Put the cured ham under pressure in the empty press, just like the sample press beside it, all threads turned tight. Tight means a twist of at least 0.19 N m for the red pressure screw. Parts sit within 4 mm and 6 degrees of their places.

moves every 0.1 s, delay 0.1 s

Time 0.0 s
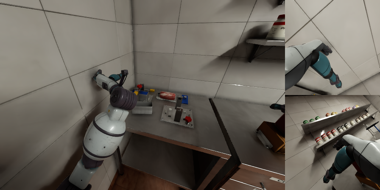C531 R642548331495508600589456508119t521486652i530630654m506630655e611647204 L456549395504503600600506496119t521513652i530370654m506370654e431637287

hold
R494500503499498500500t500503501i500497501m500496500 L504502495
R485500509497495501500t500507501i500493501m500493500 L511506488
R475501516494491502500t500510501i500490501m500490500 L520510479e501506492
R466501522492487503500t500511500i500490500m500489500 L527514471e493503494
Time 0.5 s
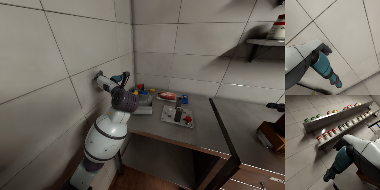C531 R638548333491510599589457513113t521492653i530624655m506625654e613646204 L459551391504503600600506496119t521513652i530370654m506370654e432638286

R459501526490484503500t500505500i500497500m500495500 L530516466e497505491
R455500527489483502500t500504500i500497500m500496500 L532517464e510511486
R455500528489483502500t500506501i500497500m500498500 L534517463e517514483
R456501528489483501500t500502500i500500499 L535518463e519514482
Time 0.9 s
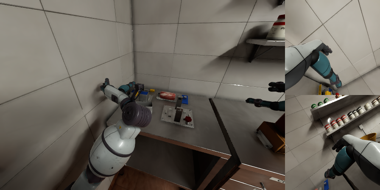C531 R617549345467525591584465540095t522501653i530616655m506616654e630635212 L474558375504503600600506496119t521513652i530370654m506370654e434643280

R456501528490483500500i500501500 L534518464e519513481
R455501528490483500500i500500499 L533517464e520512480
R455500529489483500500t500499500i500498500 L532517464e519512480
R455500529489483499500 L531516466e522513478
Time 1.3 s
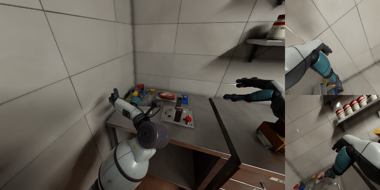C531 R598551356447537576572472564094t522501653i530615654m506616654e643621224 L488565360504503600600506496119t521514652i530370654m506370654e442648272

R455500529489483498500 L526514473e523513475
R454501529490483497500 L519510480
R454500530490483497500 L511506489
R453501531490483496500 L504503496
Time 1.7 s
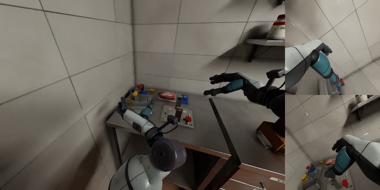C531 R578552367433549555554481582094t522501653i530615654m506616654e650607243 L496570351504503600600506496119t521514652i530370654m506370654e449652264

R453500531491483496500
R453501530491483495500
R453501530491483495500
R452500530492484494500
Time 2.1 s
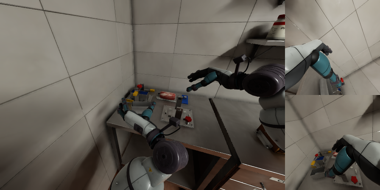C531 R561553376427559534534489593094t522501653i530615654m506616654e647601260 L496570351504503600600506496119t521514652i530370654m506370654e450652264

R452500530492484494500
R454500528493485494500
R462500524494487495500
R471500518496491496500
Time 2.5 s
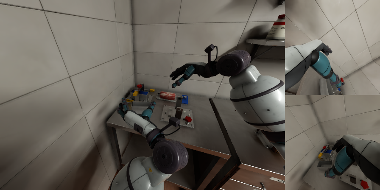C531 R542554387428568511512498599094t522501653i530615654m506616654e635594283 L496570351504503600600506496119t521514652i530370654m506370654e450652264

R483499510498495497500
R493499503500498499500
hold
hold
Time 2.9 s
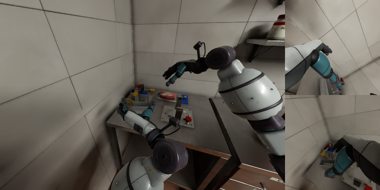C531 R536554390429571504505500600094t522501653i530615654m506616654e629590292 L496570351504503600600506496119t521514652i530370654m506370654e450652264

hold
R500497501 L500497500e510502488
R500489500e496494501 L500490500e529502468
R500478498501500500500e493486500 L500480499501500500500e541495454
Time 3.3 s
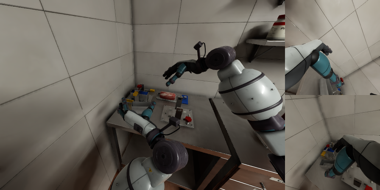C531 R537554390429571504506500600094t522501653i530615654m506616654e629591292 L496569351504503600600506496119t521514652i530370654m506370654e451653263

R501471497e492479499 L500473498e544486453
R500466498501500500500e493473500 L500468498e544478458
R499470500e493474499 L499471499501500500500e536476466
R500474501e495475497 L500475500e525475473
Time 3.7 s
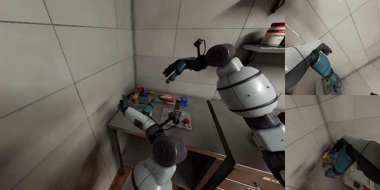C531 R537550394429570505505498600094t522501653i530615654m506616654e626593296 L497567355504502600600506496119t521514652i530370654m506370654e469658250

R500480500500500499500e495477494 L500480500501499500500e517475477
R500478499e495476493 L500478499e516473478
R500479499e495476492 L499479499e516472477
R500479500e494476491 L500479499e519472476
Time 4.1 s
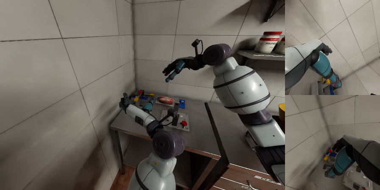C531 R537552400429571505505498600094t522501653i530615654m506616654e624594301 L497568361504501600600506496119t521514652i530370654m506370654e479658246

R499484501e492478490 L500484500e520472474
R500493502499500500500e492482487 L501490501499500500500e518473472
R500504503498500500500e492492488 L500501502498500500500e518480472
R500509503 L500506501e514490480
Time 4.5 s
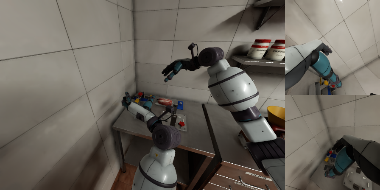C531 R538558410429571504505499600094t522501653i530615654m506616654e621595306 L497574372504502600600506496119t521514652i530370654m506370654e489656244

R500509502
L500499501500500500500
hold
hold
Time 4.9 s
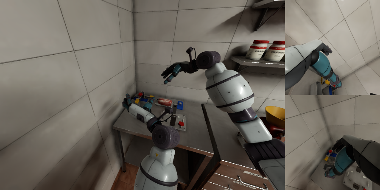C531 R538560411429571504505500600094t522501653i530615654m506616654e620596305 L498576372504503600600506496119t521514652i530370654m506370654e491656241

B504498504
B513492514
B526485528
B539479542
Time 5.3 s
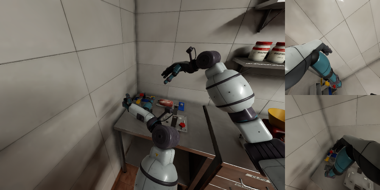C530 R538559411430571504505499600094t522501653i530615654m506616654e621596305 L498575372504502600600506496119t521514652i530370654m506370654e491656242

B549474551
B554471557
B555471558
B552473555
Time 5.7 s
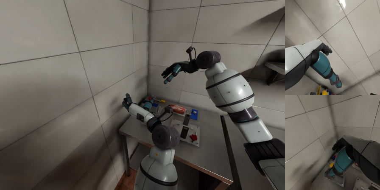C531 R538561411429571504505500600094t522501653i530615654m506616654e620596299 L497576372504503600600506496119t521514652i530370654m506370654e489656238

B545476548
B534481537
B522488524
hold
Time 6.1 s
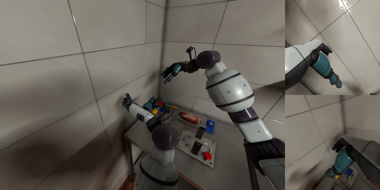C531 R538561411429571503505501600094t522501653i530615654m506616654e620596302 L497577372504503600600506496119t521514652i530370654m506370654e490656238

hold
hold
hold
hold
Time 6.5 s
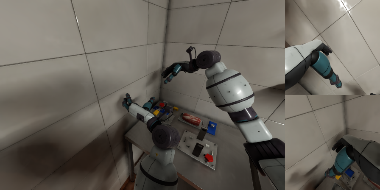C531 R538559411430571504505499600094t522501653i530615654m506616654e621596307 L498576372504503600600506496119t521514652i530370654m506370654e492656242

hold
hold
hold
hold
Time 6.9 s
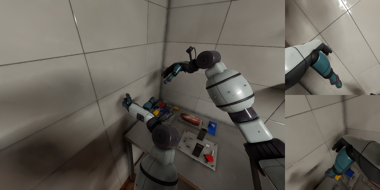C531 R538560411429571504505500600094t522501653i530615654m506616654e620596305 L497576372504503600600506496119t521514652i530370654m506370654e491656241

hold
hold
hold
R500504502500501500500
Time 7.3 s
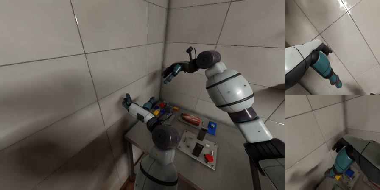C531 R538560411429571504505500600094t522501653i530615654m506616654e620596305 L498576372504503600600506496119t521514652i530370654m506370654e491656241

R498509503500503499500e506498497
R497516504500505498500e511495494
R498522505500507497500e514493492
R499529506501508496500e516493490
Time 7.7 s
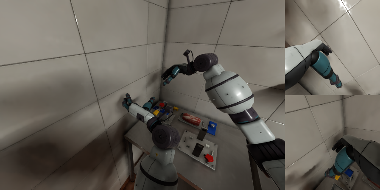C531 R537565412431572507510500599094t522501653i530615654m506616654e623595304 L498576372504503600600506496119t521514652i530370654m506370654e491656241

R499537506501509496500e520493488
R500543504501509497500e522492485
R501548501502509497500e524491483
R503551497503508497500e525489480
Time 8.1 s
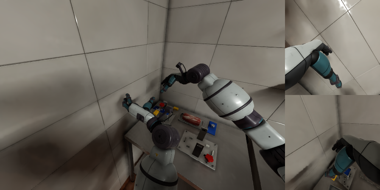C531 R537581415436575516523498597094t522501653i530615654m506616654e630592299 L498576372504503600600506496119t521514652i530370654m506370654e491656241

R506558492502507497500e525490479
R508559486501505499500e525489477
R510561481501504500500e525489477
R510560477500502500500e523489477
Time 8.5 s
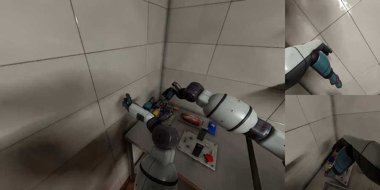C531 R540605411441577524531494595094t522501653i530615654m506616654e641588291 L498576372504503600600506496119t521514652i530370654m506370654e491656241

R511558473499501500500e521490478
R511551471498500501500e519489479
R511548471498500502500e517490480
R509539473498500502500e513491483
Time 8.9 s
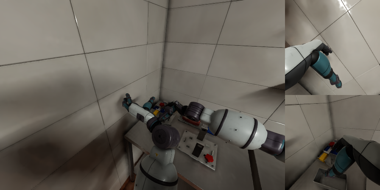C531 R544628400440576524533496594094t522501653i530615654m506616654e650584282 L498576372504503600600506496119t521514652i530370654m506370654e491656241

R508532476497499502500e510493486
R506523482e508495490
R503515488498499501500e505497495
Re502498498
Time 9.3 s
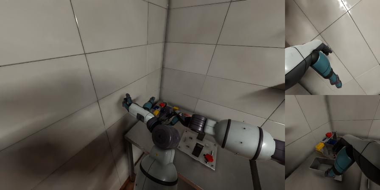C531 R547641391438576522532499595094t522501653i530615654m506616654e654581276 L498576372504503600600506496119t521514652i530370654m506370654e491656241

R501500500
hold
hold
R497508499
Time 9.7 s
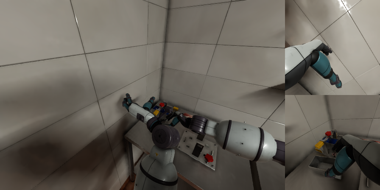C531 R547641390438576521532500595094t522501653i530615654m506616654e655581275 L498576372504503600600506496119t521514652i530370654m506370654e491656241

R496515499
R494521499
R495519500500501500500
R494519501e494510504
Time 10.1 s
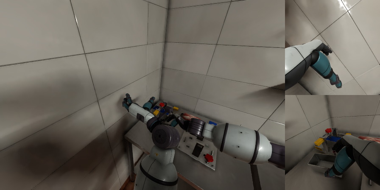C531 R546647390438576521532500595094t522501653i530615654m506616654e653584275 L498576372504503600600506496119t521514652i530370654m506370654e491656241

R495519501t500501500i500497500m500498500
R495516502t500504500i500494500m500495500
R496513501t500508500i500491500m500492500
R498508501t500510500i500490500m500490500
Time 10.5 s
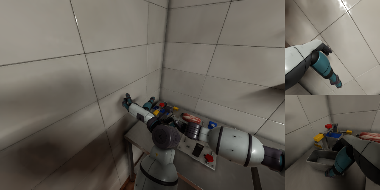C531 R543654391438576521533500595088t522503653i530610654m506612654e651588276 L498576372504503600600506496119t521514652i530370654m506370654e491656241

Rt500511500i500489500m500489500
Rt500510500i500489500m500489500
Rt500510500i500495500m500490500
Rt500499500i500499500m500500499
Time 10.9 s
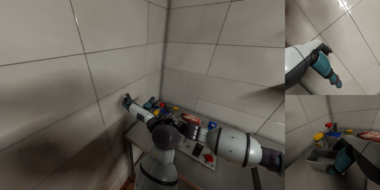C531 R543656391438576521533500595067t522513653i530599655m506600655e650590277 L498576372504503600600506496119t521514652i530370654m506370654e491656241

Rt500510499i500494499m500498499
Rt501521498i500487499m500495499
Rt501529496i500482498m500491499
hold
Rt502530495i500479497m500489498
hold
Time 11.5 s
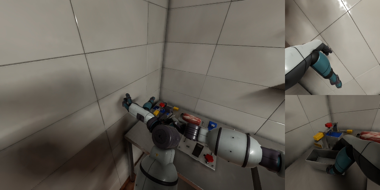C531 R543656391438576521533500595064t521515653i530598655m506599654e650590277 L498576372504503600600506496119t521514652i530370654m506370654e491656241

hold
R500488500
R500477499
R505469497500501500500
R513471491500502500500e513481490
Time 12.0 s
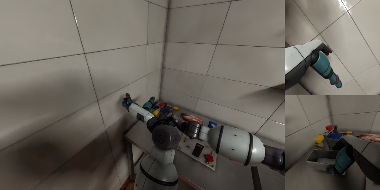C531 R543650390438576522533500594064t521514653i530598655m506599654e651588276 L498576372504503600600506496119t521514652i530370654m506370654e491656241

R527472484500504500500e520478478
R538473476500505500500e525476467
R546478472500505501500e527475459
R547480471500505501500e526474456
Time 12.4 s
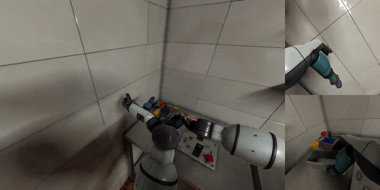C531 R556639383440576525539500592064t521514653i530598655m506599654e659580268 L498576372504503600600506496119t521514652i530370654m506370654e491656241

R548481471500505500500e523472455
R547483471500505500500e521471454
R548486471500505500500t504530495e518470453
R548488470500505501500
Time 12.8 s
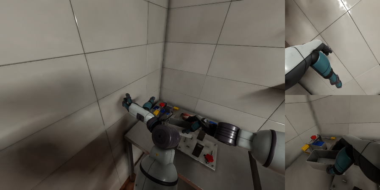C531 R575632372442576530546499589064t521514653i530598655m506599654e669568250 L497576372504503600600506496119t521514652i530370654m506370654e491656241

R549490470500505501500
R549497470499506500500
R543506474500506500500
R533515480500506500500
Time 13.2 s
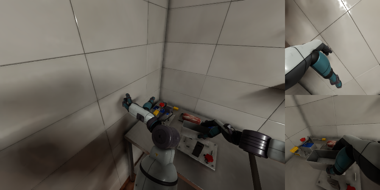C531 R596630360445576535553500585064t521514653i530598655m506599654e674557231 L498576372504503600600506496119t521514652i530370654m506370654e491656241

R520527488500504500500
R509533495500503500500
R502532498
R500524500
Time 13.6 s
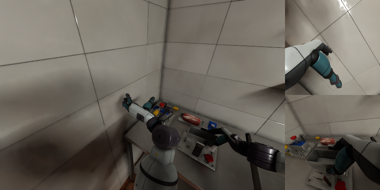C531 R603642356447576538558500582064t521514653i530598655m506599654e674556226 L498576372504503600600506496119t521514652i530370654m506370654e491656241

R500512500
R499504499
hold
hold
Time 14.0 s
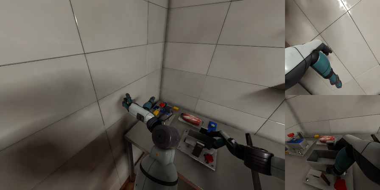C531 R603646356447576538558500582064t521514653i530598655m506599654e674558227 L498576372504503600600506496119t521514652i530370654m506370654e491656241

R502501499501501503500
R503503499503502505500
R503507498
R501509499
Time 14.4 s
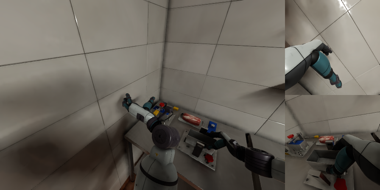C531 R604647356445573541559500581064t521514653i530598655m506599654e674558226 L498576372504503600600506496119t521514652i530370654m506370654e491656241

R499511500
R499511500
R500511499
R501509500
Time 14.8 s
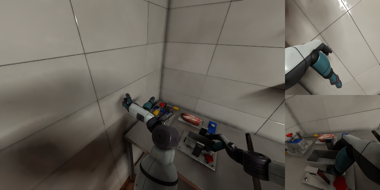C531 R604652355445573541559500581064t521514653i530598655m506599654e674561227 L498576372504503600600506496119t521514652i530370654m506370654e491656241

hold
Rt504530495i499480496
R500499499
hold
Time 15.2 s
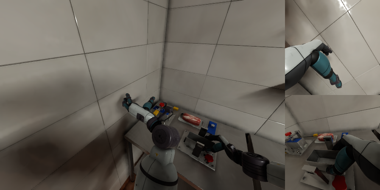C531 R604654356445573541559500581064t522514653i530598655m506599654e674561228 L498576372504503600600506496119t521514652i530370654m506370654e491656241

R500500500t503523498i500485498m500492499
Rt501508500i500495500m500497500
Rt500499500i500501500m500501500
hold
Ri500501500m500501500
Rt500500499i500501500m500501500
Rt500498500i500503500m500503500
Rt500494500i500508500m500507500
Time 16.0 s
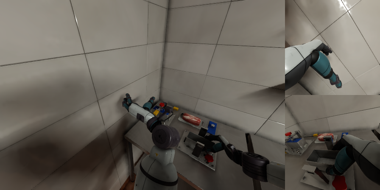C531 R604654356444572541559500581069t521511653i530601655m505601654e674562228 L498576372504503600600506496119t521514652i530370654m506370654e491656241

Rt500494500m500507500
Rt500497500
R500498499t500501500
R503490497t500501500
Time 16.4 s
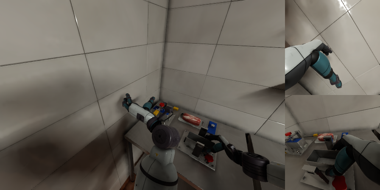C531 R604654356444572541559500581082t521506653i530608655m505608654e674562228 L498576372504503600600506496119t521514652i530370654m506370654e491656241

R507479495t500501500
R511469492
R513464490
R511468491
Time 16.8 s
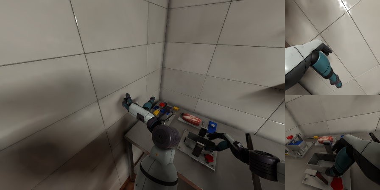C531 R607645353445573541559500580081t521507653i530608655m505608654e675556224 L498576372504503600600506496119t521514652i530370654m506370654e491656241

R508477494
R504489497
R502496500
hold
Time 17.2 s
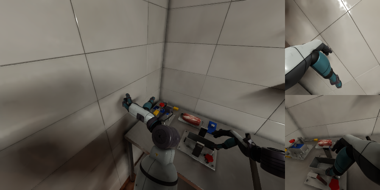C531 R610636351445573541559500581081t521507653i530608655m505608654e675548218 L498576372504503600600506496119t521514652i530370654m506370654e491656241

hold
hold
Rt500498501i499503501m500494498
Rt500492501i497510501m501474488
Rt500485500i494515500m502456467
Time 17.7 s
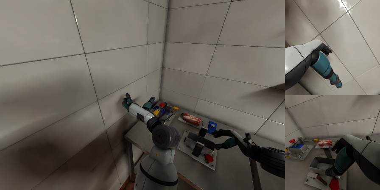C531 R610636351444572541559500581081t521506654i529611655m505604653e675548218 L498576372504503600600506496119t521514652i530370654m506370654e491656241

Rt500484498i493513498m502456452
Rt500487498i497510497m499474456
Ri497508497m501489472
Ri498507497
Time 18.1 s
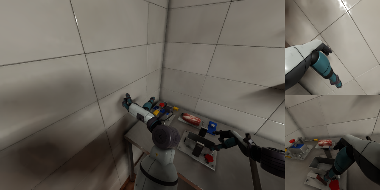C531 R610636351444572541559500581082t521488652i523623655m507556601e675548218 L498576372504503600600506496119t521514652i530370654m506370654e491656241

Rm501499495
hold
R500499501t500502500i499498500
R501492509t500505501i499495500
R501484520499500499500t500508501i500493500
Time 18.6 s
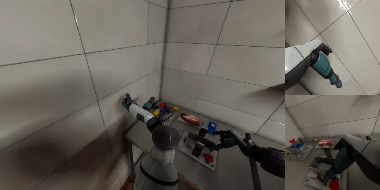C531 R610636351444572541559500581082t521487652i522623655m508554593e675548218 L498576372504503600600506496119t521514652i530370654m506370654e491656241

R502476534498500498500t500509501i500494499
R502472544498500498500t500510500
R502473550498500497500t500511500i500495499e498516531
R502477553498500497500t500511500i500498499e496517538
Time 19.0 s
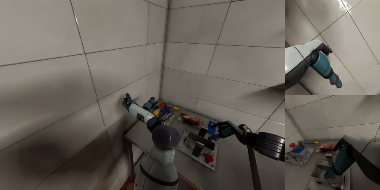C531 R611628364446574539559500581065t521498653i521612655m508554593e675552224 L498576372504503600600506496119t521514652i530370654m506370654e491656241

R503483556498500497500t500505500i500497499e493518545
R503492557498501497500i500499500e491520547
R503505556498501497500t500506500i500494500m500500498e488521549
R503516555498501497500t500501500i500498500m500501500e485522549
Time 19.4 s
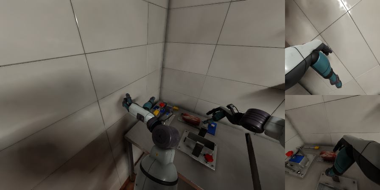C531 R612621386449578537559501581055t521506653i522609654m508554593e672560242 L498576372504503600600506496119t521514652i530370654m506370654e491656241

R503526551499501497500t500503500i500497500
R503533547499501497500t500499500i500502500m500500501
R503540540499501497500
R502539535499501497500
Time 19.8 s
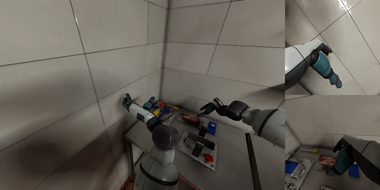C531 R613630407451581534559501581051t522509653i522606654m508555593e665569261 L498576372504503600600506496119t521514652i530370654m506370654e491656241

R502534525499501497500
R502525516e489510517
R502513507
R501505502
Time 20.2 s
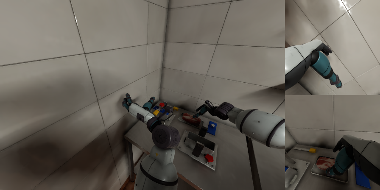C531 R613643419454583533559501581052t522509653i522607654m509554593e658576272 L498576372504503600600506496119t521514652i530370654m506370654e491656241

hold
R500501499
R499502500500501499500
R497509501
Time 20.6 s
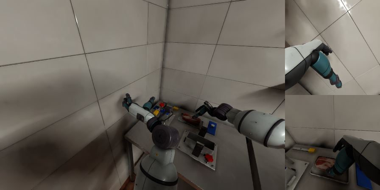C531 R613644420455583533560500580052t522509653i522607654m509554593e658576273 L498576372504503600600506496119t521514652i530370654m506370654e491656241

R495518502500502499500
R494523504
R494523504t500502500i500497500
R495520504t500506500i500494500
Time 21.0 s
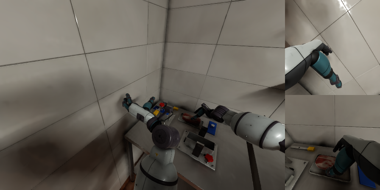C531 R612651420456583534561500579052t522509653i522607654m509554593e656580274 L498576372504503600600506496119t521514652i530370654m506370654e491656241

R496518503500501500500t500509500i500491500
R497511502t500511500i500490500
Rt500511500i501489500
Rt500510500i501490500
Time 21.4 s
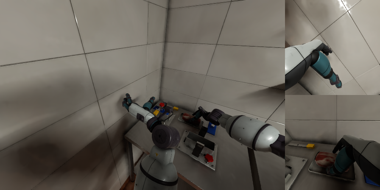C531 R610658422456583534562500579039t522517653i522598654m509554593e653584276 L498576372504503600600506496119t521514652i530370654m506370654e491656241

Rt500497500i500496500
Rt500502500i500496500m500500499
Rt501508499i501491499m500500496
Rt501514498i501487498
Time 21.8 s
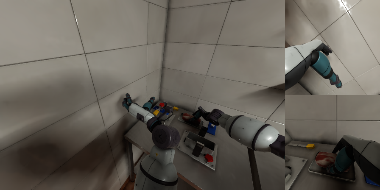C531 R610658422456583535562500579034t521519653i522593655m509554592e653584276 L498576372504503600600506496119t521514652i530370654m506370654e491656241

Rm500500496
Rt501516498i502485498m500500496
Rm500500496
R500498500m500500496
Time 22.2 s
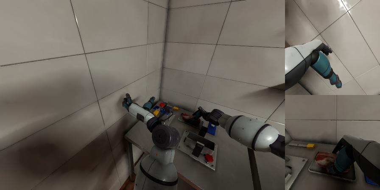C531 R610658422456583535562500579032t522521653i522591655m509554587e653584276 L498576372504503600600506496119t521514652i530370654m506370654e491656241

R500488500m500500496e504492500
R500476498e507486497
R498463492m500500496e511482491
R497455482e515480484
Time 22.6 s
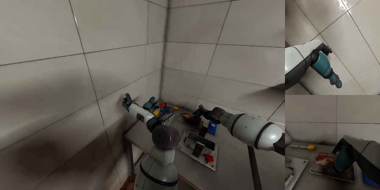C531 R609652421456583535562500578032t521521653i522592655m509554582e654582275 L497576372504503600600506496119t521514652i530370654m506370654e491656241

R495454474e518479478
R494454469500499500500m500501498e518478475
R493455466e518477473
R492456464e517477471
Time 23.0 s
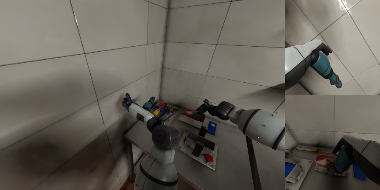C531 R608633410457583535562499579032t521521653i522592655m509555579e661574267 L497576372504503600600506496119t521514652i530370654m506370654e491656241

R492460461e516478470
R491462458e515478468
R491468454499498501500e514479466
R490475452e512481464
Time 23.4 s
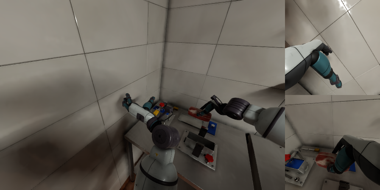C531 R604616391457583535561499579033t521521653i522592655m509556578e669562251 L498576372504503600600506496119t521514652i530370654m506370654e491656241

R490489451e511483463
R489504450500499500500
R490524453499498500500
R492531459
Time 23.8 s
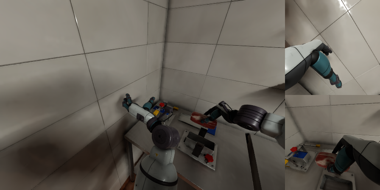C531 R601616374456583534561499580033t521521653i522592655m509556578e673558240 L498576372504503600600506496119t521514652i530370654m506370654e491656241

R494537467
R495538475
R497532486
R498524493
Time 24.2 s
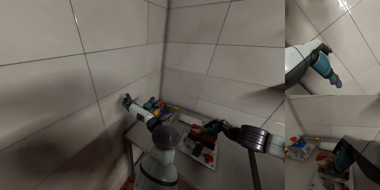C531 R598630361456583534560499580033t521521653i522592655m509556578e674557232 L497576372504503600600506496119t521514652i530370654m506370654e491656241

R499512498t503515498
hold
R501499500
hold
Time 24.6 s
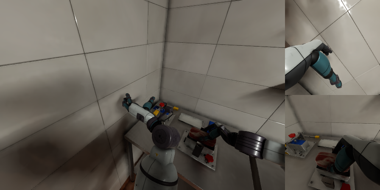C531 R598635360455583533560500580033t521521653i522592655m509556578e673559232 L498576372504503600600506496119t521514652i530370654m506370654e491656241

hold
R501500499500500502500
R501501498501500503500
R501502498501501503500
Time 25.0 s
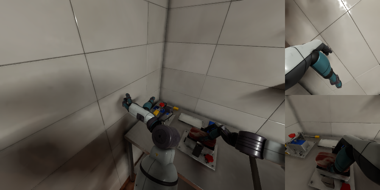C531 R598636360454582534560501580033t521521653i522592655m509556578e674559231 L498576372504503600600506496119t521514652i530370654m506370654e491656241

R501503499501501503500
R501507500
R500511499
R499514499
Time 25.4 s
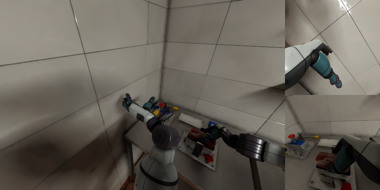C531 R598639360452580535560502580033t521521653i522592655m509556578e674560232 L497576372504503600600506496119t521514652i530370654m506370654e491656241

R500515500
R501514500
R501511499
R500506499
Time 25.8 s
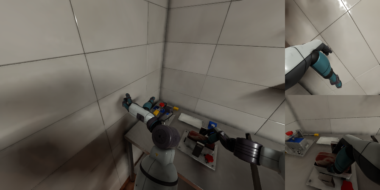C531 R598645360452580535560502580033t521521653i522592655m509556578e673562233 L497576372504503600600506496119t521514652i530370654m506370654e491656241

hold
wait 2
R499500500t501508499i500493499
Rt500499500i500499500
Ri500501500
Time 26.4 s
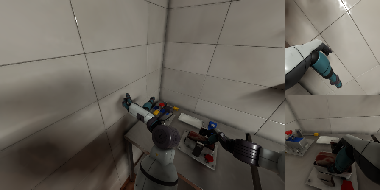C531 R598646360452580535560502580033t521521653i522592655m509556578e673563233 L498576372504503600600506496119t521514652i530370654m506370654e491656241

Rt500499500
Ri500501500
Rt500499500i500502500
Rt500495500i500506500m500500501
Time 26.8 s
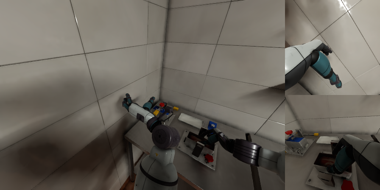C531 R598646360452580535560502580035t521520653i522593655m509556578e673563233 L498576372504503600600506496119t521514652i530370654m506370654e491656241

Rt500494500i499510500m500499507
Rm500498509
Rt500499500i500502500m500498509
R501498500t500501500m500500507
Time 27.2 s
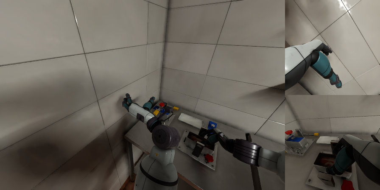C531 R598646360452580535560502580044t521514653i521602655m509554586e673563233 L498576372504503600600506496119t521514652i530370654m506370654e491656241

R505490497m500501505
R509480493t500502500m500501504
R511470492500498500500t500505500i500497500
R512466494500496500500t500509500i500493500
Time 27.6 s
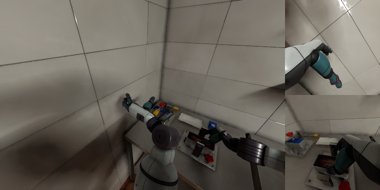C531 R601641358452580535560502580042t521516653i521601655m509554593e674560230 L498576372504503600600506496119t521514652i530370654m506370654e491656241

R513468502500492500500t500504500i500490500
R516475511499489500500t500504500i500495500
R521485521499487499500t500503500i500496500
R526494526500486499500
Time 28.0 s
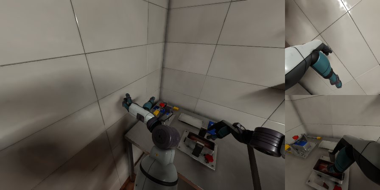C531 R607629360448581528550502587031t521522653i522592655m509554593e675552225 L498576372504503600600506496119t521514652i530370654m506370654e491656241

R529500528500486499500t501501499i501496499
R530504529500487500500t500502500i500499500
R530507529500488500500e497509523
R530511529501489499500i500501500e496510526
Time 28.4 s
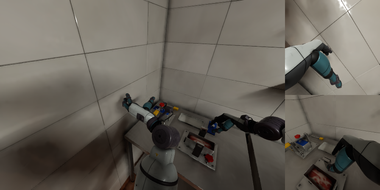C531 R618629371445581517532502595027t521525653i522590655m509554593e674555230 L498576372504503600600506496119t521514652i530370654m506370654e491656241

R531511531501489499500
R532515531500488499500
R534516534500487499500
R536518536501486498500
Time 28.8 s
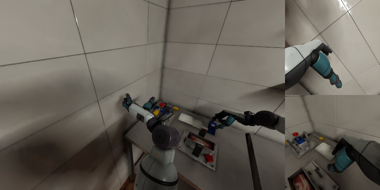C531 R631635384443582508516501599026t521526653i522590655m509554593e672561242 L498576372504503600600506496119t521514652i530370654m506370654e491656241

R536521536501486498500
R534521534501486498500
R530522529501487499500
R526522525501489499500
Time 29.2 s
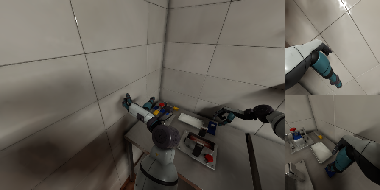C531 R645643398444582497495500600026t521526653i522590655m509554593e663574262 L498576372504503600600506496119t521514652i530370654m506370654e491656241

R519522519500491498500
R512519513500492498500
R507514507500495498500
R503507502500498498500
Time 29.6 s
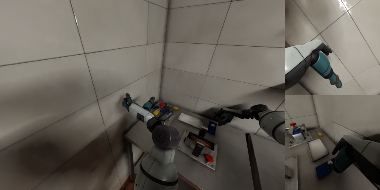C531 R652651405444583490482499598026t521526653i522591655m509554593e649582283 L498576372504503600600506496119t521514652i530370654m506370654e491656241

hold
R501500499
hold
hold
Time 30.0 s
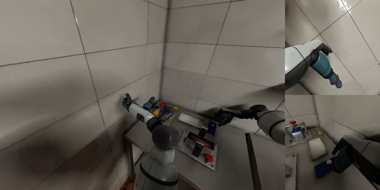C531 R653652406446583490481500598026t521526653i522591655m509554593e647582286 L498576372504503600600506496119t521514652i530370654m506370654e491656241

R498505501
R495512500
R493517499499499499500
R492518499e497504502
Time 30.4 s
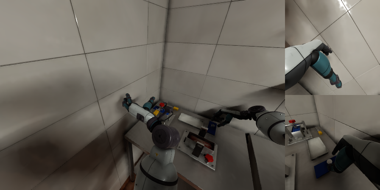C531 R651656405446583490481500598026t521526653i522591655m509554593e646583286 L498576372504503600600506496119t521514652i530370654m506370654e491656241

R493517500e497504501
R495516499t500501500e497506500
R496511499t500504500i500496500e498505499
R499504500500501500500t500505500i500495500e500501499
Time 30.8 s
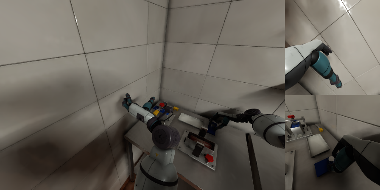C531 R649662405447584489481501598026t521526653i522590655m509554593e645586287 L498576372504503600600506496119t521514652i530370654m506370654e491656241

Rt500505500i500495500e500500499
R500500500500500500500t500505500i500495500
Rt500505500i501495500
Rt500505500i501495500
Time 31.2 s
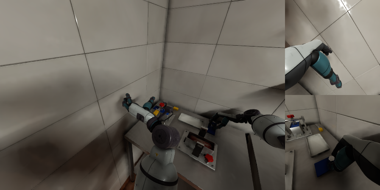C531 R648663405447584489481501598017t521533653i523584655m509554593e645586287 L498576372504503600600506496119t521514652i530370654m506370654e491656241

Rt500504500i501495500
Rt500499500i500495500
Ri500495500
Rt500507498i500495498m500500499
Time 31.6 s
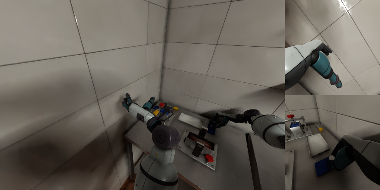C531 R648663405447584489481501598012t521535654i523579655m509554593e645586287 L498576372504503600600506496119t521514652i530370654m506370654e491656241

Rt501518495i502489496m500500496
Rt502526492i503482493
R500499500i504479493m500500496
R500491500m500500496
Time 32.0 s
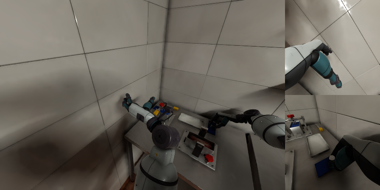C531 R648663405447584489481501598008t520539652i523578654m509554590e645586287 L498576372504503600600506496119t521514652i530370654m506370654e491656241

R500479500500502500500m500500496
R501465499500506500500t504521494m500500496
R501455497500512500500m500500496
R498451495500517500500e536470453
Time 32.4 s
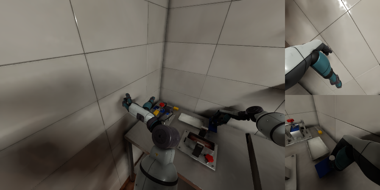C531 R648653405446584492487501599007t520539652i525578654m509555585e650583282 L498576372504503600600506496119t521514652i530370654m506370654e491656241

R494452492501520500500t505521493m500500496e535466452
R490457489501520500500e529466454
R487463487500520500500e524467458
R484468486500519501500m500501498
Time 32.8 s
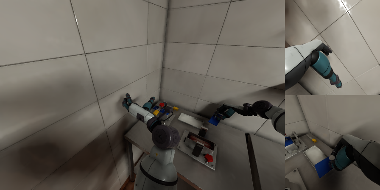C531 R645633402447585509518501598007t520539652i525578655m509555580e666566260 L498576372504503600600506496119t521514652i530370654m506370654e491656241

R482475483500518501500
R481476482501517501500
R479481481500517501500
R476487479499516501500e506493477
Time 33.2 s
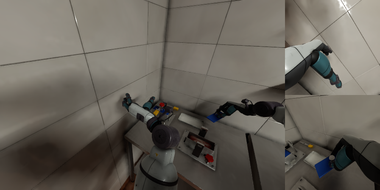C531 R638624395450584521539500592008t521539652i525578655m509556579e670558249 L497576372504503600600506496119t521514652i530370654m506370654e491656241

R472489477499517500500t505521494e504501478
R469492473500518500500e503502480
R465494470500519500500
R461499467500520500500
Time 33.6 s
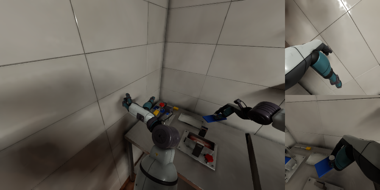C531 R627620386457584533561501579008t521539653i525578655m509556579e673557240 L498576372504503600600506496119t521514652i530370654m506370654e491656241

R460501467500520500500
R461504467499520500500
R462508469499520500500t506521493
R464511471499520500500
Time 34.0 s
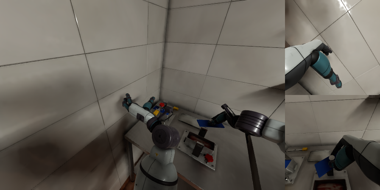C531 R610621370469584545583500556008t521539653i525578655m509556579e673560239 L498576372504503600600506496119t521514652i530370654m506370654e491656241

R467516474498520500500
R471520477498520500500e488526534
R478527483499519500500e486528534
R486532490499517500500e484530530
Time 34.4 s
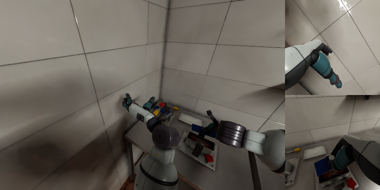C531 R599626361481584551594501534008t523539653i525578655m509556579e670567247 L498576372504503600600506496119t521514652i530370654m506370654e491656241

R493533495498512499500e487526522
R497529498e491517513
R500521499
R501508500
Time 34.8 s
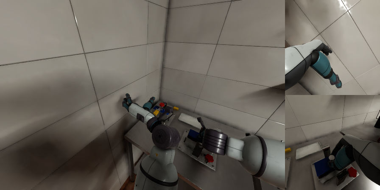C531 R597638359488584553598501521008t523539653i525578655m509556579e665577255 L497576372504503600600506496119t521514652i530370654m506370654e491656241

hold
hold
R500500500500501500500
Re500496503
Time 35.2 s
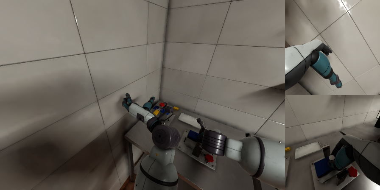C531 R597639359488584553598501521008t523539653i525578655m509556579e665577255 L498576372504503600600506496119t521514652i530370654m506370654e491656241

Re500490506
Re501486507
R500500500e501486507
Re501485507
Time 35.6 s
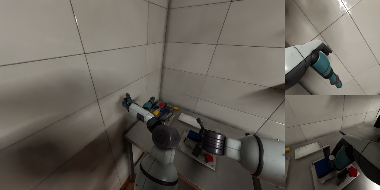C531 R597640359489584553598500520008t523539653i525578655m509556579e665573258 L498576372504503600600506496119t521514652i530370654m506370654e491656241

Re501485507
Re501485507
Re501486507
Re500485507
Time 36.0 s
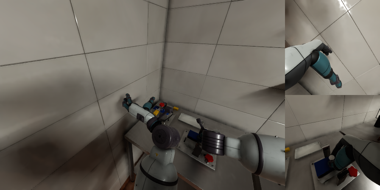C531 R597640359489584553598501520008t523539653i525578655m509556579e665569260 L498576372504503600600506496119t521514652i530370654m506370654e491656241

Re500485507
Re499485508
R499500500e499486508
Rt502521493e499485508
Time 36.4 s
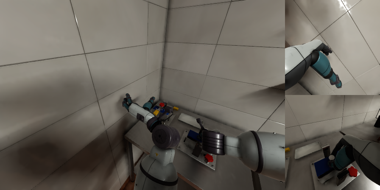C531 R597640359489584553598501520008t523539653i525578655m509556579e665563263 L498576372504503600600506496119t521514652i530370654m506370654e491656241

Re499486507
hold
hold
hold
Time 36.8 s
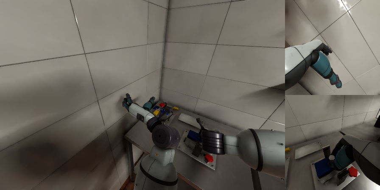C531 R597640360489584553598501520008t522539653i525578655m509556579e665558266 L498576372504503600600506496119t521514652i530370654m506370654e491656241

R501502498500500499500
R501505497
R501509498500500499500
R500512499
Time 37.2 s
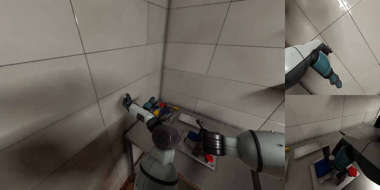C531 R597641359490584553598500520008t522539653i525578655m509556579e665558266 L498576372504503600600506496119t521514652i530370654m506370654e491656241

R500513500
R500512500
R500507500
Re499498503
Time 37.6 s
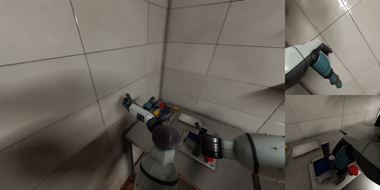C531 R597646359490584553598499520008t523539653i525578655m509556579e664561267 L498576372504503600600506496119t521514652i530370654m506370654e491656241

hold
R500500500
Rt503516496i502483495
Rt501505499i500494499
R500500500500501500500t500499500i500501500
hold
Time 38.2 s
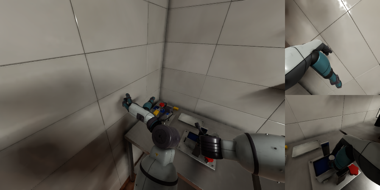C531 R597646359490584553598499520009t523538653i525579655m509556579e664560268 L498576372504503600600506496119t521514652i530370654m506370654e491656241

R500501500500500500500
Rt500499500i500501500
Rt500497500i500503500
Rt500496500i500504500
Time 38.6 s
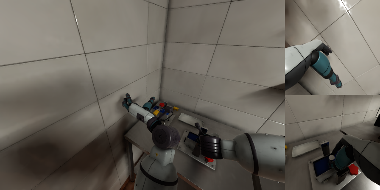C531 R597646358490584553598499519011t523537653i525581655m509556579e664560268 L498576372504503600600506496119t521514652i530370654m506370654e491656241

Rm500500501
R500498500t500498500i499501500m500499506 L500502500
R501489496t499499500m500498509 L498511497498501500500e484506500
R502479492t499498500i498501500m500498509 L495523493497502500500e466511500
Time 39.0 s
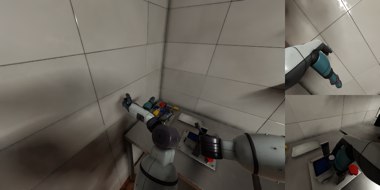C531 R597646358490584553598499519017t522533653i524584655m509555580e664560268 L498576372504503600600506496119t521514652i530370654m506370654e491656241

R501470493500499500500t499494500i498505500m500500507 L491535490495502500500e444516501
R500466500500497500500t499492500i498507500m500500503 L489545487494503500500e429515503
R499470515501495500500m500500503 L488550487492503500500e420512505
R498479529501493500500m500501502 L487554487491504500500e430508496
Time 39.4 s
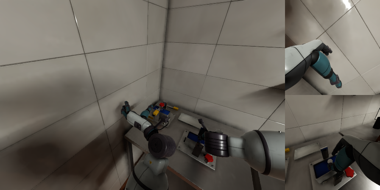C531 R598633357489584553598499522025t521527653i522590655m509554590e667555263 L494592367507510599600505492119t521514652i530370654m506370654e462663242

R498483543501491500500m500501502 L488553488491504500500e450505481
R499486551501490501500 L489554487491504500500e466504468
R498488554502489501500 L490551486492503500500e472502466
R498493554503489501500 L489552485492503501500e472500467
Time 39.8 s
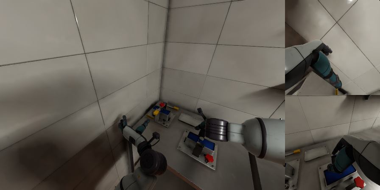C531 R597627372483584552595499533028t521525653i522591655m509554592e665552266 L490612362512520597599504487119t521514652i530370654m506370654e447664234

R497499555503488501500 L488553486492503501500e472498468
R497505556502488501500 L487553487492504501500e472497470
R497511556502489501500 L488552487492504500500e473496472
R497516554503489501500 L489553486492503501500e474495474
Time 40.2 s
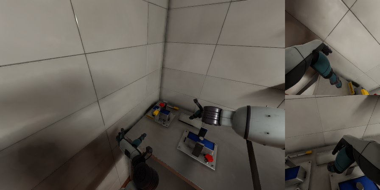C531 R595627395473582550588499548028t521525653i522592655m509554592e661551275 L485634356516530594598503482119t521514652i530370654m506370654e436664221

R498518553503490501500 L489552486492503501500e475494477
R498520552502490501500 L488553486492503501500e476493478
R498523552502490501500 L488553486492504501500e477493480
R497522552503490501500 L488552487492504501500e478492483
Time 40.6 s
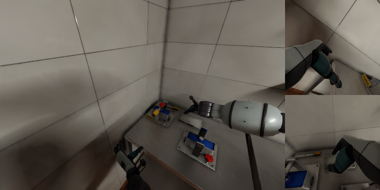C531 R593634417465581547580500561028t521525653i522592655m509554592e654554286 L481657350520540589597502477119t521514652i530370654m506370654e425661211

R498525551502490502500 L489553486492504501500e480493485
R498524551502490502500 L489551486492503501500e481493488
R498527550502490501500 L489551486492503502500e484493490
R497525549502490501500 L490545489493503502500e486494493
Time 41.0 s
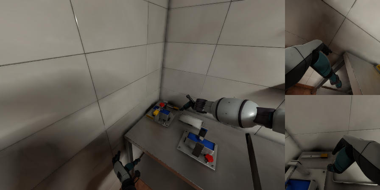C531 R591643438456579542570500572028t521525653i522592655m509554592e643558299 L476679343524550583596501472119t521514652i530370654m506370654e417658204

R497523542501492501500 L493535491495503501500e490496495
R498520535501493501500 L495523493497502500500e493498496
R498515529501494500500e460498530 L497513496498501500500e496498498
R499511521501496500500e463494526 L498507498
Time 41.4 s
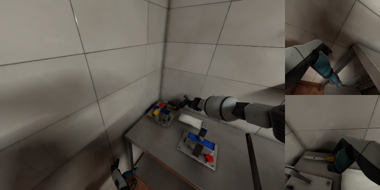C531 R589652455449578537559501580028t521525653i522592655m509554592e627560313 L473694339526556579595500468119t521514652i530370654m506370654e413656201

R499505515501498500500e471493519
R500505511501499499500e484507509
R501504511501499499500e494522500
R503504507 L501499500
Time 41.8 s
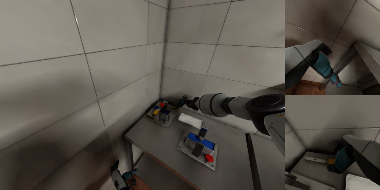C531 R588655462447577536555500583028t521525653i522592655m509554592e615559322 L473696339526557578595500468119t521514652i530370654m506370654e412656202

R503504503500500501500
hold
hold
R499502500
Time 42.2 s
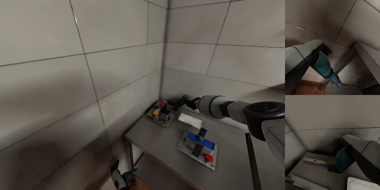C531 R589656464446577536555500583028t521525653i522592655m509554592e615565321 L473696339526557578595500468119t521514652i530370654m506370654e412656202

R497508501
R494516503
R493520504
R492519505
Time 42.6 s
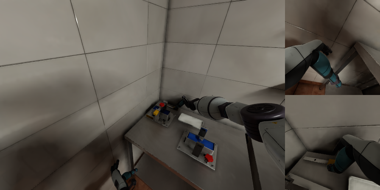C531 R587659465447577536555500584028t521525653i522592655m509554592e613568321 L473696339526557578595500468119t521514652i530370654m506370654e412656202

R493516505500500500500
R495515504t500502500i500497500
R497510503t501505500i501494500
Rt499509500i501491500
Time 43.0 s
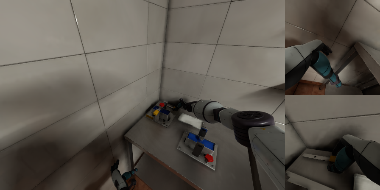C531 R585666466446577535555500584028t522525653i522591655m509554592e607577322 L473696339526557578595500468119t521514652i530370654m506370654e412656202

Rt499511500i501489500
Rt498511500i501489500
Rt498510500i500497500
Rt498507498i501491497m500500499
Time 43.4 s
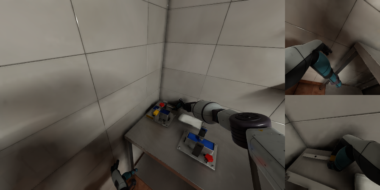C531 R584667467446576535555500584014t524533654i523581655m509554593e606579322 L473696339526557578595500468119t521514652i530370654m506370654e412656202

Rt499517494i503481493m500499496
Rt500523491i505473490
Rt500525492m500500496
R501503501500500499500t500527491i505473491m500500496
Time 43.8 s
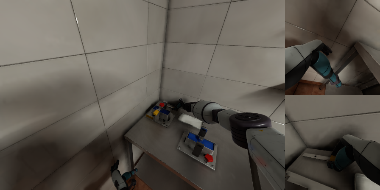C531 R584667467446576535555500584012t524534653i523579654m509554589e607579322 L473696339526557578595500468119t521514652i530370654m506370654e412656202

Rm500500496
Rm500500496
R500501501
R500492501m500500496
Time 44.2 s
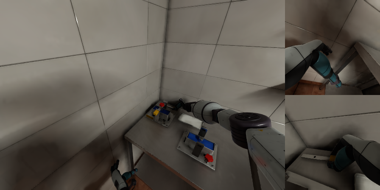C531 R584667467446577535555500584012t525534653i526578655m509554585e606579322 L473696339526557578595500468119t521514652i530370654m506370654e412656202

R500482501
R501472501m500500497e511469503
R500468498t504527491i502473489m500501498e514468500
R499466494500501501500e520471495
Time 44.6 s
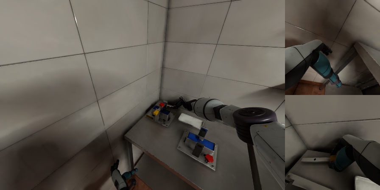C531 R584661467447577535555500583011t521535653i526579655m509554581e609571322 L473696339526557578595500468119t521514652i530370654m506370654e412656201

R499465491500502501500e527478488
R500463487501504501500e533483483
R499465483501506502500t506527492m500501499e535487479
R498464479501507503500
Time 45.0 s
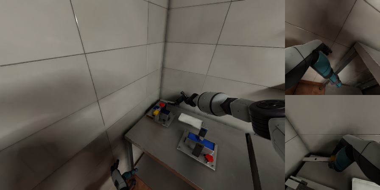C531 R584645463448576538559499581012t521535653i523579655m509555579e623560316 L473696339526557578595500468119t521514652i530370654m506370654e412656201

R496461472501508503500
R495460464502509503500
R494463456503509503500e538493466
R494469451503510503500e534495466
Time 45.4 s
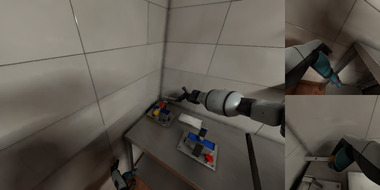C531 R583629451451574547569499572013t522534653i523578655m509556578e639557304 L473696339527557578595500468119t521514652i530370654m506370654e412656201

R493475448503510503500e530497467
R493481447502510503500e527500469
R492489445502509503500e524502470
R492494444502509503500e520504472
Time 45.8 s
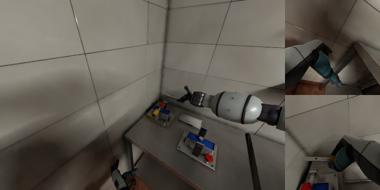C531 R581619433456570556578498562013t522534653i523578655m509556578e648556294 L473696339527557578595500468119t521514652i530370654m506370654e412656202

R493495445502509503500t505528491i504474491e517503474
R493499450501508502500e513503479
R494505461500505501500e509504485
R496503475500503501500e505503491
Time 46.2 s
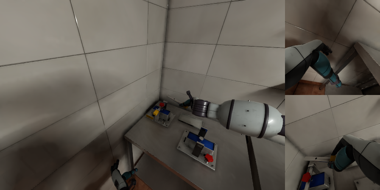C531 R579616411462566564586499551013t522535653i523579655m509556578e655558283 L473696339527557578595500468119t521514652i530370654m506370654e412656202

R498504488e502502496
Rt506527491
hold
R500500500
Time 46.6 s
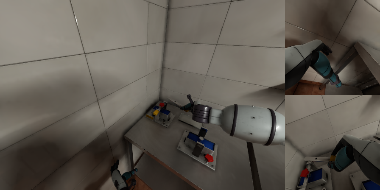C531 R578616404463566566587500549012t523535653i523579655m509556578e657558281 L473696339526557578595500468119t521514652i530370654m506370654e412656201

hold
B498504497
B494509491
R499499499501500500500 B491515485
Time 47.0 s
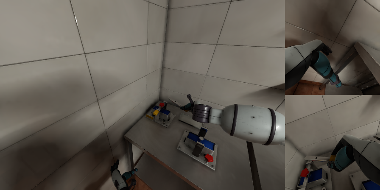C531 R578617405463566565587500549012t525535653i523579655m509556578e656558281 L472696339526557578595500468119t521514652i530370654m506370654e412656201

Rt503526491i505474490 L498499498500500500500 B487521481
B484526476
B482531472
R499499499 B481534469
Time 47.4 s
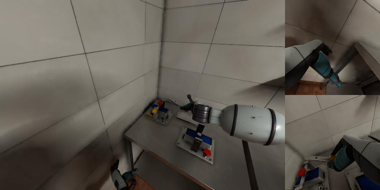C531 R578617405463566565587500549012t525535653i524579655m509556578e657558280 L472696339526557578595500468119t521514652i530370654m506370654e412656201

B479536467
B478538465
B478539464
B478539464
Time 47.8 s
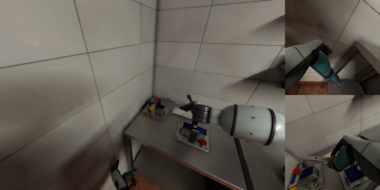C531 R578617405463566565587500549012t525535653i525579655m509556578e657558280 L473696339526557578595500468119t521514652i530370654m506370654e412656201

B478537466
B480534468
B482531471
B484527474
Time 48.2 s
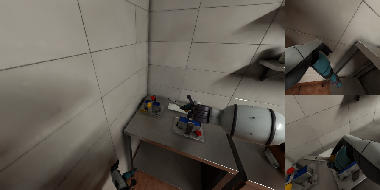C531 R579616405463566566587500549012t525535653i525579655m509556578e657558281 L473696339526557578595500468119t521514652i530370654m506370654e413656202

B486523479
B489518484
B493512489
hold
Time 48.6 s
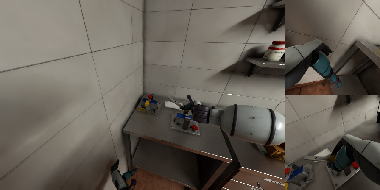C531 R579616405463566566587500549012t525535653i525579655m509556578e657558281 L473696339526557578595500468119t521514652i530370654m506370654e412656202

hold
hold
hold
hold
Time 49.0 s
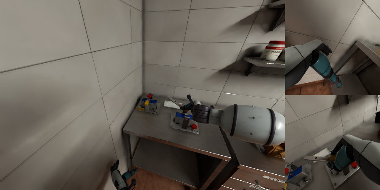C531 R578617405463566566587500549012t525535653i525579655m509556578e657558280 L472696339526557578595500468119t521514652i530370654m506370654e412656201

hold
hold
hold
hold
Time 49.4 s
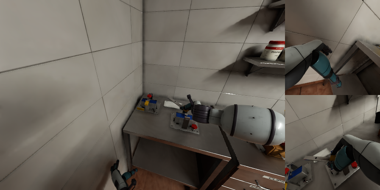C531 R579616405463566566587500549012t525535653i525579655m509556578e657558281 L473696339526557578595500468119t521514652i530370654m506370654e412656202

hold
hold
hold
Re500512497
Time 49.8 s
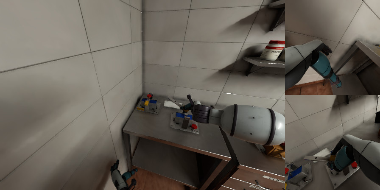C531 R578617405463566566587500549012t525535653i525579655m509556578e657558281 L473696339526557578595500468119t521514652i530370654m506370654e412656201

Re500522494
Re500526492
R500498500e499524492
Re498525493
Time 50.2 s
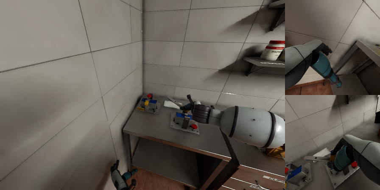C531 R578617404463566565587500549012t525535653i525579655m509556578e657565279 L473696338526557578595500468119t521514652i530370654m506370654e412656201

Re498525493
Re497526493
Re496525492
Re495526492
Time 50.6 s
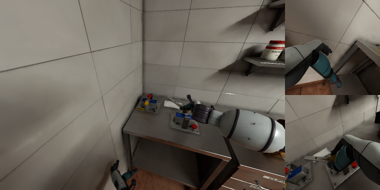C531 R578616404463566565587500549012t525535653i525579655m509556578e656575276 L473696338526557578595500468119t521514652i530370654m506370654e412656201

R500500499e494526493
Re493527493
Re492528493
Re491528493
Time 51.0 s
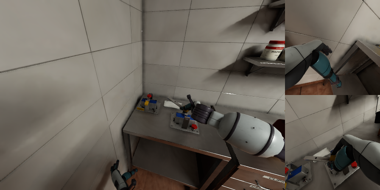C531 R578617404463566565587500549012t525535653i525579655m509556578e654586273 L473696339526557578595500468119t521514652i530370654m506370654e412656201

Re489529493
Re488529493
Re486530493
R499501499t504527492i503473490e485531494
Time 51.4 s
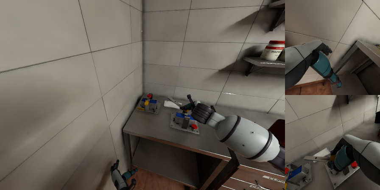C531 R578616405463566565587500549012t525535653i525579655m509556578e648601269 L473696339526557578595500468119t521514652i530370654m506370654e412656201

Re483531494
R500500500e481532494
R500499500e479532494
Re477532494
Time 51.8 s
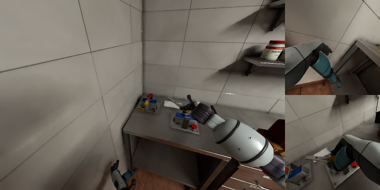C531 R578616404463566565587500549012t526535653i523578655m509556578e641613267 L473696339526557578595500468119t521514652i530370654m506370654e412656201

Re474532494
Re472532495
Rt503526491i504475490e470532496
R499501500500500500500e468531496
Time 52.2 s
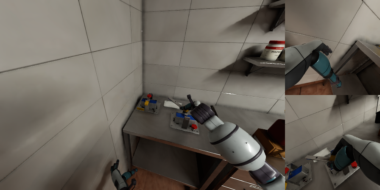C531 R578616405463566566587500549012t526535653i523578655m509556578e633623265 L473696339526557578595500468119t521514652i530370654m506370654e412656202

Re465530497
Re463529497
R499501499t502526491i504473490e462528497
Re460526498
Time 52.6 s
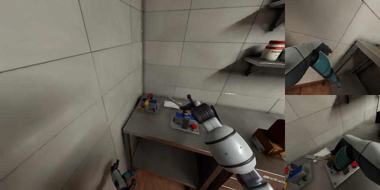C531 R578617405463566565587500550012t526535653i523579655m509556578e619635264 L473696339526557578595500468119t521514652i530370654m506370654e412656201

Re458524499
Re457523500
R499500500e462518501
R499500500e478510500
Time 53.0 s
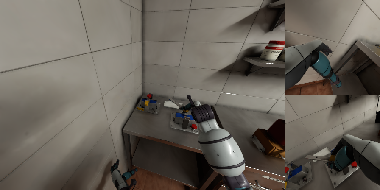C531 R579617405463566565587500549012t525535653i523579655m509556578e603645263 L473696339526557578595500468119t521514652i530370654m506370654e412656202

Re492503500
hold
hold
hold
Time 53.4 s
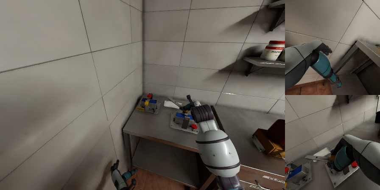C531 R578617405463566565587500549012t525535653i523579655m509556578e597648263 L473696339526557578595500468119t521514652i530370654m506370654e412656201

R498497487501503500500
R496497473501507500500
R493497458501512499500e484514478
R491496450501515498500e481515475
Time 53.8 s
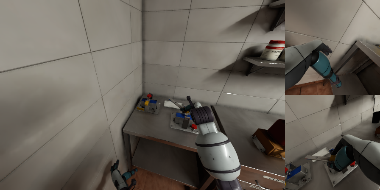C531 R578617399466566567589499545012t525535653i523579655m509556578e595650260 L473696338526557578595500468119t521514652i530370654m506370654e412656201

R489497444501517498500e477516473
R489501443500518499500e474516472
R489505444500519499500e472515472
R489509447500520498500t501526491i505473490e472513473
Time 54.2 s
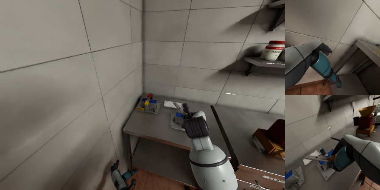C531 R576616378484566574597497524012t525535653i523579655m509556578e586657248 L473696339526557578595500468119t521514652i530370654m506370654e412656201

R490515452499520498500e472512473
R491521457499520498500e472510473
R492529466499519498500e473508474
R493535475499518498500e475507477
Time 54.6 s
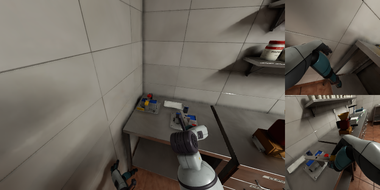C531 R573622358506566575600495496012t524535653i524579655m509556578e575662237 L473696339526557578595500468119t521514652i530370654m506370654e412656202

R496534488500515498500e481504485
R499529500500510499500
R503520510500506500500
R504512515
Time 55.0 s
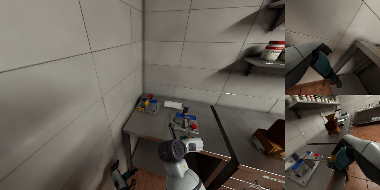C531 R572635352523566572597493476012t524535653i524579655m509556578e568663230 L473696339526557578595500468119t521514652i530370654m506370654e412656202

R503504511
hold
R500499499
hold
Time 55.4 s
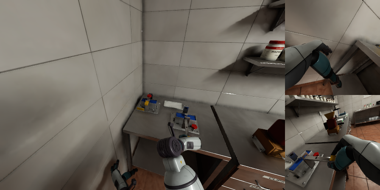C531 R573639356524566571596493473012t524535653i524579655m509556578e566663232 L473696339526557578595500468119t521514652i530370654m506370654e412656201

R501499500
R502499501500501501500
R504499502501502503500
R504499503501503505500
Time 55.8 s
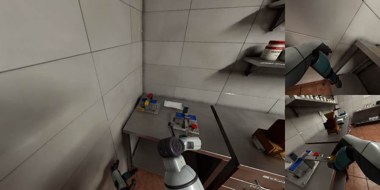C531 R574638356524567571596494473012t524535653i524579655m509556578e566663232 L473696339526557578595500468119t521514652i530370654m506370654e412656202

R503499503501502504500
R502499504
R502500504
R502499505500501500500e502499507
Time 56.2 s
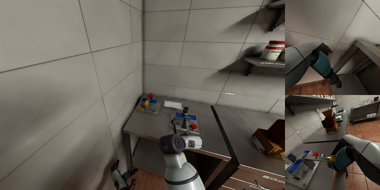C531 R575639358523567570595499470012t524535653i524579655m509556578e564663234 L473696339526557578595500468119t521514652i530370654m506370654e412656202

R502499505
R502499506
R501499504
hold
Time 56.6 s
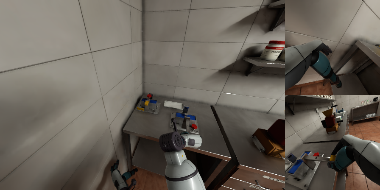C531 R576639360523568570595499469012t524535653i524579655m509556578e564663237 L473696339526557578595500468119t521514652i530370654m506370654e412656201

hold
R503499510
R506499521501499500500
R509499530e504495524
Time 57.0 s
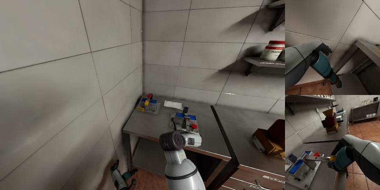C531 R577638362523568570595499470012t524535653i524579655m509556578e564663238 L473696339526557578595500468119t521514652i530370654m506370654e412656202

R510499532e505494527
R511499534e503493528
R511498533501500501500e502492527
R510498533e502492527
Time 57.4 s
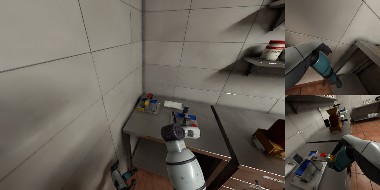C531 R580638375523568570595499470012t524535653i524579655m509556578e565660249 L473696339526557578595500468119t521514652i530370654m506370654e412656201

R510498532e503492526
R508499528t504527491e502493521
R507498522e502493516
R504499512
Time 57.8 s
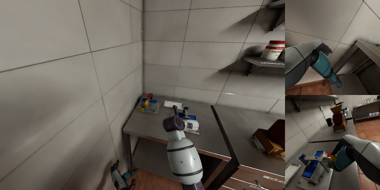C531 R584638388522568570595500470012t524535653i524579655m509556578e566657259 L473696338526557578595500468119t521514652i530370654m506370654e412656201

hold
hold
hold
hold
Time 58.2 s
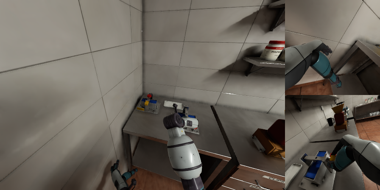C531 R585639392522567570595500470012t525535653i524579655m509556578e566656262 L473696339526557578595500468119t521514652i530370654m506370654e412656202

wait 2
R500499500
R500499502
R501499504
R501499505
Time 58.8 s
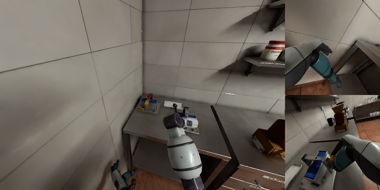C531 R585638392522567571595500470012t525535653i524579655m509556578e566656263 L473696339526557578595500468119t521514652i530370654m506370654e412656202

R502499505
R502499505
R502499505
R501499505
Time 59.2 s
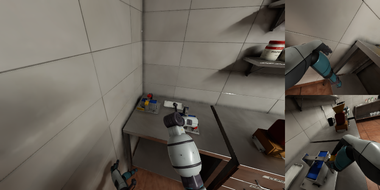C531 R586638394522567570595500470012t525535653i524579655m509556578e566655264 L473696339526557578595500468119t521514652i530370654m506370654e412656202

R501499505
hold
hold
R500500500
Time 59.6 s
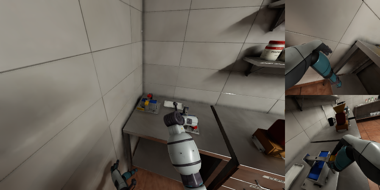C531 R587638396522567570595500470012t524535653i524579655m509556578e566655266 L473696339526557578595500468119t521514652i530370654m506370654e412656202

hold
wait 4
Rt502514497i502486496
Rt501500500i500499500
Rt500499500i500501500
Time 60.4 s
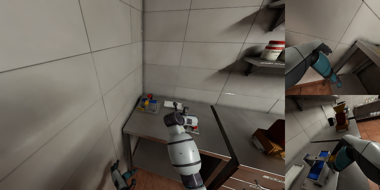C531 R587638396522567570595500470013t524535653i524579655m509556578e566655265 L473696339526557578595500468119t521514652i530370654m506370654e412656202

R500500501500500500500
Rt501500500i500501500
Rt501500500
Rt501496500i500505500m500500501
Rt499492499i499509499m500499506
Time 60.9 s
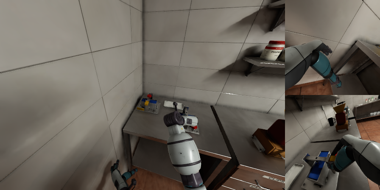C531 R587638396522567571595500470016t524532653i523582655m509556578e566655266 L473696339526557578595500468119t521514652i530370654m506370654e412656202

Rt498491500i498510499m500500507
Rt498496500i499504500m500500507
R500498499t499501500m500501506
R498490494t499502500m500500504
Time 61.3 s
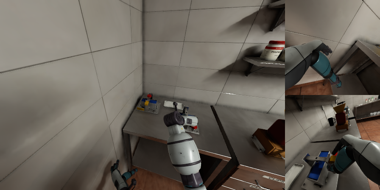C531 R587638396522567571595500470029t522524653i522591654m509556585e566655266 L473696339526557578595500468119t521514652i530370654m506370654e412656202

R496479489t499502500i500499500m499499507
R495465486m500500503
R495456487m500500502e500494513
R496452489m500500501e502491519
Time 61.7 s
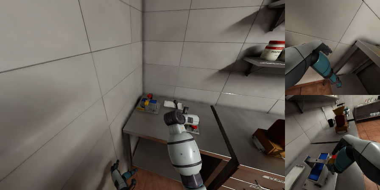C531 R585630392522567571595500470026t521527653i522590655m508555592e565655266 L473696339526557578595500468119t521514652i530370654m506370654e412656202

R498454492t500498500i499502500m500499501e502490521
R499463495t500494500i499505500e500491519
R499473497t500492500i499507500e500492515
R499486499
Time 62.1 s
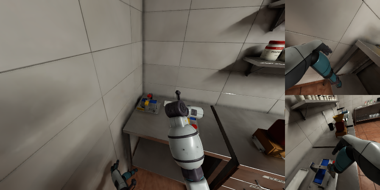C531 R584612388522567571595500470028t521525653i522592655m509554593e565651274 L473696339526557578595500468119t521514652i530370654m506370654e412656202

hold
R500500500
hold
hold
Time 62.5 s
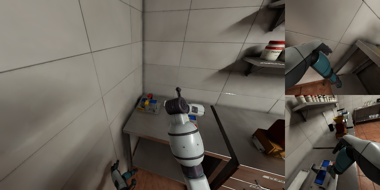C531 R584608388522567570595500470037t521519653i521597655m509554593e565650276 L473696339526557578595500468119t521514652i530370654m506370654e412656202

R499499502
R497498505500498500500e505498503
R494496509499495499500e511496506
R492494513499493498500e516493508
R489492517498491498500e520490511
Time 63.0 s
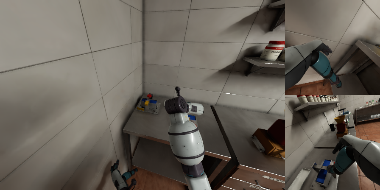C531 R583608390520568571596499473037t521519653i521597655m509554593e567649277 L473696339526557578595500468119t521514652i530370654m506370654e412656202

R486490520498489498500e524487514
R485491522497487497500e529485516
R484492522495485497500e534482517
R484492522494484496500e538477518
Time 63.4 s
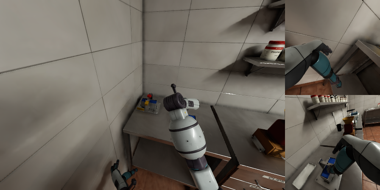C531 R577604398513569571599495487037t521519653i521597655m509554593e576644283 L473696339526557578595500468119t521514652i530370654m506370654e412656202

R485493522493483496500e540473518
R488498520491483495500e543471517
R492501517489484495500e545467516
R497504514488485495500e546464514
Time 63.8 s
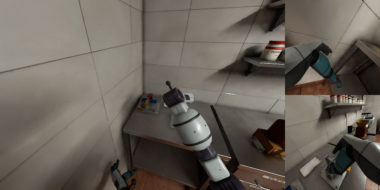C531 R570602407503576565599487511037t521519653i521597655m509554593e592633291 L473696339526557578595500468119t521514652i530370654m506370654e412656202

R504505510487486495500e546461511
R510509506485487495500e546460508
R517510502485489496500e546459505
R523511499484491497500e544459502
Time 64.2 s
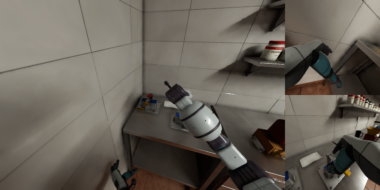C531 R570606411499586550593482531037t521519653i521597655m509554593e610618296 L473696339526557578595500468119t521514652i530370654m506370654e412656202

R529512495484493497500e542459499
R532511492484494498500e539459496
R535510489484496499500e536461493
R536508487486498500500e532464492
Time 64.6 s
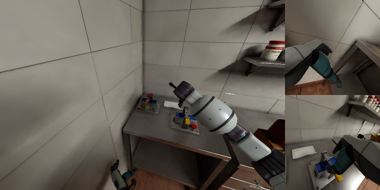C531 R581611408500595530588486544037t521519653i521597655m509554593e627601296 L473696339526557578595500468119t521514652i530370654m506370654e412656202

R535507486487499500500e528468491
R532507486488500500500e524472491
R529504487490500501500e520475491
R525503488491501501500e516480491
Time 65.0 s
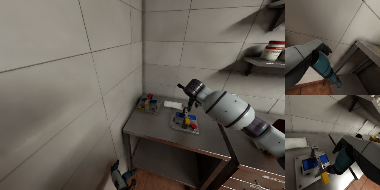C531 R597615401501599510588494548037t521519653i521597655m509554593e641585292 L473696339526557578595500468119t521514652i530370654m506370654e412656202

R521501489493501501500e512484493
R514501492495501501500e509489495
R509501495e506493497
hold
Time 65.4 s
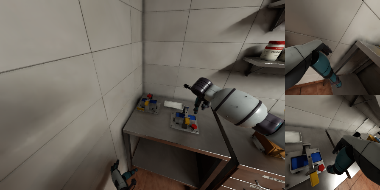C531 R604616397500600502588499547037t521519653i521597655m509554593e645581290 L473696339526557578595500468119t521514652i530370654m506370654e412656202

R501499500499500500500
hold
hold
R499510500
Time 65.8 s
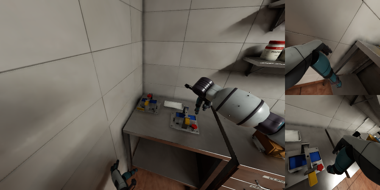C531 R605616397499600500588500547037t521519653i521597655m509554593e646580289 L473696339526557578595500468119t521514652i530370654m506370654e412656202

R499520499
R499529499
R500530499
R499531499
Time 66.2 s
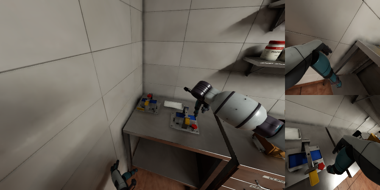C531 R605623396499600500588500547037t521519653i521597655m509554593e645583288 L473696339526557578595500468119t521514652i530370654m506370654e412656202

R499532499e499509496
R499530500500499499500
R499529499
R499530499
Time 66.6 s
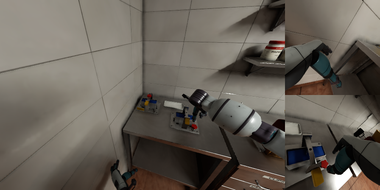C531 R605636396500600500588500547037t521519653i521597655m509554593e644587287 L473696339526557578595500468119t521514652i530370654m506370654e412656202

R500529500
R500529500
R500528500
R500526499e498507498
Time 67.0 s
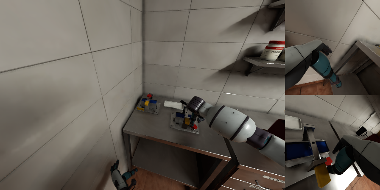C531 R604648396500600500588500548037t521519653i521597655m509554593e643592286 L473696339526557578595500468119t521514652i530370654m506370654e412656202

R501520500t500503500i500498500e498504498
R500511500t500506500i500494500e499502499
R500504500501501500500t500509500i501491500
Rt500511500i501490500
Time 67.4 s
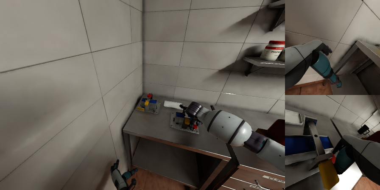C531 R604656396500600500588500548033t521521653i521595655m509554593e642594285 L473696339526557578595500468119t521514652i530370654m506370654e412656202

R500499500500500500500t500510500
Rt500508500i501495500
Rt501502499i501494498m500500499
R500500500t501507498i501488497m500500496
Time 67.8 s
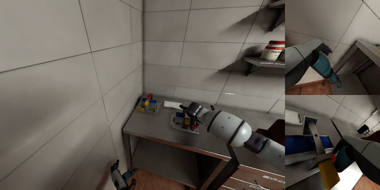C531 R604656396500600500588500547022t521529654i522588655m509554593e642595285 L473696339526557578595500468119t521514652i530370654m506370654e412656202

Rt502513497i502483496
Rt502515497i502486497m500500496
Rt502517497i502485497m500500496
R500498500t502517496m500500496
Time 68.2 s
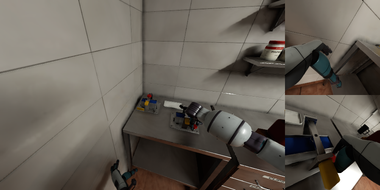C531 R604657396500600500588500547021t521528653i523585654m509554589e642595285 L473696339526557578595500468119t521514652i530370654m506370654e412656202

R500490500m500500496
R500480500m500500496
R500472500500498500500
R500470500500495500500i502484496m500500496
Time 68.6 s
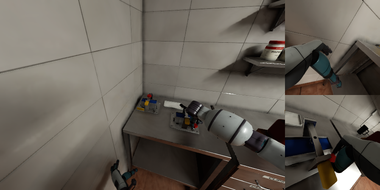C531 R604653396500600500588500547021t521529653i522585655m509554583e642593285 L473696339526557578595500468119t521514652i530370654m506370654e412656202

R500473501500491500500
R499477502500486500500
R497480505500483500500m500501499e512484494
R497479508500481500500
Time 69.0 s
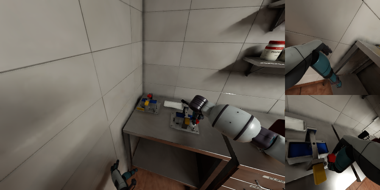C531 R604642396501600500581499558021t521529653i522585655m509554580e646589284 L473696339526557578595500468119t521514652i530370654m506370654e412656202

R495481511500481501500
R494483513500480501500
R492484515500480501500
R492486517500480500500
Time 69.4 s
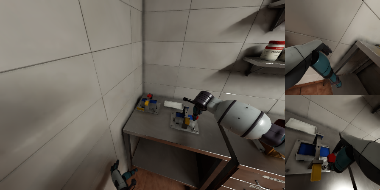C531 R602634401500600500563500578021t521529653i522585655m509555579e649583283 L473696339526557578595500468119t521514652i530370654m506370654e412656202

R491487518501481501500
R490488519501481501500
R490489520500480501500
R490491522500480500500e496492510
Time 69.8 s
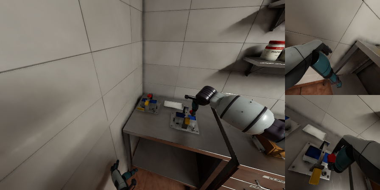C531 R598628408500600500538500592021t521529653i522585655m509555579e649581284 L473696339526557578595500468119t521514652i530370654m506370654e412656202

R490492521501483500500
R491495518501485501500
R494502512501489501500
R497507507500494501500
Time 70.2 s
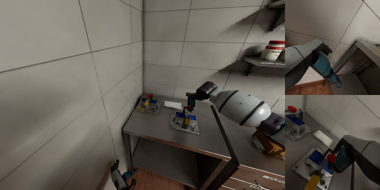C531 R594625416500600500514500599021t521529653i522585655m509555579e647578289 L473696339526557578595500468119t521514652i530370654m506370654e412656201

R499507503500498500500
hold
R500500500501500500500
hold
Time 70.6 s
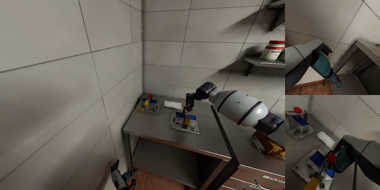C531 R593627418500600500508500600021t521529653i522585655m509555579e645579290 L473696339526557578595500468119t521514652i530370654m506370654e412656201

hold
R500500500
R499502500
R499504500499500501500
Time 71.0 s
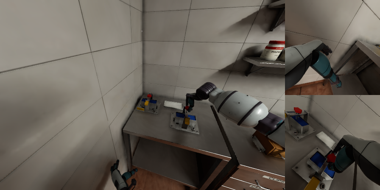C531 R593627418500600501508499600021t521529653i522585655m509555579e646579290 L473696339526557578595500468119t521514652i530370654m506370654e412656202

R500506500
R500505500500500500500
R500506500
R500505500
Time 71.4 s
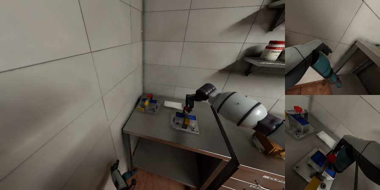C531 R593630418500600500508500600021t521529653i522585655m509555579e645580289 L473696339526557578595500468119t521514652i530370654m506370654e412656201

R500506499
R500506499
R500505500
R500503500
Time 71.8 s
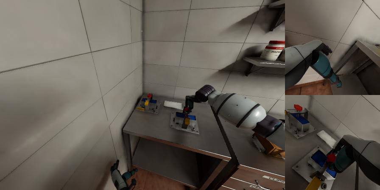C531 R593632418500600500508500600021t521529653i522585655m509555579e645581289 L473696339526557578595500468119t521514652i530370654m506370654e412656201

R500500500
hold
hold
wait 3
R499500500500507500500
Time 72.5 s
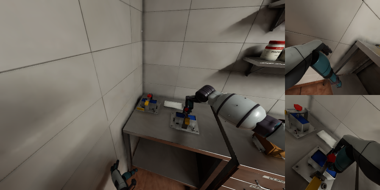C531 R593632418500600500508500600021t521529653i523585654m509555579e645581289 L473696339526557578595500468119t521514652i530370654m506370654e412656202

R499500500500516500500
R499500500500530500500
R499500500499541500500
R498501501499550499500e469509530
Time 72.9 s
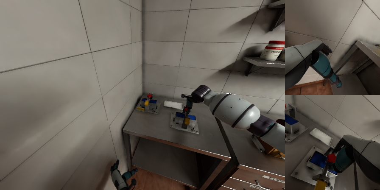C531 R593632418499600501537500593021t521529653i523585654m509555579e643583291 L473696339526557578595500468119t521514652i530370654m506370654e412656202

R498501501499555499500
R498500501499557499500
R498500501499555498500e449507540
R497500501499547498500t504516497
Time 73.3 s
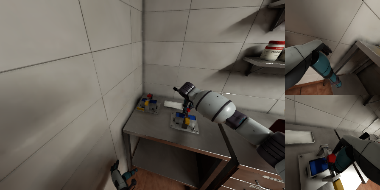C531 R593632418498600501591501541021t520529653i523585654m509555579e628588304 L473696339526557578595500468119t521514652i530370654m506370654e412656202

R498501501499538498500e462496528
R497501501499532499500e476473527
R498501501499533499500e483449530
R499501502499538500500e479440532
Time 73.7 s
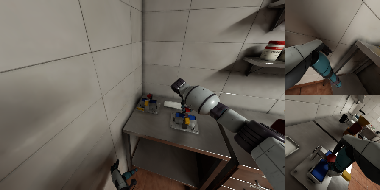C531 R592633418500600501598500483021t521530653i522586654m509555579e612579319 L473696339526557578595500468119t521514652i530370654m506370654e412656202

R500500502499542500500e469446531
R500500502499546500500e459457529
R500500502499549500500e449468527
R500500502500547501500e447479524
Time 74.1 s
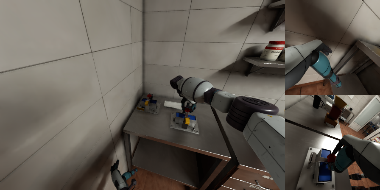C531 R592633418501600500569500427021t521530653i522585654m509555579e597561330 L473696339526557578595500468119t521514652i530370654m506370654e412656202

R501500502500541500500e446490519
R501499502500529500500t502508499i501492499
R500499502500515500500t500501500i500500501
Rt500499500i500501500
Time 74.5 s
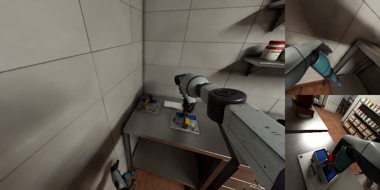C531 R592633418501600500534500406021t521529653i522586655m509555579e583559335 L473696339526557578595500468119t521514652i530370654m506370654e412656201

hold
R500497500t500499500i500500499e503493500
R500491500t500499500e506488500
R500485500t500495500i499504500m500500501e507485500
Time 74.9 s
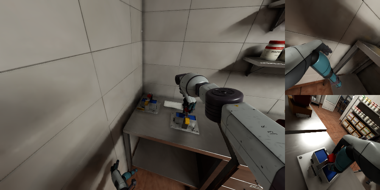C531 R592632418501600500532500405024t520528653i522588655m509555579e580558335 L473696338526557578595500468119t521514652i530370654m506370654e412656201

R500484500t501492500i499509500m500499506e505486500
R500487500t501490500i499511500m500500507e504489500
Ri500507500m500500507e502495500
Rm500500507
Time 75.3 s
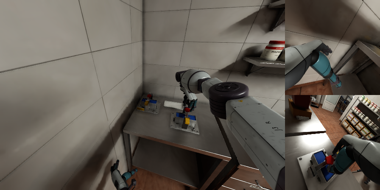C531 R592626419501600500532500405037t521519653i521598655m509555585e583552335 L473696339526557578595500468119t521514652i530370654m506370654e412656201

Rm500499506
Rm500500505
Rt500499500i500502500
Rt500493501i501509501m499501514
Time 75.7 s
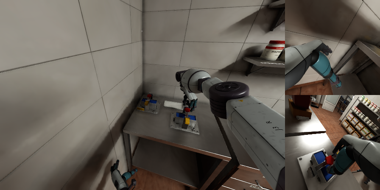C531 R592626418501600500532500405040t521517653i522599655m509554592e583552335 L473696339526557578595500468119t521514652i530370654m506370654e412656201

Rt500482501i504518501m498516540
Rt500476500i506525499m497553557
Rt500478498i507518499m498569545
Rt500486498m499557520
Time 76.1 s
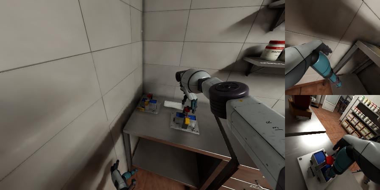C531 R592626418501600500532500405088t521496654i526622655m506585646e583552335 L473696339526557578595500468119t521514652i530370654m506370654e412656201

Ri502505499m500529502
Rm500511499
hold
R500504500500496500500t500505501i500496500m500495500
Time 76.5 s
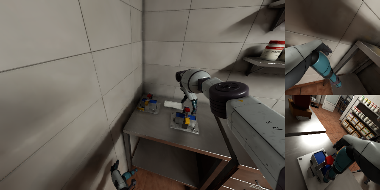C531 R592626418501600500532500405119t521487652i530629654m506629654e583552335 L473696339526557578595500468119t521514652i530370654m506370654e412656201

R500511500500489500500t500508502i500492501m500490501
R500513501500477500500t500511501i500490500m500488500
R500508501500464500500t500511500i501495498m500488500
R500501501501455500500t500511500i501497498m500489500e541470486
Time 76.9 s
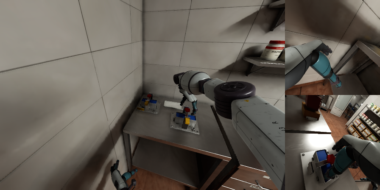C531 R592630419501600500560499420098t521498653i529616656m506617654e591549333 L473696338526557578595500468119t521514652i530370654m506370654e412656201

R500499500501449500500t500510500i500497499m500489500
R499500499500446500500t500510500i500493500m500489500
R499502499500445500500t500511500i500490500m500490500e545472477
R499501500501445500500t500509500i500489500m500495500
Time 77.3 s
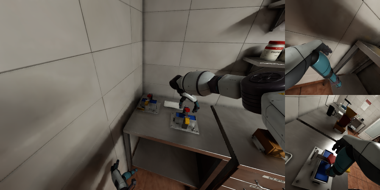C531 R592631419501600500596499474078t521509653i530611655m506604654e604540328 L473696339526557578595500468119t521514652i530370654m506370654e412656202

R500499501501445501500t500503500i500495500m500496500e547477471
R500502499500445501500t500503500i500495500m500498500
R501501499500444501500t500499500i500499500m500499500e546489465
R501499500501444501500t500507500i500494500m500497500
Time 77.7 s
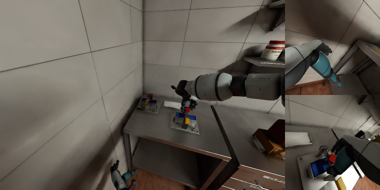C531 R591631418501600499586500551065t521515653i530602655m506599655e623531317 L473696338526557578595500468119t521514652i530370654m506370654e412656201

R501499500501445502500t500501500i500498500m500499500e540496464
R501504498501450502500t500504500i500497500m500499500
R502500500501458502500t500498500i500501500m500501500e523496478
R502499501501464502500i500501500e513493485
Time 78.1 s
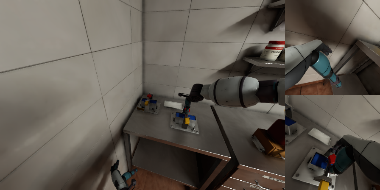C531 R591631418501600499528500596060t521518653i530599655m506598655e638529304 L473696339526557578595500468119t521514652i530370654m506370654e412656202

R502499502501468501500i500501500m500501500
R502499502501472501500i500499500
R503502501500475501500i500499500
R503502501500476501500e509520494
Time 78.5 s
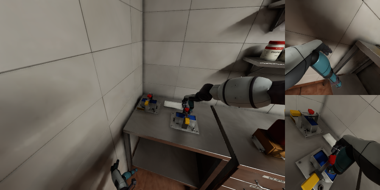C531 R591632418501600500483500599062t521517653i530599655m506599655e643528300 L473696339526557578595500468119t521514652i530370654m506370654e412656202

R503500502500477501500e511532492
R502501501499476501500e510542493
R502501501499474501500e506546495
R502501500500472501500e501546499
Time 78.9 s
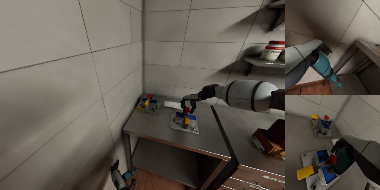C531 R591631418501600500450501587062t521517653i530599655m506599655e646539297 L473696339526557578595500468119t521514652i530370654m506370654e412656202

R502501500500471501500e495544503
R501501500500467501500e486544511
R501502500499462500500e475545520
R501503500499458500500t500502500i500498500m500498500e465539529
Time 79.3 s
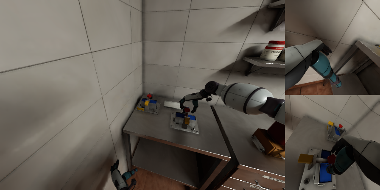C531 R592631418500600500418500557062t521517653i530599655m506599655e644558298 L473696339526557578595500468119t521514652i530370654m506370654e412656202

R501504500499454500500t500506500i500494500m500494500
R500503501499452500500t500509500i500491500m500491500
R500500502499455499500t500511500i500490500m500490500
R499500501499462498500t500511500i500489500m500489500
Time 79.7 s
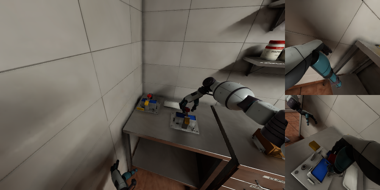C531 R593632418498600501400498495048t521523653i530592655m506592655e628568311 L473696339526557578595500468119t521514652i530370654m506370654e412656201

R499500500499477498500t500510500i500495500m500494500
R500499500499491498500t500498500i500494500m500495500
Rt499503498i500497499m500499499
R501500500499501498500t500511497i500492498m500497499
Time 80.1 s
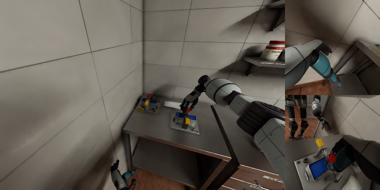C531 R593632418499600500406499467037t522528654i530585655m506584655e612566322 L473696339526557578595500468119t521514652i530370654m506370654e412656201

R500500500499512499500t501520495i500489497m500496498
R499499500499526499500t501521495i500488497m500494498e538503475
R501499500500539500500i499487497m500493498
R501499500501547500500
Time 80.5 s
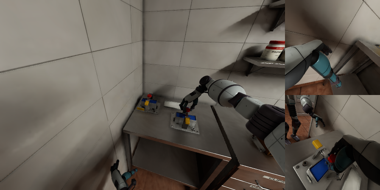C531 R593633418501600499400501498034t521530653i530584655m506585654e624567314 L473696339526557578595500468119t521514652i530370654m506370654e412656202

R501499500501549501500t502519496e556495454
R500498501502547501500e548474461
R500498502502543501500e536460471
R500498501502537501500e524457480
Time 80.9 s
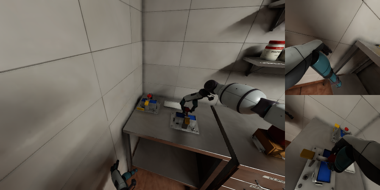C531 R592633418501600499416501554034t521530653i530584655m505584654e640564302 L473696339526557578595500468119t521514652i530370654m506370654e412656202

R500499501501532501500e514457489
R501499501501529501500
R501498501501528500500e504469496
R500498502501527500500
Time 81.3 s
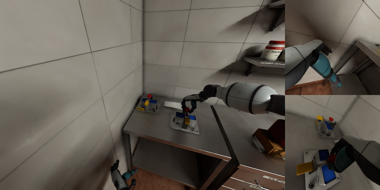C531 R592633418499600499448500586034t522530653i530584655m505584654e647547296 L473696339526557578595500468119t521514652i530370654m506370654e412656201

R500499502500526500500
R500500501500525500500
R500499501500527500500
R500499501500530500500
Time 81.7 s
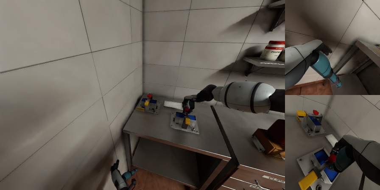C531 R592633418499600500483500598034t521529653i530583655m505583654e646539297 L473696339526557578595500468119t521514652i530370654m506370654e412656202

R500498502500532499500
R500499502500535499500
R499499502500542499500
R499499502500548500500e474501527
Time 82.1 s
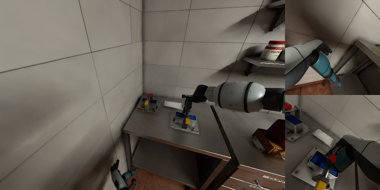C531 R592633419499600500530500595034t521529653i530583655m505583654e643539300 L473696339526557578595500468119t521514652i530370654m506370654e412656202

R499499502500552499500
R500499502499553499500e459503537
R500499502499554499500
R500499502499554499500e452510536
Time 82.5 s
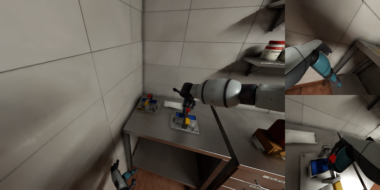C531 R593633419499600502591500542034t520529653i530582655m505583654e628541314 L473696339526557578595500468119t521514652i530370654m506370654e412656202

R500500502498554499500t504521495
R500499501498554500500e450517531
R500500501499554500500
R499499501499554500500
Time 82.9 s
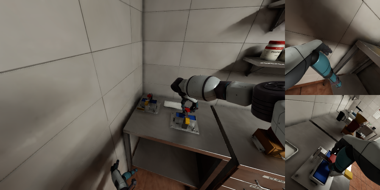C531 R593633420500600501597501476034t519529653i530582655m505584654e613546324 L473696339526557578595500468119t521514652i530370654m506370654e412656202

R499500500499551500500t506520495e448522522
R499500500499548500500
R499500500499540500500
R499501500499533501500
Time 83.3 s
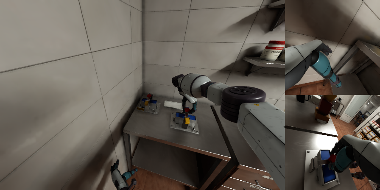C531 R594633420501600501558500419033t520531653i530583655m505585655e594555332 L473696339526557578595500468119t521514652i530370654m506370654e412656202

R499500500500525501500
R499500500500514501500
R499500501500505500500t503512498i500492498m501494498
Rt500503500i500498500m500499500
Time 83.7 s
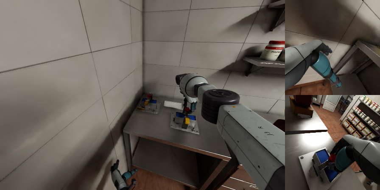C531 R594633420501600500532500405033t521531653i530584655m505586655e576560336 L473696339526557578595500468119t521514652i530370654m506370654e412656202

Rt500499500i500501500m500501500
hold
Rt500499500
Rt500499500i500500499m500500499
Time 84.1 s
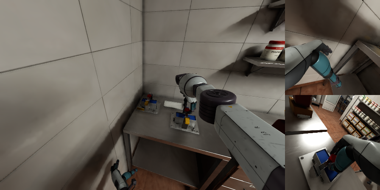C531 R594633420501600500532500405037t521530653i530586655m505588655e575560336 L473696339526557578595500468119t521514652i530370654m506370654e412656202

R499500500500500501500t500496500i500503500m500503500
Rt500493500i500509500m500507500
Rt501490500i500513499m501510499
Rt501490500i500511499m501509499
Ri500505500
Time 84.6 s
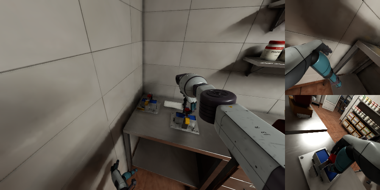C531 R593633420501600500532500405051t521523653i530594655m505594655e575560336 L473696339526557578595500468119t521514652i530370654m506370654e412656202

hold
R500500500t500499500
hold
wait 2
R500499500500492500500e519491498
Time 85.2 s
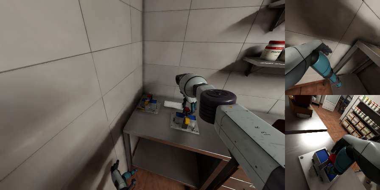C531 R593633420501600500532500405063t521517653i530599655m506600654e575560336 L473696339526557578595500468119t521514652i530370654m506370654e412656202

R500499501500484500500
R501499500500473500500
R500501500500466500500
R499500500500458500500e549475486
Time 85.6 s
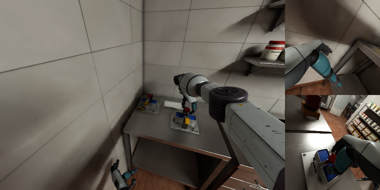C531 R593633420501600500552500414063t521517653i530599655m506600654e586556334 L473696339526557578595500468119t521514652i530370654m506370654e412656202

R498498501500451500500
R498499500500446500500e550471479
R499498500500445501500
R500498499501445501500e550475472
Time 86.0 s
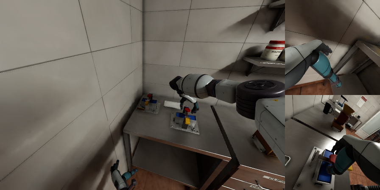C531 R593633420501600500597499476063t521517653i530599655m506600654e611543325 L473696339526557578595500468119t521514652i530370654m506370654e412656201

R499500499501445501500
R499500499501444501500e548484466
R499499499500444501500
R500499499500445501500e544492463
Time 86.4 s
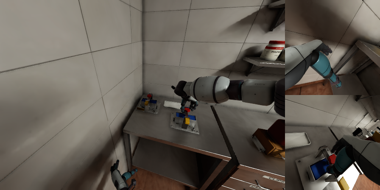C531 R592633420501600500590499544063t521517653i530599655m506600654e625537316 L473696339526557578595500468119t521514652i530370654m506370654e412656202

R500500499501445502500
R501500499501450502500e533499468
R502497501502458502500e521493477
R501498501501464502500
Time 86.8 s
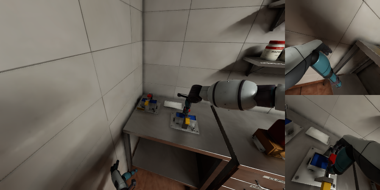C531 R592633418501600499534500594063t521517653i530599655m506600654e640535303 L473696339526557578595500468119t521514652i530370654m506370654e412656201

R501500501500467502500e509497490
R502499501500471501500
R503498502501475501500
R502499502500476501500
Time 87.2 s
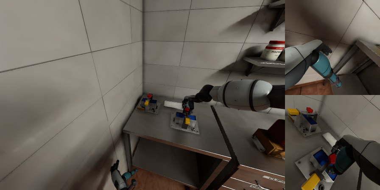C531 R592633418500600500486500599063t521517653i530599655m506600654e645533298 L473696338526557578595500468119t521514652i530370654m506370654e412656201

R501500502500476501500e506527495
R501499502500475501500e506539495
R502501500499474501500e503545496
R502500500500472501500e497543500
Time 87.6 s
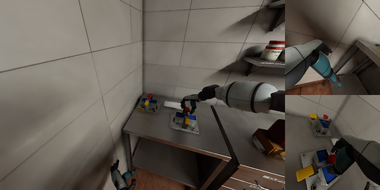C531 R592632418500600500452500588063t521517653i530599655m506600654e647543296 L473696339526557578595500468119t521514652i530370654m506370654e412656201

R501500500500471501500e492540505
R500501500500467500500e483542513
R500503500499462500500e472543522
R501501500499457500500t500503500i500497500m500498500e461533531
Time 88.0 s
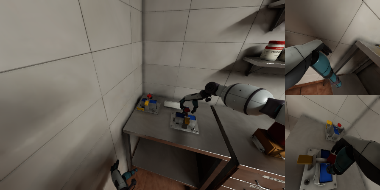C531 R592632418500600500420500560063t521517653i530599655m506600654e644561298 L473696339526557578595500468119t521514652i530370654m506370654e412656202

R501502500499453500500t500507500i500494500m500494500
R500502500499452499500t500510500i500491500m500491500
R499500501499456499500t500511500i500489500m500490500
R499499501499464498500t500510500i500489500m500489500
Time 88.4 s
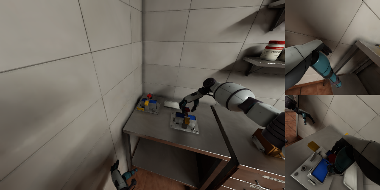C531 R593633418498600501400498500051t521523653i530594655m506594654e626569312 L473696339526557578595500468119t521514652i530370654m506370654e412656202

R499499500499480498500t500509500i500494500m500489500
Rt500497500i500499500m500496500
R502499500499499498500t500500499i500497499m500501500
R501500500499502498500t500508498i500492498m500499499
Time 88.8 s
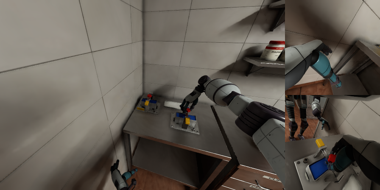C531 R593633418499600500405499467038t522527654i530586655m506584654e611567323 L473696339526557578595500468119t521514652i530370654m506370654e412656202

R500500501499515499500t501517496i500488497m500495498
R500500500500529499500t501515498m500495499e546506470
R501500499500541500500t502515497
R502499499501547501500t502518496i499487497m500495499
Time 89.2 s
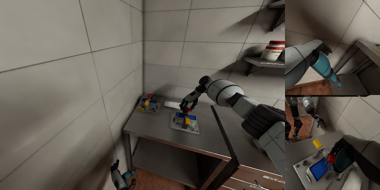C531 R593633418501600499401501487034t521529653i531584655m506583654e620568317 L473696339526557578595500468119t521514652i530370654m506370654e413656201

R501499500501548501500t502520495i499486496e555494454
R499498501502547501500i499485496e548471461
R499499501502542501500t502519496e536459471
R500498501502535501500e523458481
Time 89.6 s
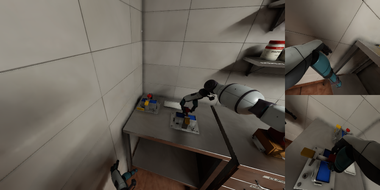C531 R592633418501600498414501550034t521530653i530584655m506583654e640564301 L473696338526557578595500468119t521514652i530370654m506370654e412656201

R500500501501531501500e514460489
R500499501501529501500
R500499501501528501500e505472495
R500499501501527500500
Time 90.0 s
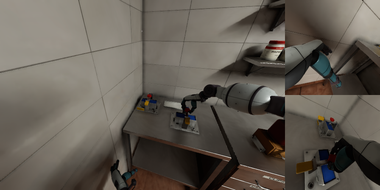C531 R592633418500600499446500584034t521529653i530584654m506583654e647549296 L473696339526557578595500468119t521514652i530370654m506370654e412656201

R499499501500526500500e497474503
R499499501500526500500
R499499501500528500500
R500499501500531500500
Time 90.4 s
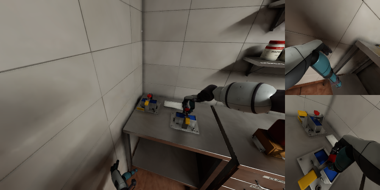C531 R592633418499600500481500598034t521529653i530584654m506583654e647539296 L473696338526557578595500468119t521514652i530370654m506370654e412656201

R500499502500532500500e491497510
R499499502500535499500
R499499502500543499500e479499522
R499500502500549499500
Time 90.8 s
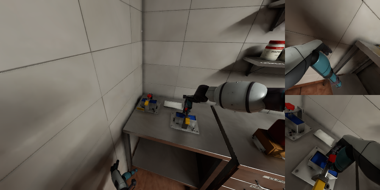C531 R592633418499600500526500597034t521529653i530584654m506583654e643538300 L473695339526557578595500468119t521514652i530370654m506370654e412656201

R499499503500553499500t504520495i499487497e464503534
R500500503499554499500
R500499502499554499500e454507537
R500499502499554499500
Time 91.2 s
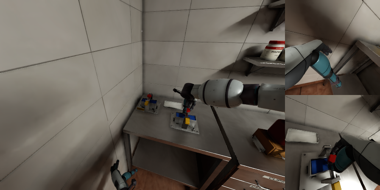C531 R592633419499600501583500555034t520529653i530583655m505582654e631540312 L473696339526557578595500468119t521514652i530370654m506370654e412656202

R500499502499554499500e450515533
R500500502499555500500
R500499502499555500500
R500500501498553500500e447523525
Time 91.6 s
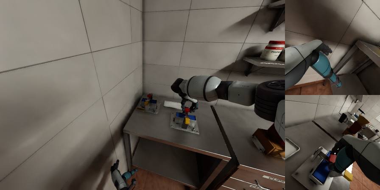C531 R593633420500600502598501482034t519529653i530583655m505583654e612546324 L473696339526557578595500468119t521514652i530370654m506370654e412656202

R500500501498550500500t508520495
R500500501499547500500
R500500501499539501500
R500500501499530501500t508518496i499485496m501492497
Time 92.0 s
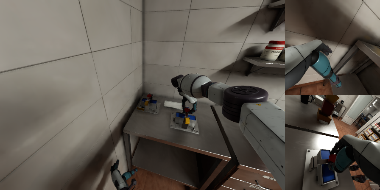C531 R594633420501600501562500422034t519531653i530585655m505585655e592555332 L473696339526557578595500468119t521514652i530370654m506370654e412656202

R500500500500523500500
R499500500500513500500
R500500501500505501500t504511498i500489498m501495499
Rt500503500i500497500m500499500
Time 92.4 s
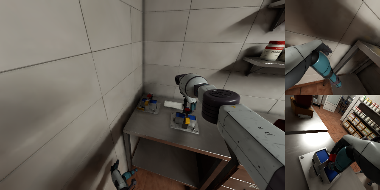C531 R594633419502600500533499406034t521531653i530586655m505585654e577560336 L473696339526557578595500468119t521514652i530370654m506370654e412656202

Rt499499500i500500499m500501500
Ri500500499
Rt499499499m500500499
Rt500498499i500499500m500500499
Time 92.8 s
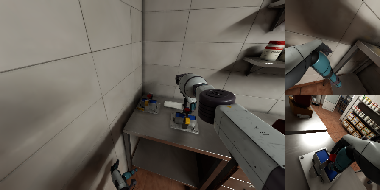C531 R594633420502600500532500405038t520530653i530588655m505587655e575560336 L473696339526557578595500468119t521514652i530370654m506370654e412656202

Rt500496500i500502500m500502499
Rt500493501i500507500m501506500
Rt501490501i500511499m501511500
Rt501490501m501510500
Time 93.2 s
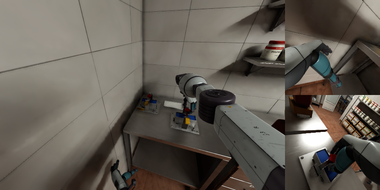C531 R594633420501600500532500405044t520526653i530591655m505590654e574560336 L473696339526557578595500468119t521514652i530370654m506370654e412656202

Rm500506500
Ri500501500m500501500
hold
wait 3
R500499501500493500500e520490497
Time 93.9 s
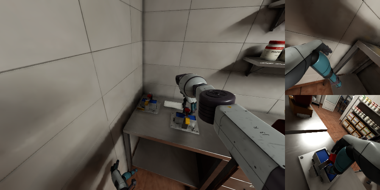C531 R593633420501600500532500405063t521517654i530600654m506599655e574561336 L473696339526557578595500468119t521514652i530370654m506370654e412656201

R500499501500484500500
R500499500500473500500
R499500500500465500500
R499499500501457500500e548475485
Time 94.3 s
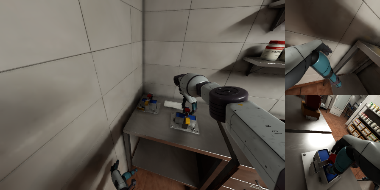C531 R593633420501600500551499414063t521516654i530600654m506599655e586556334 L473696338526557578595500468119t521514652i530370654m506370654e412656201

R498499500500451501500
R499498500500447501500e550470479
R499501499500445500500
R499501499501445500500e550476473
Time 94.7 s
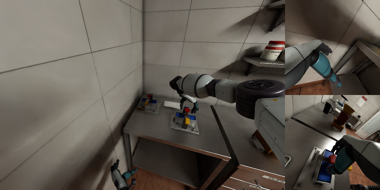C531 R593633420501600500597499475063t521516654i530600654m506599655e611543325 L473696338526557578595500468119t521514652i530370654m506370654e412656201

R499497500501445501500
R499498499500445501500e547483466
R499500498500444501500
R500499499501444501500e544492463
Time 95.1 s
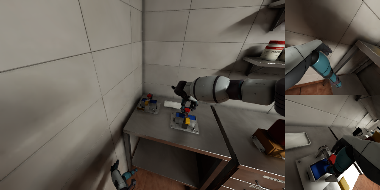C531 R592633419501600500590499543063t521516654i530600654m506599655e625537316 L473696339526557578595500468119t521514652i530370654m506370654e412656201

R501500499501445502500
R501500499501450502500e532499469
R502499500501459502500e520494478
R501499501500465502500
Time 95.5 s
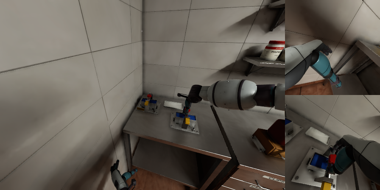C531 R592633418501600500534500594063t521516654i530600654m506599655e640535303 L473696339526557578595500468119t521514652i530370654m506370654e412656202

R501499501500468502500e508496491
R501500501500471501500
R502499502501475501500
R502498502501476501500
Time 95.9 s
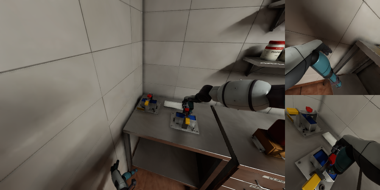C531 R592634418501600499487501599063t521516654i530600654m506599655e644533299 L473696339526557578595500468119t521514652i530370654m506370654e412656201

R502500501500476501500e507527495
R501500502499475501500e506539495
R502501501499474501500e503545497
R502500501500473501500e499543499
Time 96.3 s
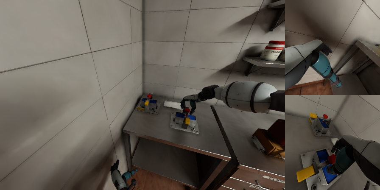C531 R592633418500600500453501588063t521516654i530600654m506599655e647543297 L473696339526557578595500468119t521514652i530370654m506370654e412656202

R501500500500472501500e493541504
R500501499500467501500e484542512
R501500500500461500500e473542520
R501502500499457500500t500503500i500498500m500497500e462536530
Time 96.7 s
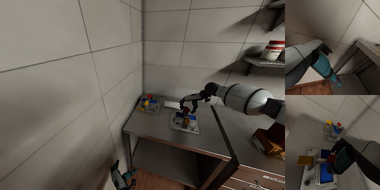C531 R592632418499600500421500562063t521516654i530600654m506599655e644560298 L473696339526557578595500468119t521514652i530370654m506370654e412656202

R500504500499454500500t500507500i500494500m500494500
R500502501499452499500t500510500i500491500m500491500
R499498501499456499500t500511500i500489500m500490500
R498499501499463498500t500511500i500489500m500489500
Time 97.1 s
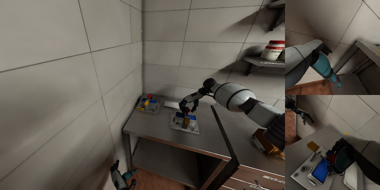C531 R593633418498600501400498502051t521522654i530594654m506593655e626569312 L473696339526557578595500468119t521514652i530370654m506370654e412656201

R499500500499478498500t500510500i500490500m500495500
Rt500498499i500495500m500495500
Rt500505498i500499499m500499499
R501499500499502498500t501513496i500495498m500496498
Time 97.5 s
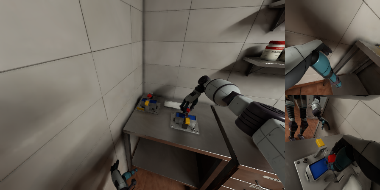C531 R593633418498600500405498467036t522529654i530585655m506585655e612567322 L473696339526557578595500468119t521514652i530370654m506370654e412656201

R501499501499513499500t501521495i500491497m500495498
R500499501500527499500t501521495i499489497m500494498e541504473
R501499500500540500500i499488497m501493498
R501499499501547500500
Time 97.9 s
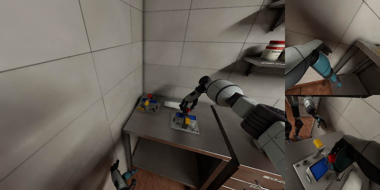C531 R593633418501600499400501492033t522531653i530585654m505585654e625569314 L473696339526557578595500468119t521514652i530370654m506370654e412656201

R500499500501549501500e556495454
R499498501502547501500e548473461
R499498501502542501500e537460471
R499498501502536501500e524458481
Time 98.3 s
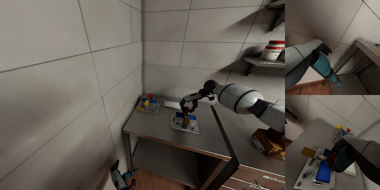C531 R592633418501600498413502549033t522531653i530584654m506585654e640565301 L472696339526557578595500468119t521514652i530370654m506370654e412656202

R499499501501532502500e515460489
R500498501501529501500
R500499501501528500500e504471496
R500498502501527500500
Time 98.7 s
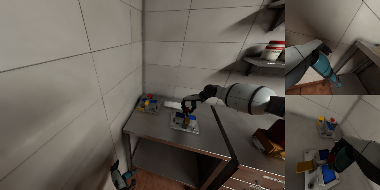C531 R592633418499600499449500586033t522531653i530584654m506584654e647546296 L473696338526557578595500468119t521514652i530370654m506370654e412656201

R499498502500526500500e497474503
R499499501500526500500
R499499501500528500500e494485506
R500498502500530500500
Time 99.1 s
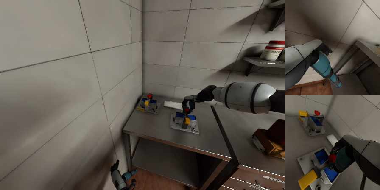C531 R592633418499600500480500598033t521531653i530584654m506584654e646539296 L473696338526557578595500468119t521514652i530370654m506370654e412656201

R500498502500531500500
R500499502500535499500
R500499502500542499500e480499522
R499499503500549499500
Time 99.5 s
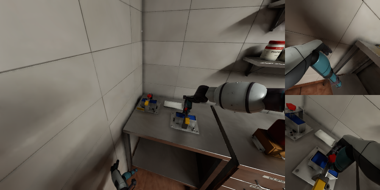C531 R592633419499600500524500597034t521530653i530583654m506584654e643538300 L473696339526557578595500468119t521514652i530370654m506370654e412656202

R499499503499553499500e463501535
R500499503499554499500
R500499503499554499500e454507537
R500499502499554499500
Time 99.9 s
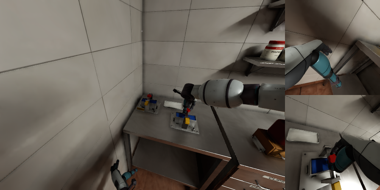C531 R592634419499600502587500549034t519530653i530583654m506584654e627540315 L473696339526557578595500468119t521514652i530370654m506370654e412656202

R500499502498554499500t506521495i500491498e450515533
R500499502498555500500
R500499502499555500500
R500499501499553500500e448523524
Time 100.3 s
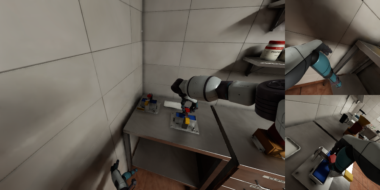C531 R593633420500600502599501484034t518530653i530583654m506585655e612546324 L473696339526557578595500468119t521514652i530370654m506370654e412656202

R500499501498550500500
R500499501498547500500t508519496i499489497m500491497
R500500500499539500500
R499500500500531500500
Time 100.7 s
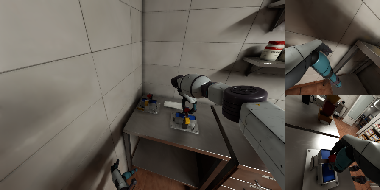C531 R593634420501600501563500423033t519532653i531584655m506587655e592555333 L473696339526557578595500468119t521514652i530370654m506370654e412656202

R500500500500524501500e453511511
R500500500499515501500e463507508
Rt504512497i499490497m501492497
Rt501504499i500497499m500497499
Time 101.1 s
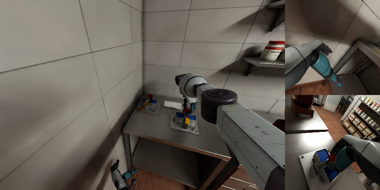C531 R594633420501600500533500406033t521533653i530585655m505586655e576560336 L473696339526557578595500468119t521514652i530370654m506370654e412656202

Rt499500500i501500500m500501500
Rt499499500i501500500
R499500500t500499500i499500500m501500500
Rt500499500i499500500m501500500
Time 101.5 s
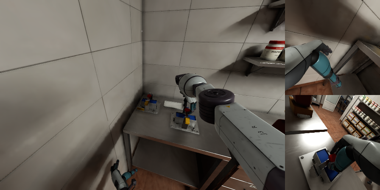C531 R594633420502600500532500405036t521532653i531587655m505589655e574560336 L473696339526557578595500468119t521514652i530370654m506370654e412656202

Rt500497500i499502500m500502500
Rt500492500i500506500m500505499
Rt500489500i500511499m500509498
Rt500488500i500511499m501510499
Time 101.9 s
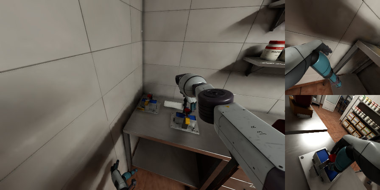C531 R593633420501600500532500405042t521529653i530590655m505592655e574560336 L473696339526557578595500468119t521514652i530370654m506370654e412656201

Ri500506500m501505500
hold
Ri500499500
hold
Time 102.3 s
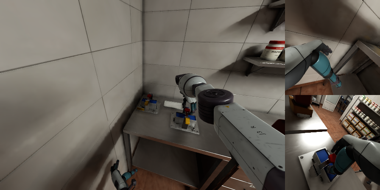C531 R593633419501600500532499405063t521517653i530599654m506600654e574560336 L473696339526557578595500468119t521514652i530370654m506370654e412656201

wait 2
R500499500500493500500
R500499501501484500500
R501499500501474500500
R500500500500466501500
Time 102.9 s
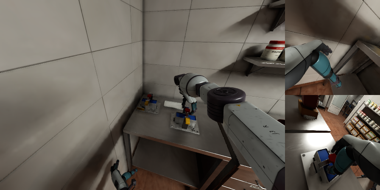C531 R593633420501600500546500411063t521516653i530599654m506600654e582557335 L473696339526557578595500468119t521514652i530370654m506370654e412656201

R499500500500458501500e545477486
R498499501500451500500
R498499500500446500500
R498501499500445500500e550474476
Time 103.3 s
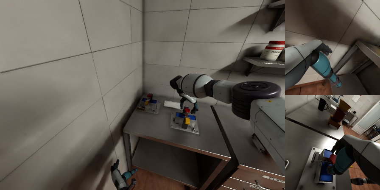C531 R593633420501600500590499456063t521516653i530599654m506600654e601549330 L473696339526557578595500468119t521514652i530370654m506370654e412656202

R499500499501445501500
R499498499501445501500e549478469
R500499499500444501500
R499498499500444501500e546487464
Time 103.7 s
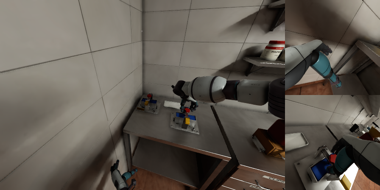C531 R592634420501600500594499534063t521516653i530599654m506600654e620540320 L473696339526557578595500468119t521514652i530370654m506370654e412656202

R500501498500445501500
R500500499501445502500e540496464
R501499500501450502500
R502498500501458502500e521494478
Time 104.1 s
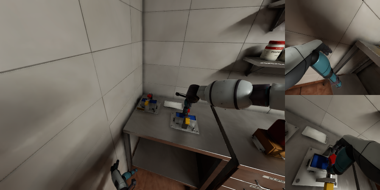C531 R591634419501600499542501591063t521516653i530599654m506600654e637536306 L473696339526557578595500468119t521514652i530370654m506370654e412656202

R501499500501464502500e513492485
R501499501501467502500
R501500501500471501500
R503500502500474501500
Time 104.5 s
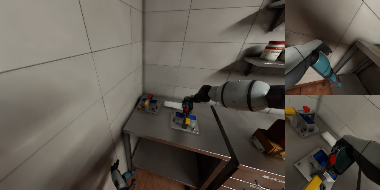C531 R591634418500600500491500600063t521516653i530599654m506600654e644534299 L473696339526557578595500468119t521514652i530370654m506370654e412656202

R503499502500476501500
R502499502500476502500e507528494
R501500501500474501500e506540495
R502501500500472501500e503545497
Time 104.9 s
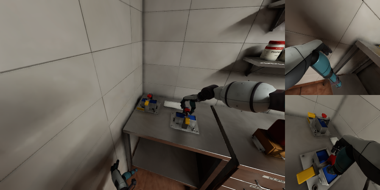C531 R592633418500600500456500590063t521516653i530599654m506600654e646540297 L473696339526557578595500468119t521514652i530370654m506370654e412656202

R501500500500472501500e497543501
R501501500500471501500e490542506
R500501500500465500500e481543514
R501501500499460500500e470542524
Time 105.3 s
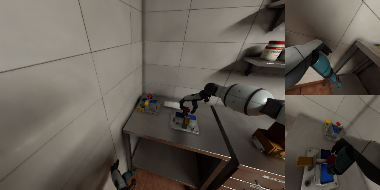C531 R592633418500600500423500564063t521516653i530599654m506600654e645557297 L473696339526557578595500468119t521514652i530370654m506370654e412656202

R500503500499455500500t500504500i500497500m500497500e457538534
R501502501499451500500t500507500i500493500m500493500
R500501500499452499500t500510500i500490500m500490500
R499500500499457498500t500511500i500489500m500489500
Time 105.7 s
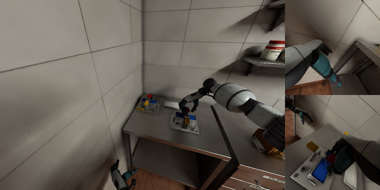C531 R593633418498600501400498504053t521521653i530594654m506595654e629571309 L473696339526557578595500468119t521514652i530370654m506370654e412656202

R499499500499468498500t500510500i500489500m500489500
R499499500498484498500t500509500i500495500m500495500
Rt500497500i500501500m500495500
Rt500503499i500498500m500499500
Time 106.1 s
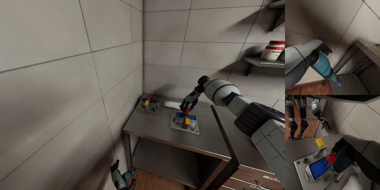C531 R593633418499600500405499468037t522528654i530585655m506584655e611568322 L473696339526557578595500468119t521514652i530370654m506370654e412656201

R500500500500506499500t501511498i500492499m500497499
R500500500500519499500t501516497i499490498m500497498
R501500500500533499500i499492498
R501500500500543500500t501516496i499491497m500496498e556511457
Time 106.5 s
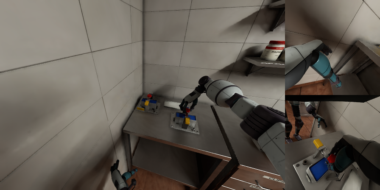C531 R593633418501600499401501484035t521529653i530584655m506584654e616569319 L473696339526557578595500468119t521514652i530370654m506370654e412656201

R500500500501548501500t502518496i500489497m500494499
R500500500501547501500t502518496i500488497
R499500501501545501500m500494498
R499500501501541501500e530493469
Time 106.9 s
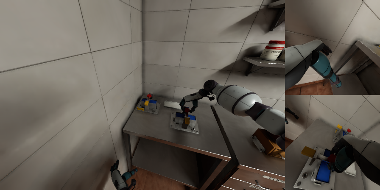C531 R592633418501600498412502547034t521530653i530584654m506584654e636572303 L473696339526557578595500468119t521514652i530370654m506370654e412656202

R499500501502537501500
R499499501502534501500
R499499501501533500500e513485488
R499499501501533500500
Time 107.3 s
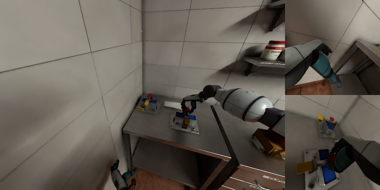C531 R592634418500600499448501585034t521529653i530584654m506584654e646569293 L473696339526557578595500468119t521514652i530370654m506370654e412656202

R499499501501532500500
R500500501501533500500
R499499501500536500500e496498506
R499500502500538500500
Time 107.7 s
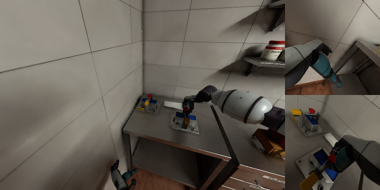C531 R592634418499600500492500600034t521529653i530584654m506584654e649566291 L473696339526557578595500468119t521514652i530370654m506370654e412656202

R499500502500542500500
R500500502499548499500e478506525
R499500502499552499500
R499500503499554499500e462507537
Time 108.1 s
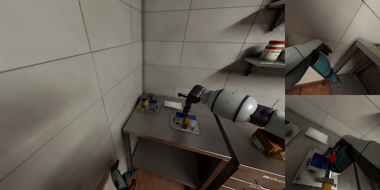C531 R592633419498600501560501580034t521529653i530583654m506584654e640568300 L473696339526557578595500468119t521514652i530370654m506370654e412656201

R500499502499554499500
R500499502499554498500
R500500502498554499500t505520495e448508538
R500500502498554499500
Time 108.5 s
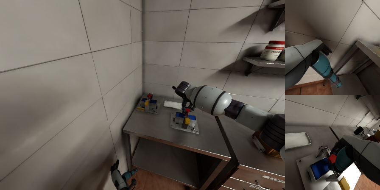C531 R592634420499600502599501516034t519529653i530583654m505584654e623572314 L473696339526557578595500468119t521514652i530370654m506370654e412656202

R499500501498554499500e445501534
R499501500498553499500e447481534
R499500500498551500500e450465532
R500500500499549500500e448465529
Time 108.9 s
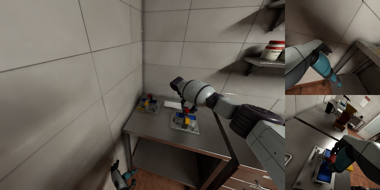C531 R593634420500600502588501452034t520531653i530583654m505585654e607571324 L473696339526557578595500468119t521514652i530370654m506370654e412656202

R500500500499545500500e446476525
R499499501499537500500e450487519
R499499501499529501500e452495515
R499499501500522501500t505517496i499488497m501492498
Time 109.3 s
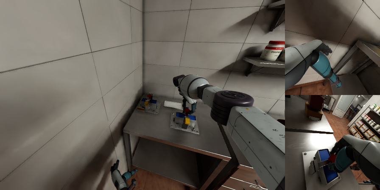C531 R594634420502600500546500411033t521531653i530584654m505585654e587560333 L473696339526557578595500468119t521514652i530370654m506370654e412656202

R499498501500513501500
Rt503510498i499492498m500495499
Rt500502500i500498500m500498500
Rt499499500i501500500m500500499
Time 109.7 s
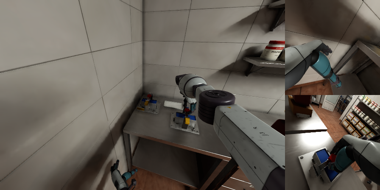C531 R594634419501600500532500405034t521531653i530585655m505586655e574561336 L473696339526557578595500468119t521514652i530370654m506370654e412656201

Rt499499500m500500499
Rt499499499i500500499m500500499
Rt500498500m500500499
R498500500500500501500t500496500i499503500m500503500
Rt500492501i499508500m500507500
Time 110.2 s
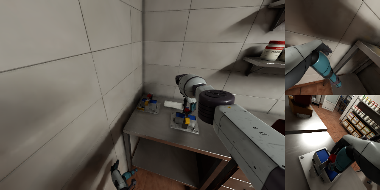C531 R593633420501600500532500405038t521529652i531587654m505588654e574561336 L473696339526557578595500468119t521514652i530370654m506370654e412656202

Rt500490501i499513500m501511500
Rt501491500
Ri500505500
Rm500501500
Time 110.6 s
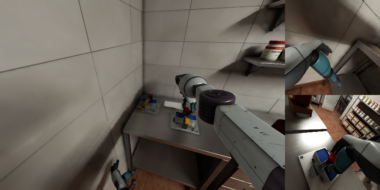C531 R593633420501600500532500405059t521520653i529599655m506598654e575561336 L473696339526557578595500468119t521514652i530370654m506370654e412656201

hold
Ri500499500
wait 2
R500500501500492500500e517491498
R500500501500483500500
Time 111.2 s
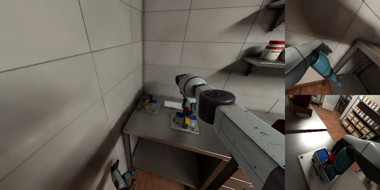C531 R593633420501600500532500405062t522517653i530599655m506599654e575561336 L473696339526557578595500468119t521514652i530370654m506370654e412656201

R501499500500474500500
R500500500500467500500
R499499500500460500500
R498499500500453501500e547473484
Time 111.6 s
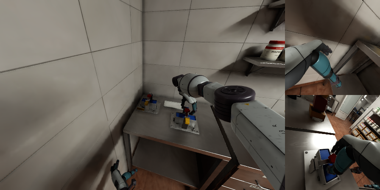C531 R593634420501600500562499421062t522517653i530599655m506599654e590554333 L473696339526557578595500468119t521514652i530370654m506370654e412656201

R499499500500449501500
R499499499500446500500
R499500499501445500500e548476474
R499500499501445501500
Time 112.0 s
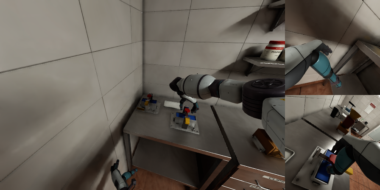C531 R593634420501600500598499481062t522517653i530599655m506599654e609544326 L473696339526557578595500468119t521514652i530370654m506370654e412656202

R499499500500445501500e547481468
R500501499500445501500
R500500499501445501500e545492464
R501498499501445502500
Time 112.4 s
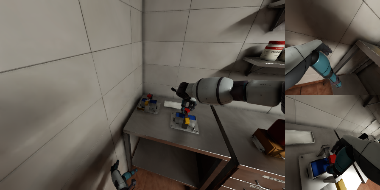C531 R592634419501600499582500557062t522517653i530599655m506599654e628537314 L473696339526557578595500468119t521514652i530370654m506370654e412656201

R501499499501448502500e534497467
R502500500501456502500e523494476
R501498501501463502500e514492484
R501499501500467501500
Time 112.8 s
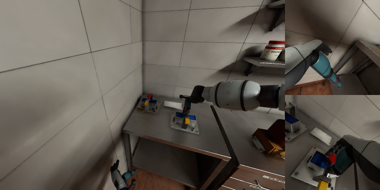C531 R591634419501600500523500597062t522517653i530599655m506599654e641534302 L472696339526557578595500468119t521514652i530370654m506370654e412656202

R502499501500470501500
R502500501500474502500e505504495
R502500502500476502500
R502499502500476501500e507525495
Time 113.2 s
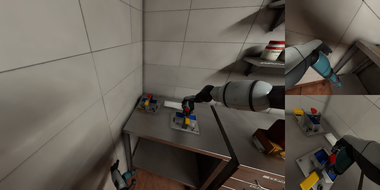C531 R592634418500600499479501598062t522517653i530599655m506599654e644534298 L473696339526557578595500468119t521514652i530370654m506370654e412656202

R502500501500475501500e508539493
R502502500500474501500e505545495
R502499501500473501500e499543499
R501501500500472501500e493542504
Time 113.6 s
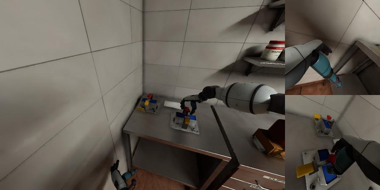C531 R592633418500600500442500581062t522517653i530599655m506599654e646551296 L473696339526557578595500468119t521514652i530370654m506370654e412656201

R500501500500468501500e485542511
R501501500500462500500e474542519
R501502500499458500500t500502500i500498500m500498500e463537529
R501503500499454499500t500506500i500494500m500495500
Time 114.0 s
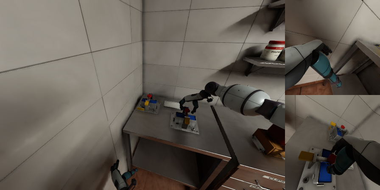C531 R593633418499600501410499544062t522517653i530599655m506599654e637568303 L473696339526557578595500468119t521514652i530370654m506370654e412656202

R500503500499452499500t500509500i500491500m500492500
R499499501499455499500t500511500i500490500m500490500
R499499501499462499500t500510500i500489500m500489500
R499499500499476498500t500509500i500493500m500489500
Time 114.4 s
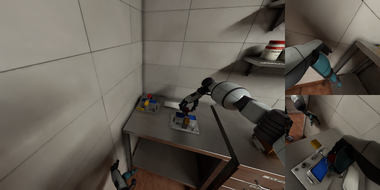C531 R593634418498600501401498488045t522526653i530590655m506591654e621569316 L473696339526557578595500468119t521514652i530370654m506370654e412656201

Rt500503500i501500500m500495500
Rt499497500m500499500
R502500500499501498500t500505499i500493499m500498499
R501500500499512499500t500513497i499488497m500496498
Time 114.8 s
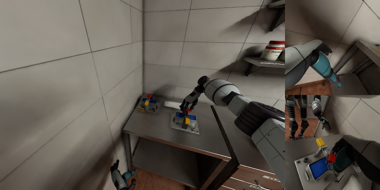C531 R593634418499600500406499467038t522528653i530587655m506584655e611567323 L473696339526557578595500468119t521514652i530370654m506370654e412656202

R500500501499525500500t500512498i499490498e539505475
R501500500500538500500t501512498
R501500500501546500500t501514497i500490498m500496499
R501500500501548501500t501516496i500488497m500495499e554503452
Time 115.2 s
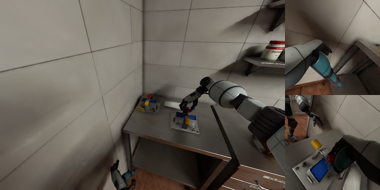C531 R593634418501600499400501497035t522529653i530585655m506583654e624568314 L473696338526557578595500468119t521514652i530370654m506370654e412656201

R500500501501547501500t501518496i500487497e545492458
R500499501501543501500i499486496m501494498
R500500501502538501500
R500500501502534501500e521487480
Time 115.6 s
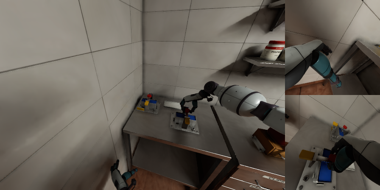C531 R593634418500600498419501559034t522530653i531585655m506583654e642567299 L473696339526557578595500468119t521514652i530370654m506370654e412656202

R500499501501533500500
R500500501501532500500e510491489
R499500501501531500500e505507490
R499500501501532500500e501522492
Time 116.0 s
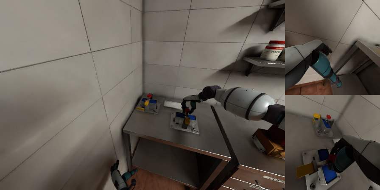C531 R592634418500600499455501589034t521530653i530584654m506583654e648562292 L473696339526557578595500468119t521514652i530370654m506370654e412656201

R499501501500536500500t502519495i499487497e495533497
R500500501500539500500e490531502
R500500502500542499500
R499500502500546499500
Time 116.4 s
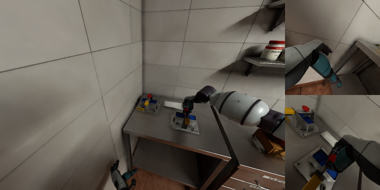C531 R592634419499600500504501600034t521530653i530584655m506583654e647573291 L473696339526557578595500468119t521514652i530370654m506370654e412656202

R499500502500549499500
R499500502500550499500e468509532
R499500502499546498500
R499500502499539498500
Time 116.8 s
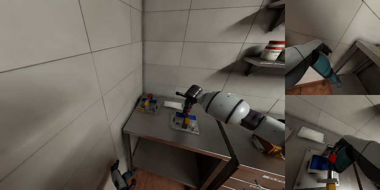C531 R592634419498600501572500570034t521529653i530583655m506583654e634579303 L473696339526557578595500468119t521514652i530370654m506370654e412656202

R499500502499527499500
R500500501499513499500
Rt505520496i499489497
hold
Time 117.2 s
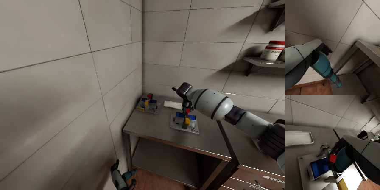C531 R593634419499600502590500544034t520529653i530583654m506583654e628581307 L473696339526557578595500468119t521514652i530370654m506370654e412656201

hold
R499500501499504500500
R499500501499510500500e489497510
R499500502498517500500
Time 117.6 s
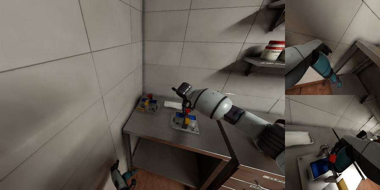C531 R593634420500600501591500542034t520529653i530583654m506582654e627581308 L473696339526557578595500468119t521514652i530370654m506370654e412656202

R500500502498523500500
R499501501499527500500t505520495m500496499
R499500501499528499500
R500500501499527499500e471499519
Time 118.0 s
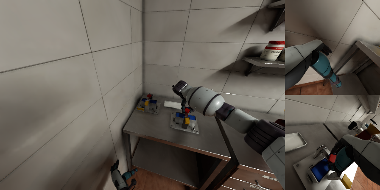C531 R593634420500600501600500508034t521529653i530583654m506583654e616582316 L473696339526557578595500468119t521514652i530370654m506370654e412656202

R500501502499527500500e474489520
R499501502499527500500e478474521
R499500502499528500500e479465522
R500500501499528500500e477465521
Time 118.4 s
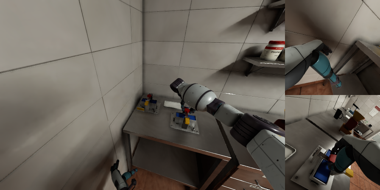C531 R593634420500600501597500474034t520530653i530584655m505584654e609577321 L473696339526557578595500468119t521514652i530370654m506370654e412656202

R500500501499528501500t508519496i500487497m500494498e475471519
R500500501499528501500e472476517
R499500501499528501500e469481516
R499499501500524501500t511519496e472487513
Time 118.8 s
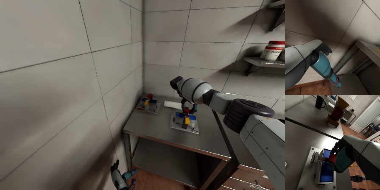C531 R593634420501600500580500440034t517530652i531584655m505585654e600565328 L473696339526557578595500468119t521514652i530370654m506370654e412656202

R499499502500517501500
R499500501499512501500e483495507
R498500499499510501500t505516496m501491498
R497500500500510501500e486496505
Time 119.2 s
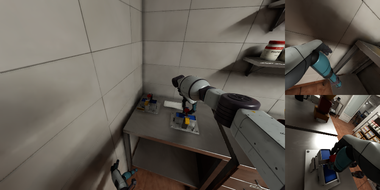C531 R594634420500600500562500421032t523532653i531582654m505586655e591562332 L473696339526557578595500468119t521514652i530370654m506370654e412656202

R497500500500510501500
R500500500500500500500
Rt506516496i498491497m500489496
L500500500
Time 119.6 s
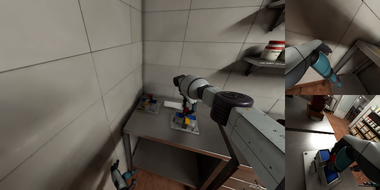C531 R594634420501600500556499417031t523532653i531581654m506586655e589561333 L473696339526557578595500468119t521514652i530370654m506370654e412656201

hold
hold
R498500500
R497500500500498500500
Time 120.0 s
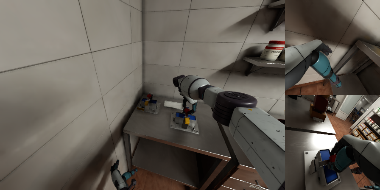C531 R594634420501600500557500418031t523532653i530581654m505585655e589561333 L473696339526557578595500468119t521514652i530370654m506370654e412656202

R496500500500495500500
R496500500500494500500
R496501500500495501500t503517496m501491498
hold
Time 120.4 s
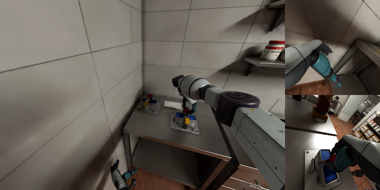C531 R594634420501600500562499421031t524532653i530581654m505585654e591560332 L473696339526557578595500468119t521514652i530370654m506370654e412656202

Rt501512497i500493498m501494498
Rt500504499i500497499m500498499
Rt500499500i499500500m499500500
R497500501i499500500m500501500
Rt500499500i499500500
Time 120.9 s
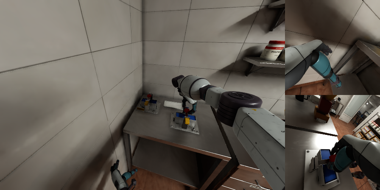C531 R594634420501600500563500423033t525531653i530583654m505586655e592560332 L473696339526557578595500468119t521514652i530370654m506370654e412656202

Rt500499500i500501500m500501500
R497501500500500500500t500497500i500502500m500502500
Rt499493500i500508499m500506499
R498500500t498490500i500513499m501510499
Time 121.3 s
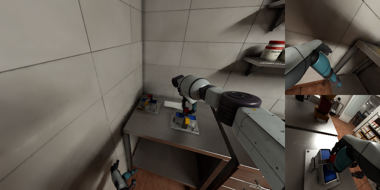C531 R593634420501600500563500423037t525530653i530586655m505588655e592560332 L473696339526557578595500468119t521514652i530370654m506370654e412656202

R499493500t497488500i500517499m501512499
R500485500t497488500i500513500m500510500
R501476500i500506501e506482500
R501471499i500500501e506474501
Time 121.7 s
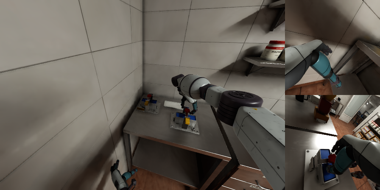C531 R593631420501600500563500423065t522517653i530603654m506601654e593559332 L473696339526557578595500468119t521514652i530370654m506370654e412656201

R500464500e505467501
R499460500i500499500e502464501
R499460500e500465500
R500463500e499467500
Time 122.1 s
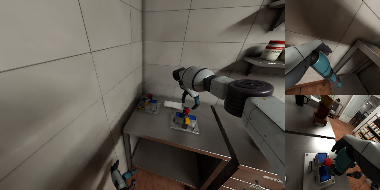C531 R593618420501600500563500423070t521513653i530603655m505603654e595546332 L473696339526557578595500468119t521514652i530370654m506370654e412656201

R500471500e498475500
R500481500e498483500
R500489501
hold
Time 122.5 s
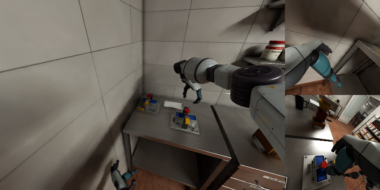C531 R593605420501600500563500423071t521512653i530603655m505603654e595534332 L473696338526557578595500468119t521514652i530370654m506370654e412656201

hold
hold
hold
hold
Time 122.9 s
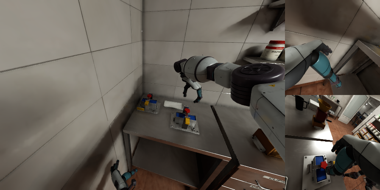C531 R593604420501600500563500423071t521512653i530603655m505603654e594534331 L473696338526557578595500468119t521514652i530370654m506370654e412656201

hold
hold
hold
hold
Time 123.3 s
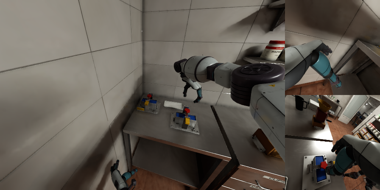C531 R593604420501600500563500423071t521512653i530603655m505603654e594534332 L473696338526557578595500468119t521514652i530370654m506370654e412656201

hold
hold
hold
hold
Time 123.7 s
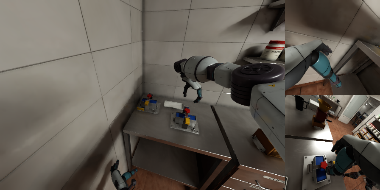C531 R593604420501600500563500423071t521512653i530603655m505603654e594534332 L473696338526557578595500468119t521514652i530370654m506370654e412656201

done
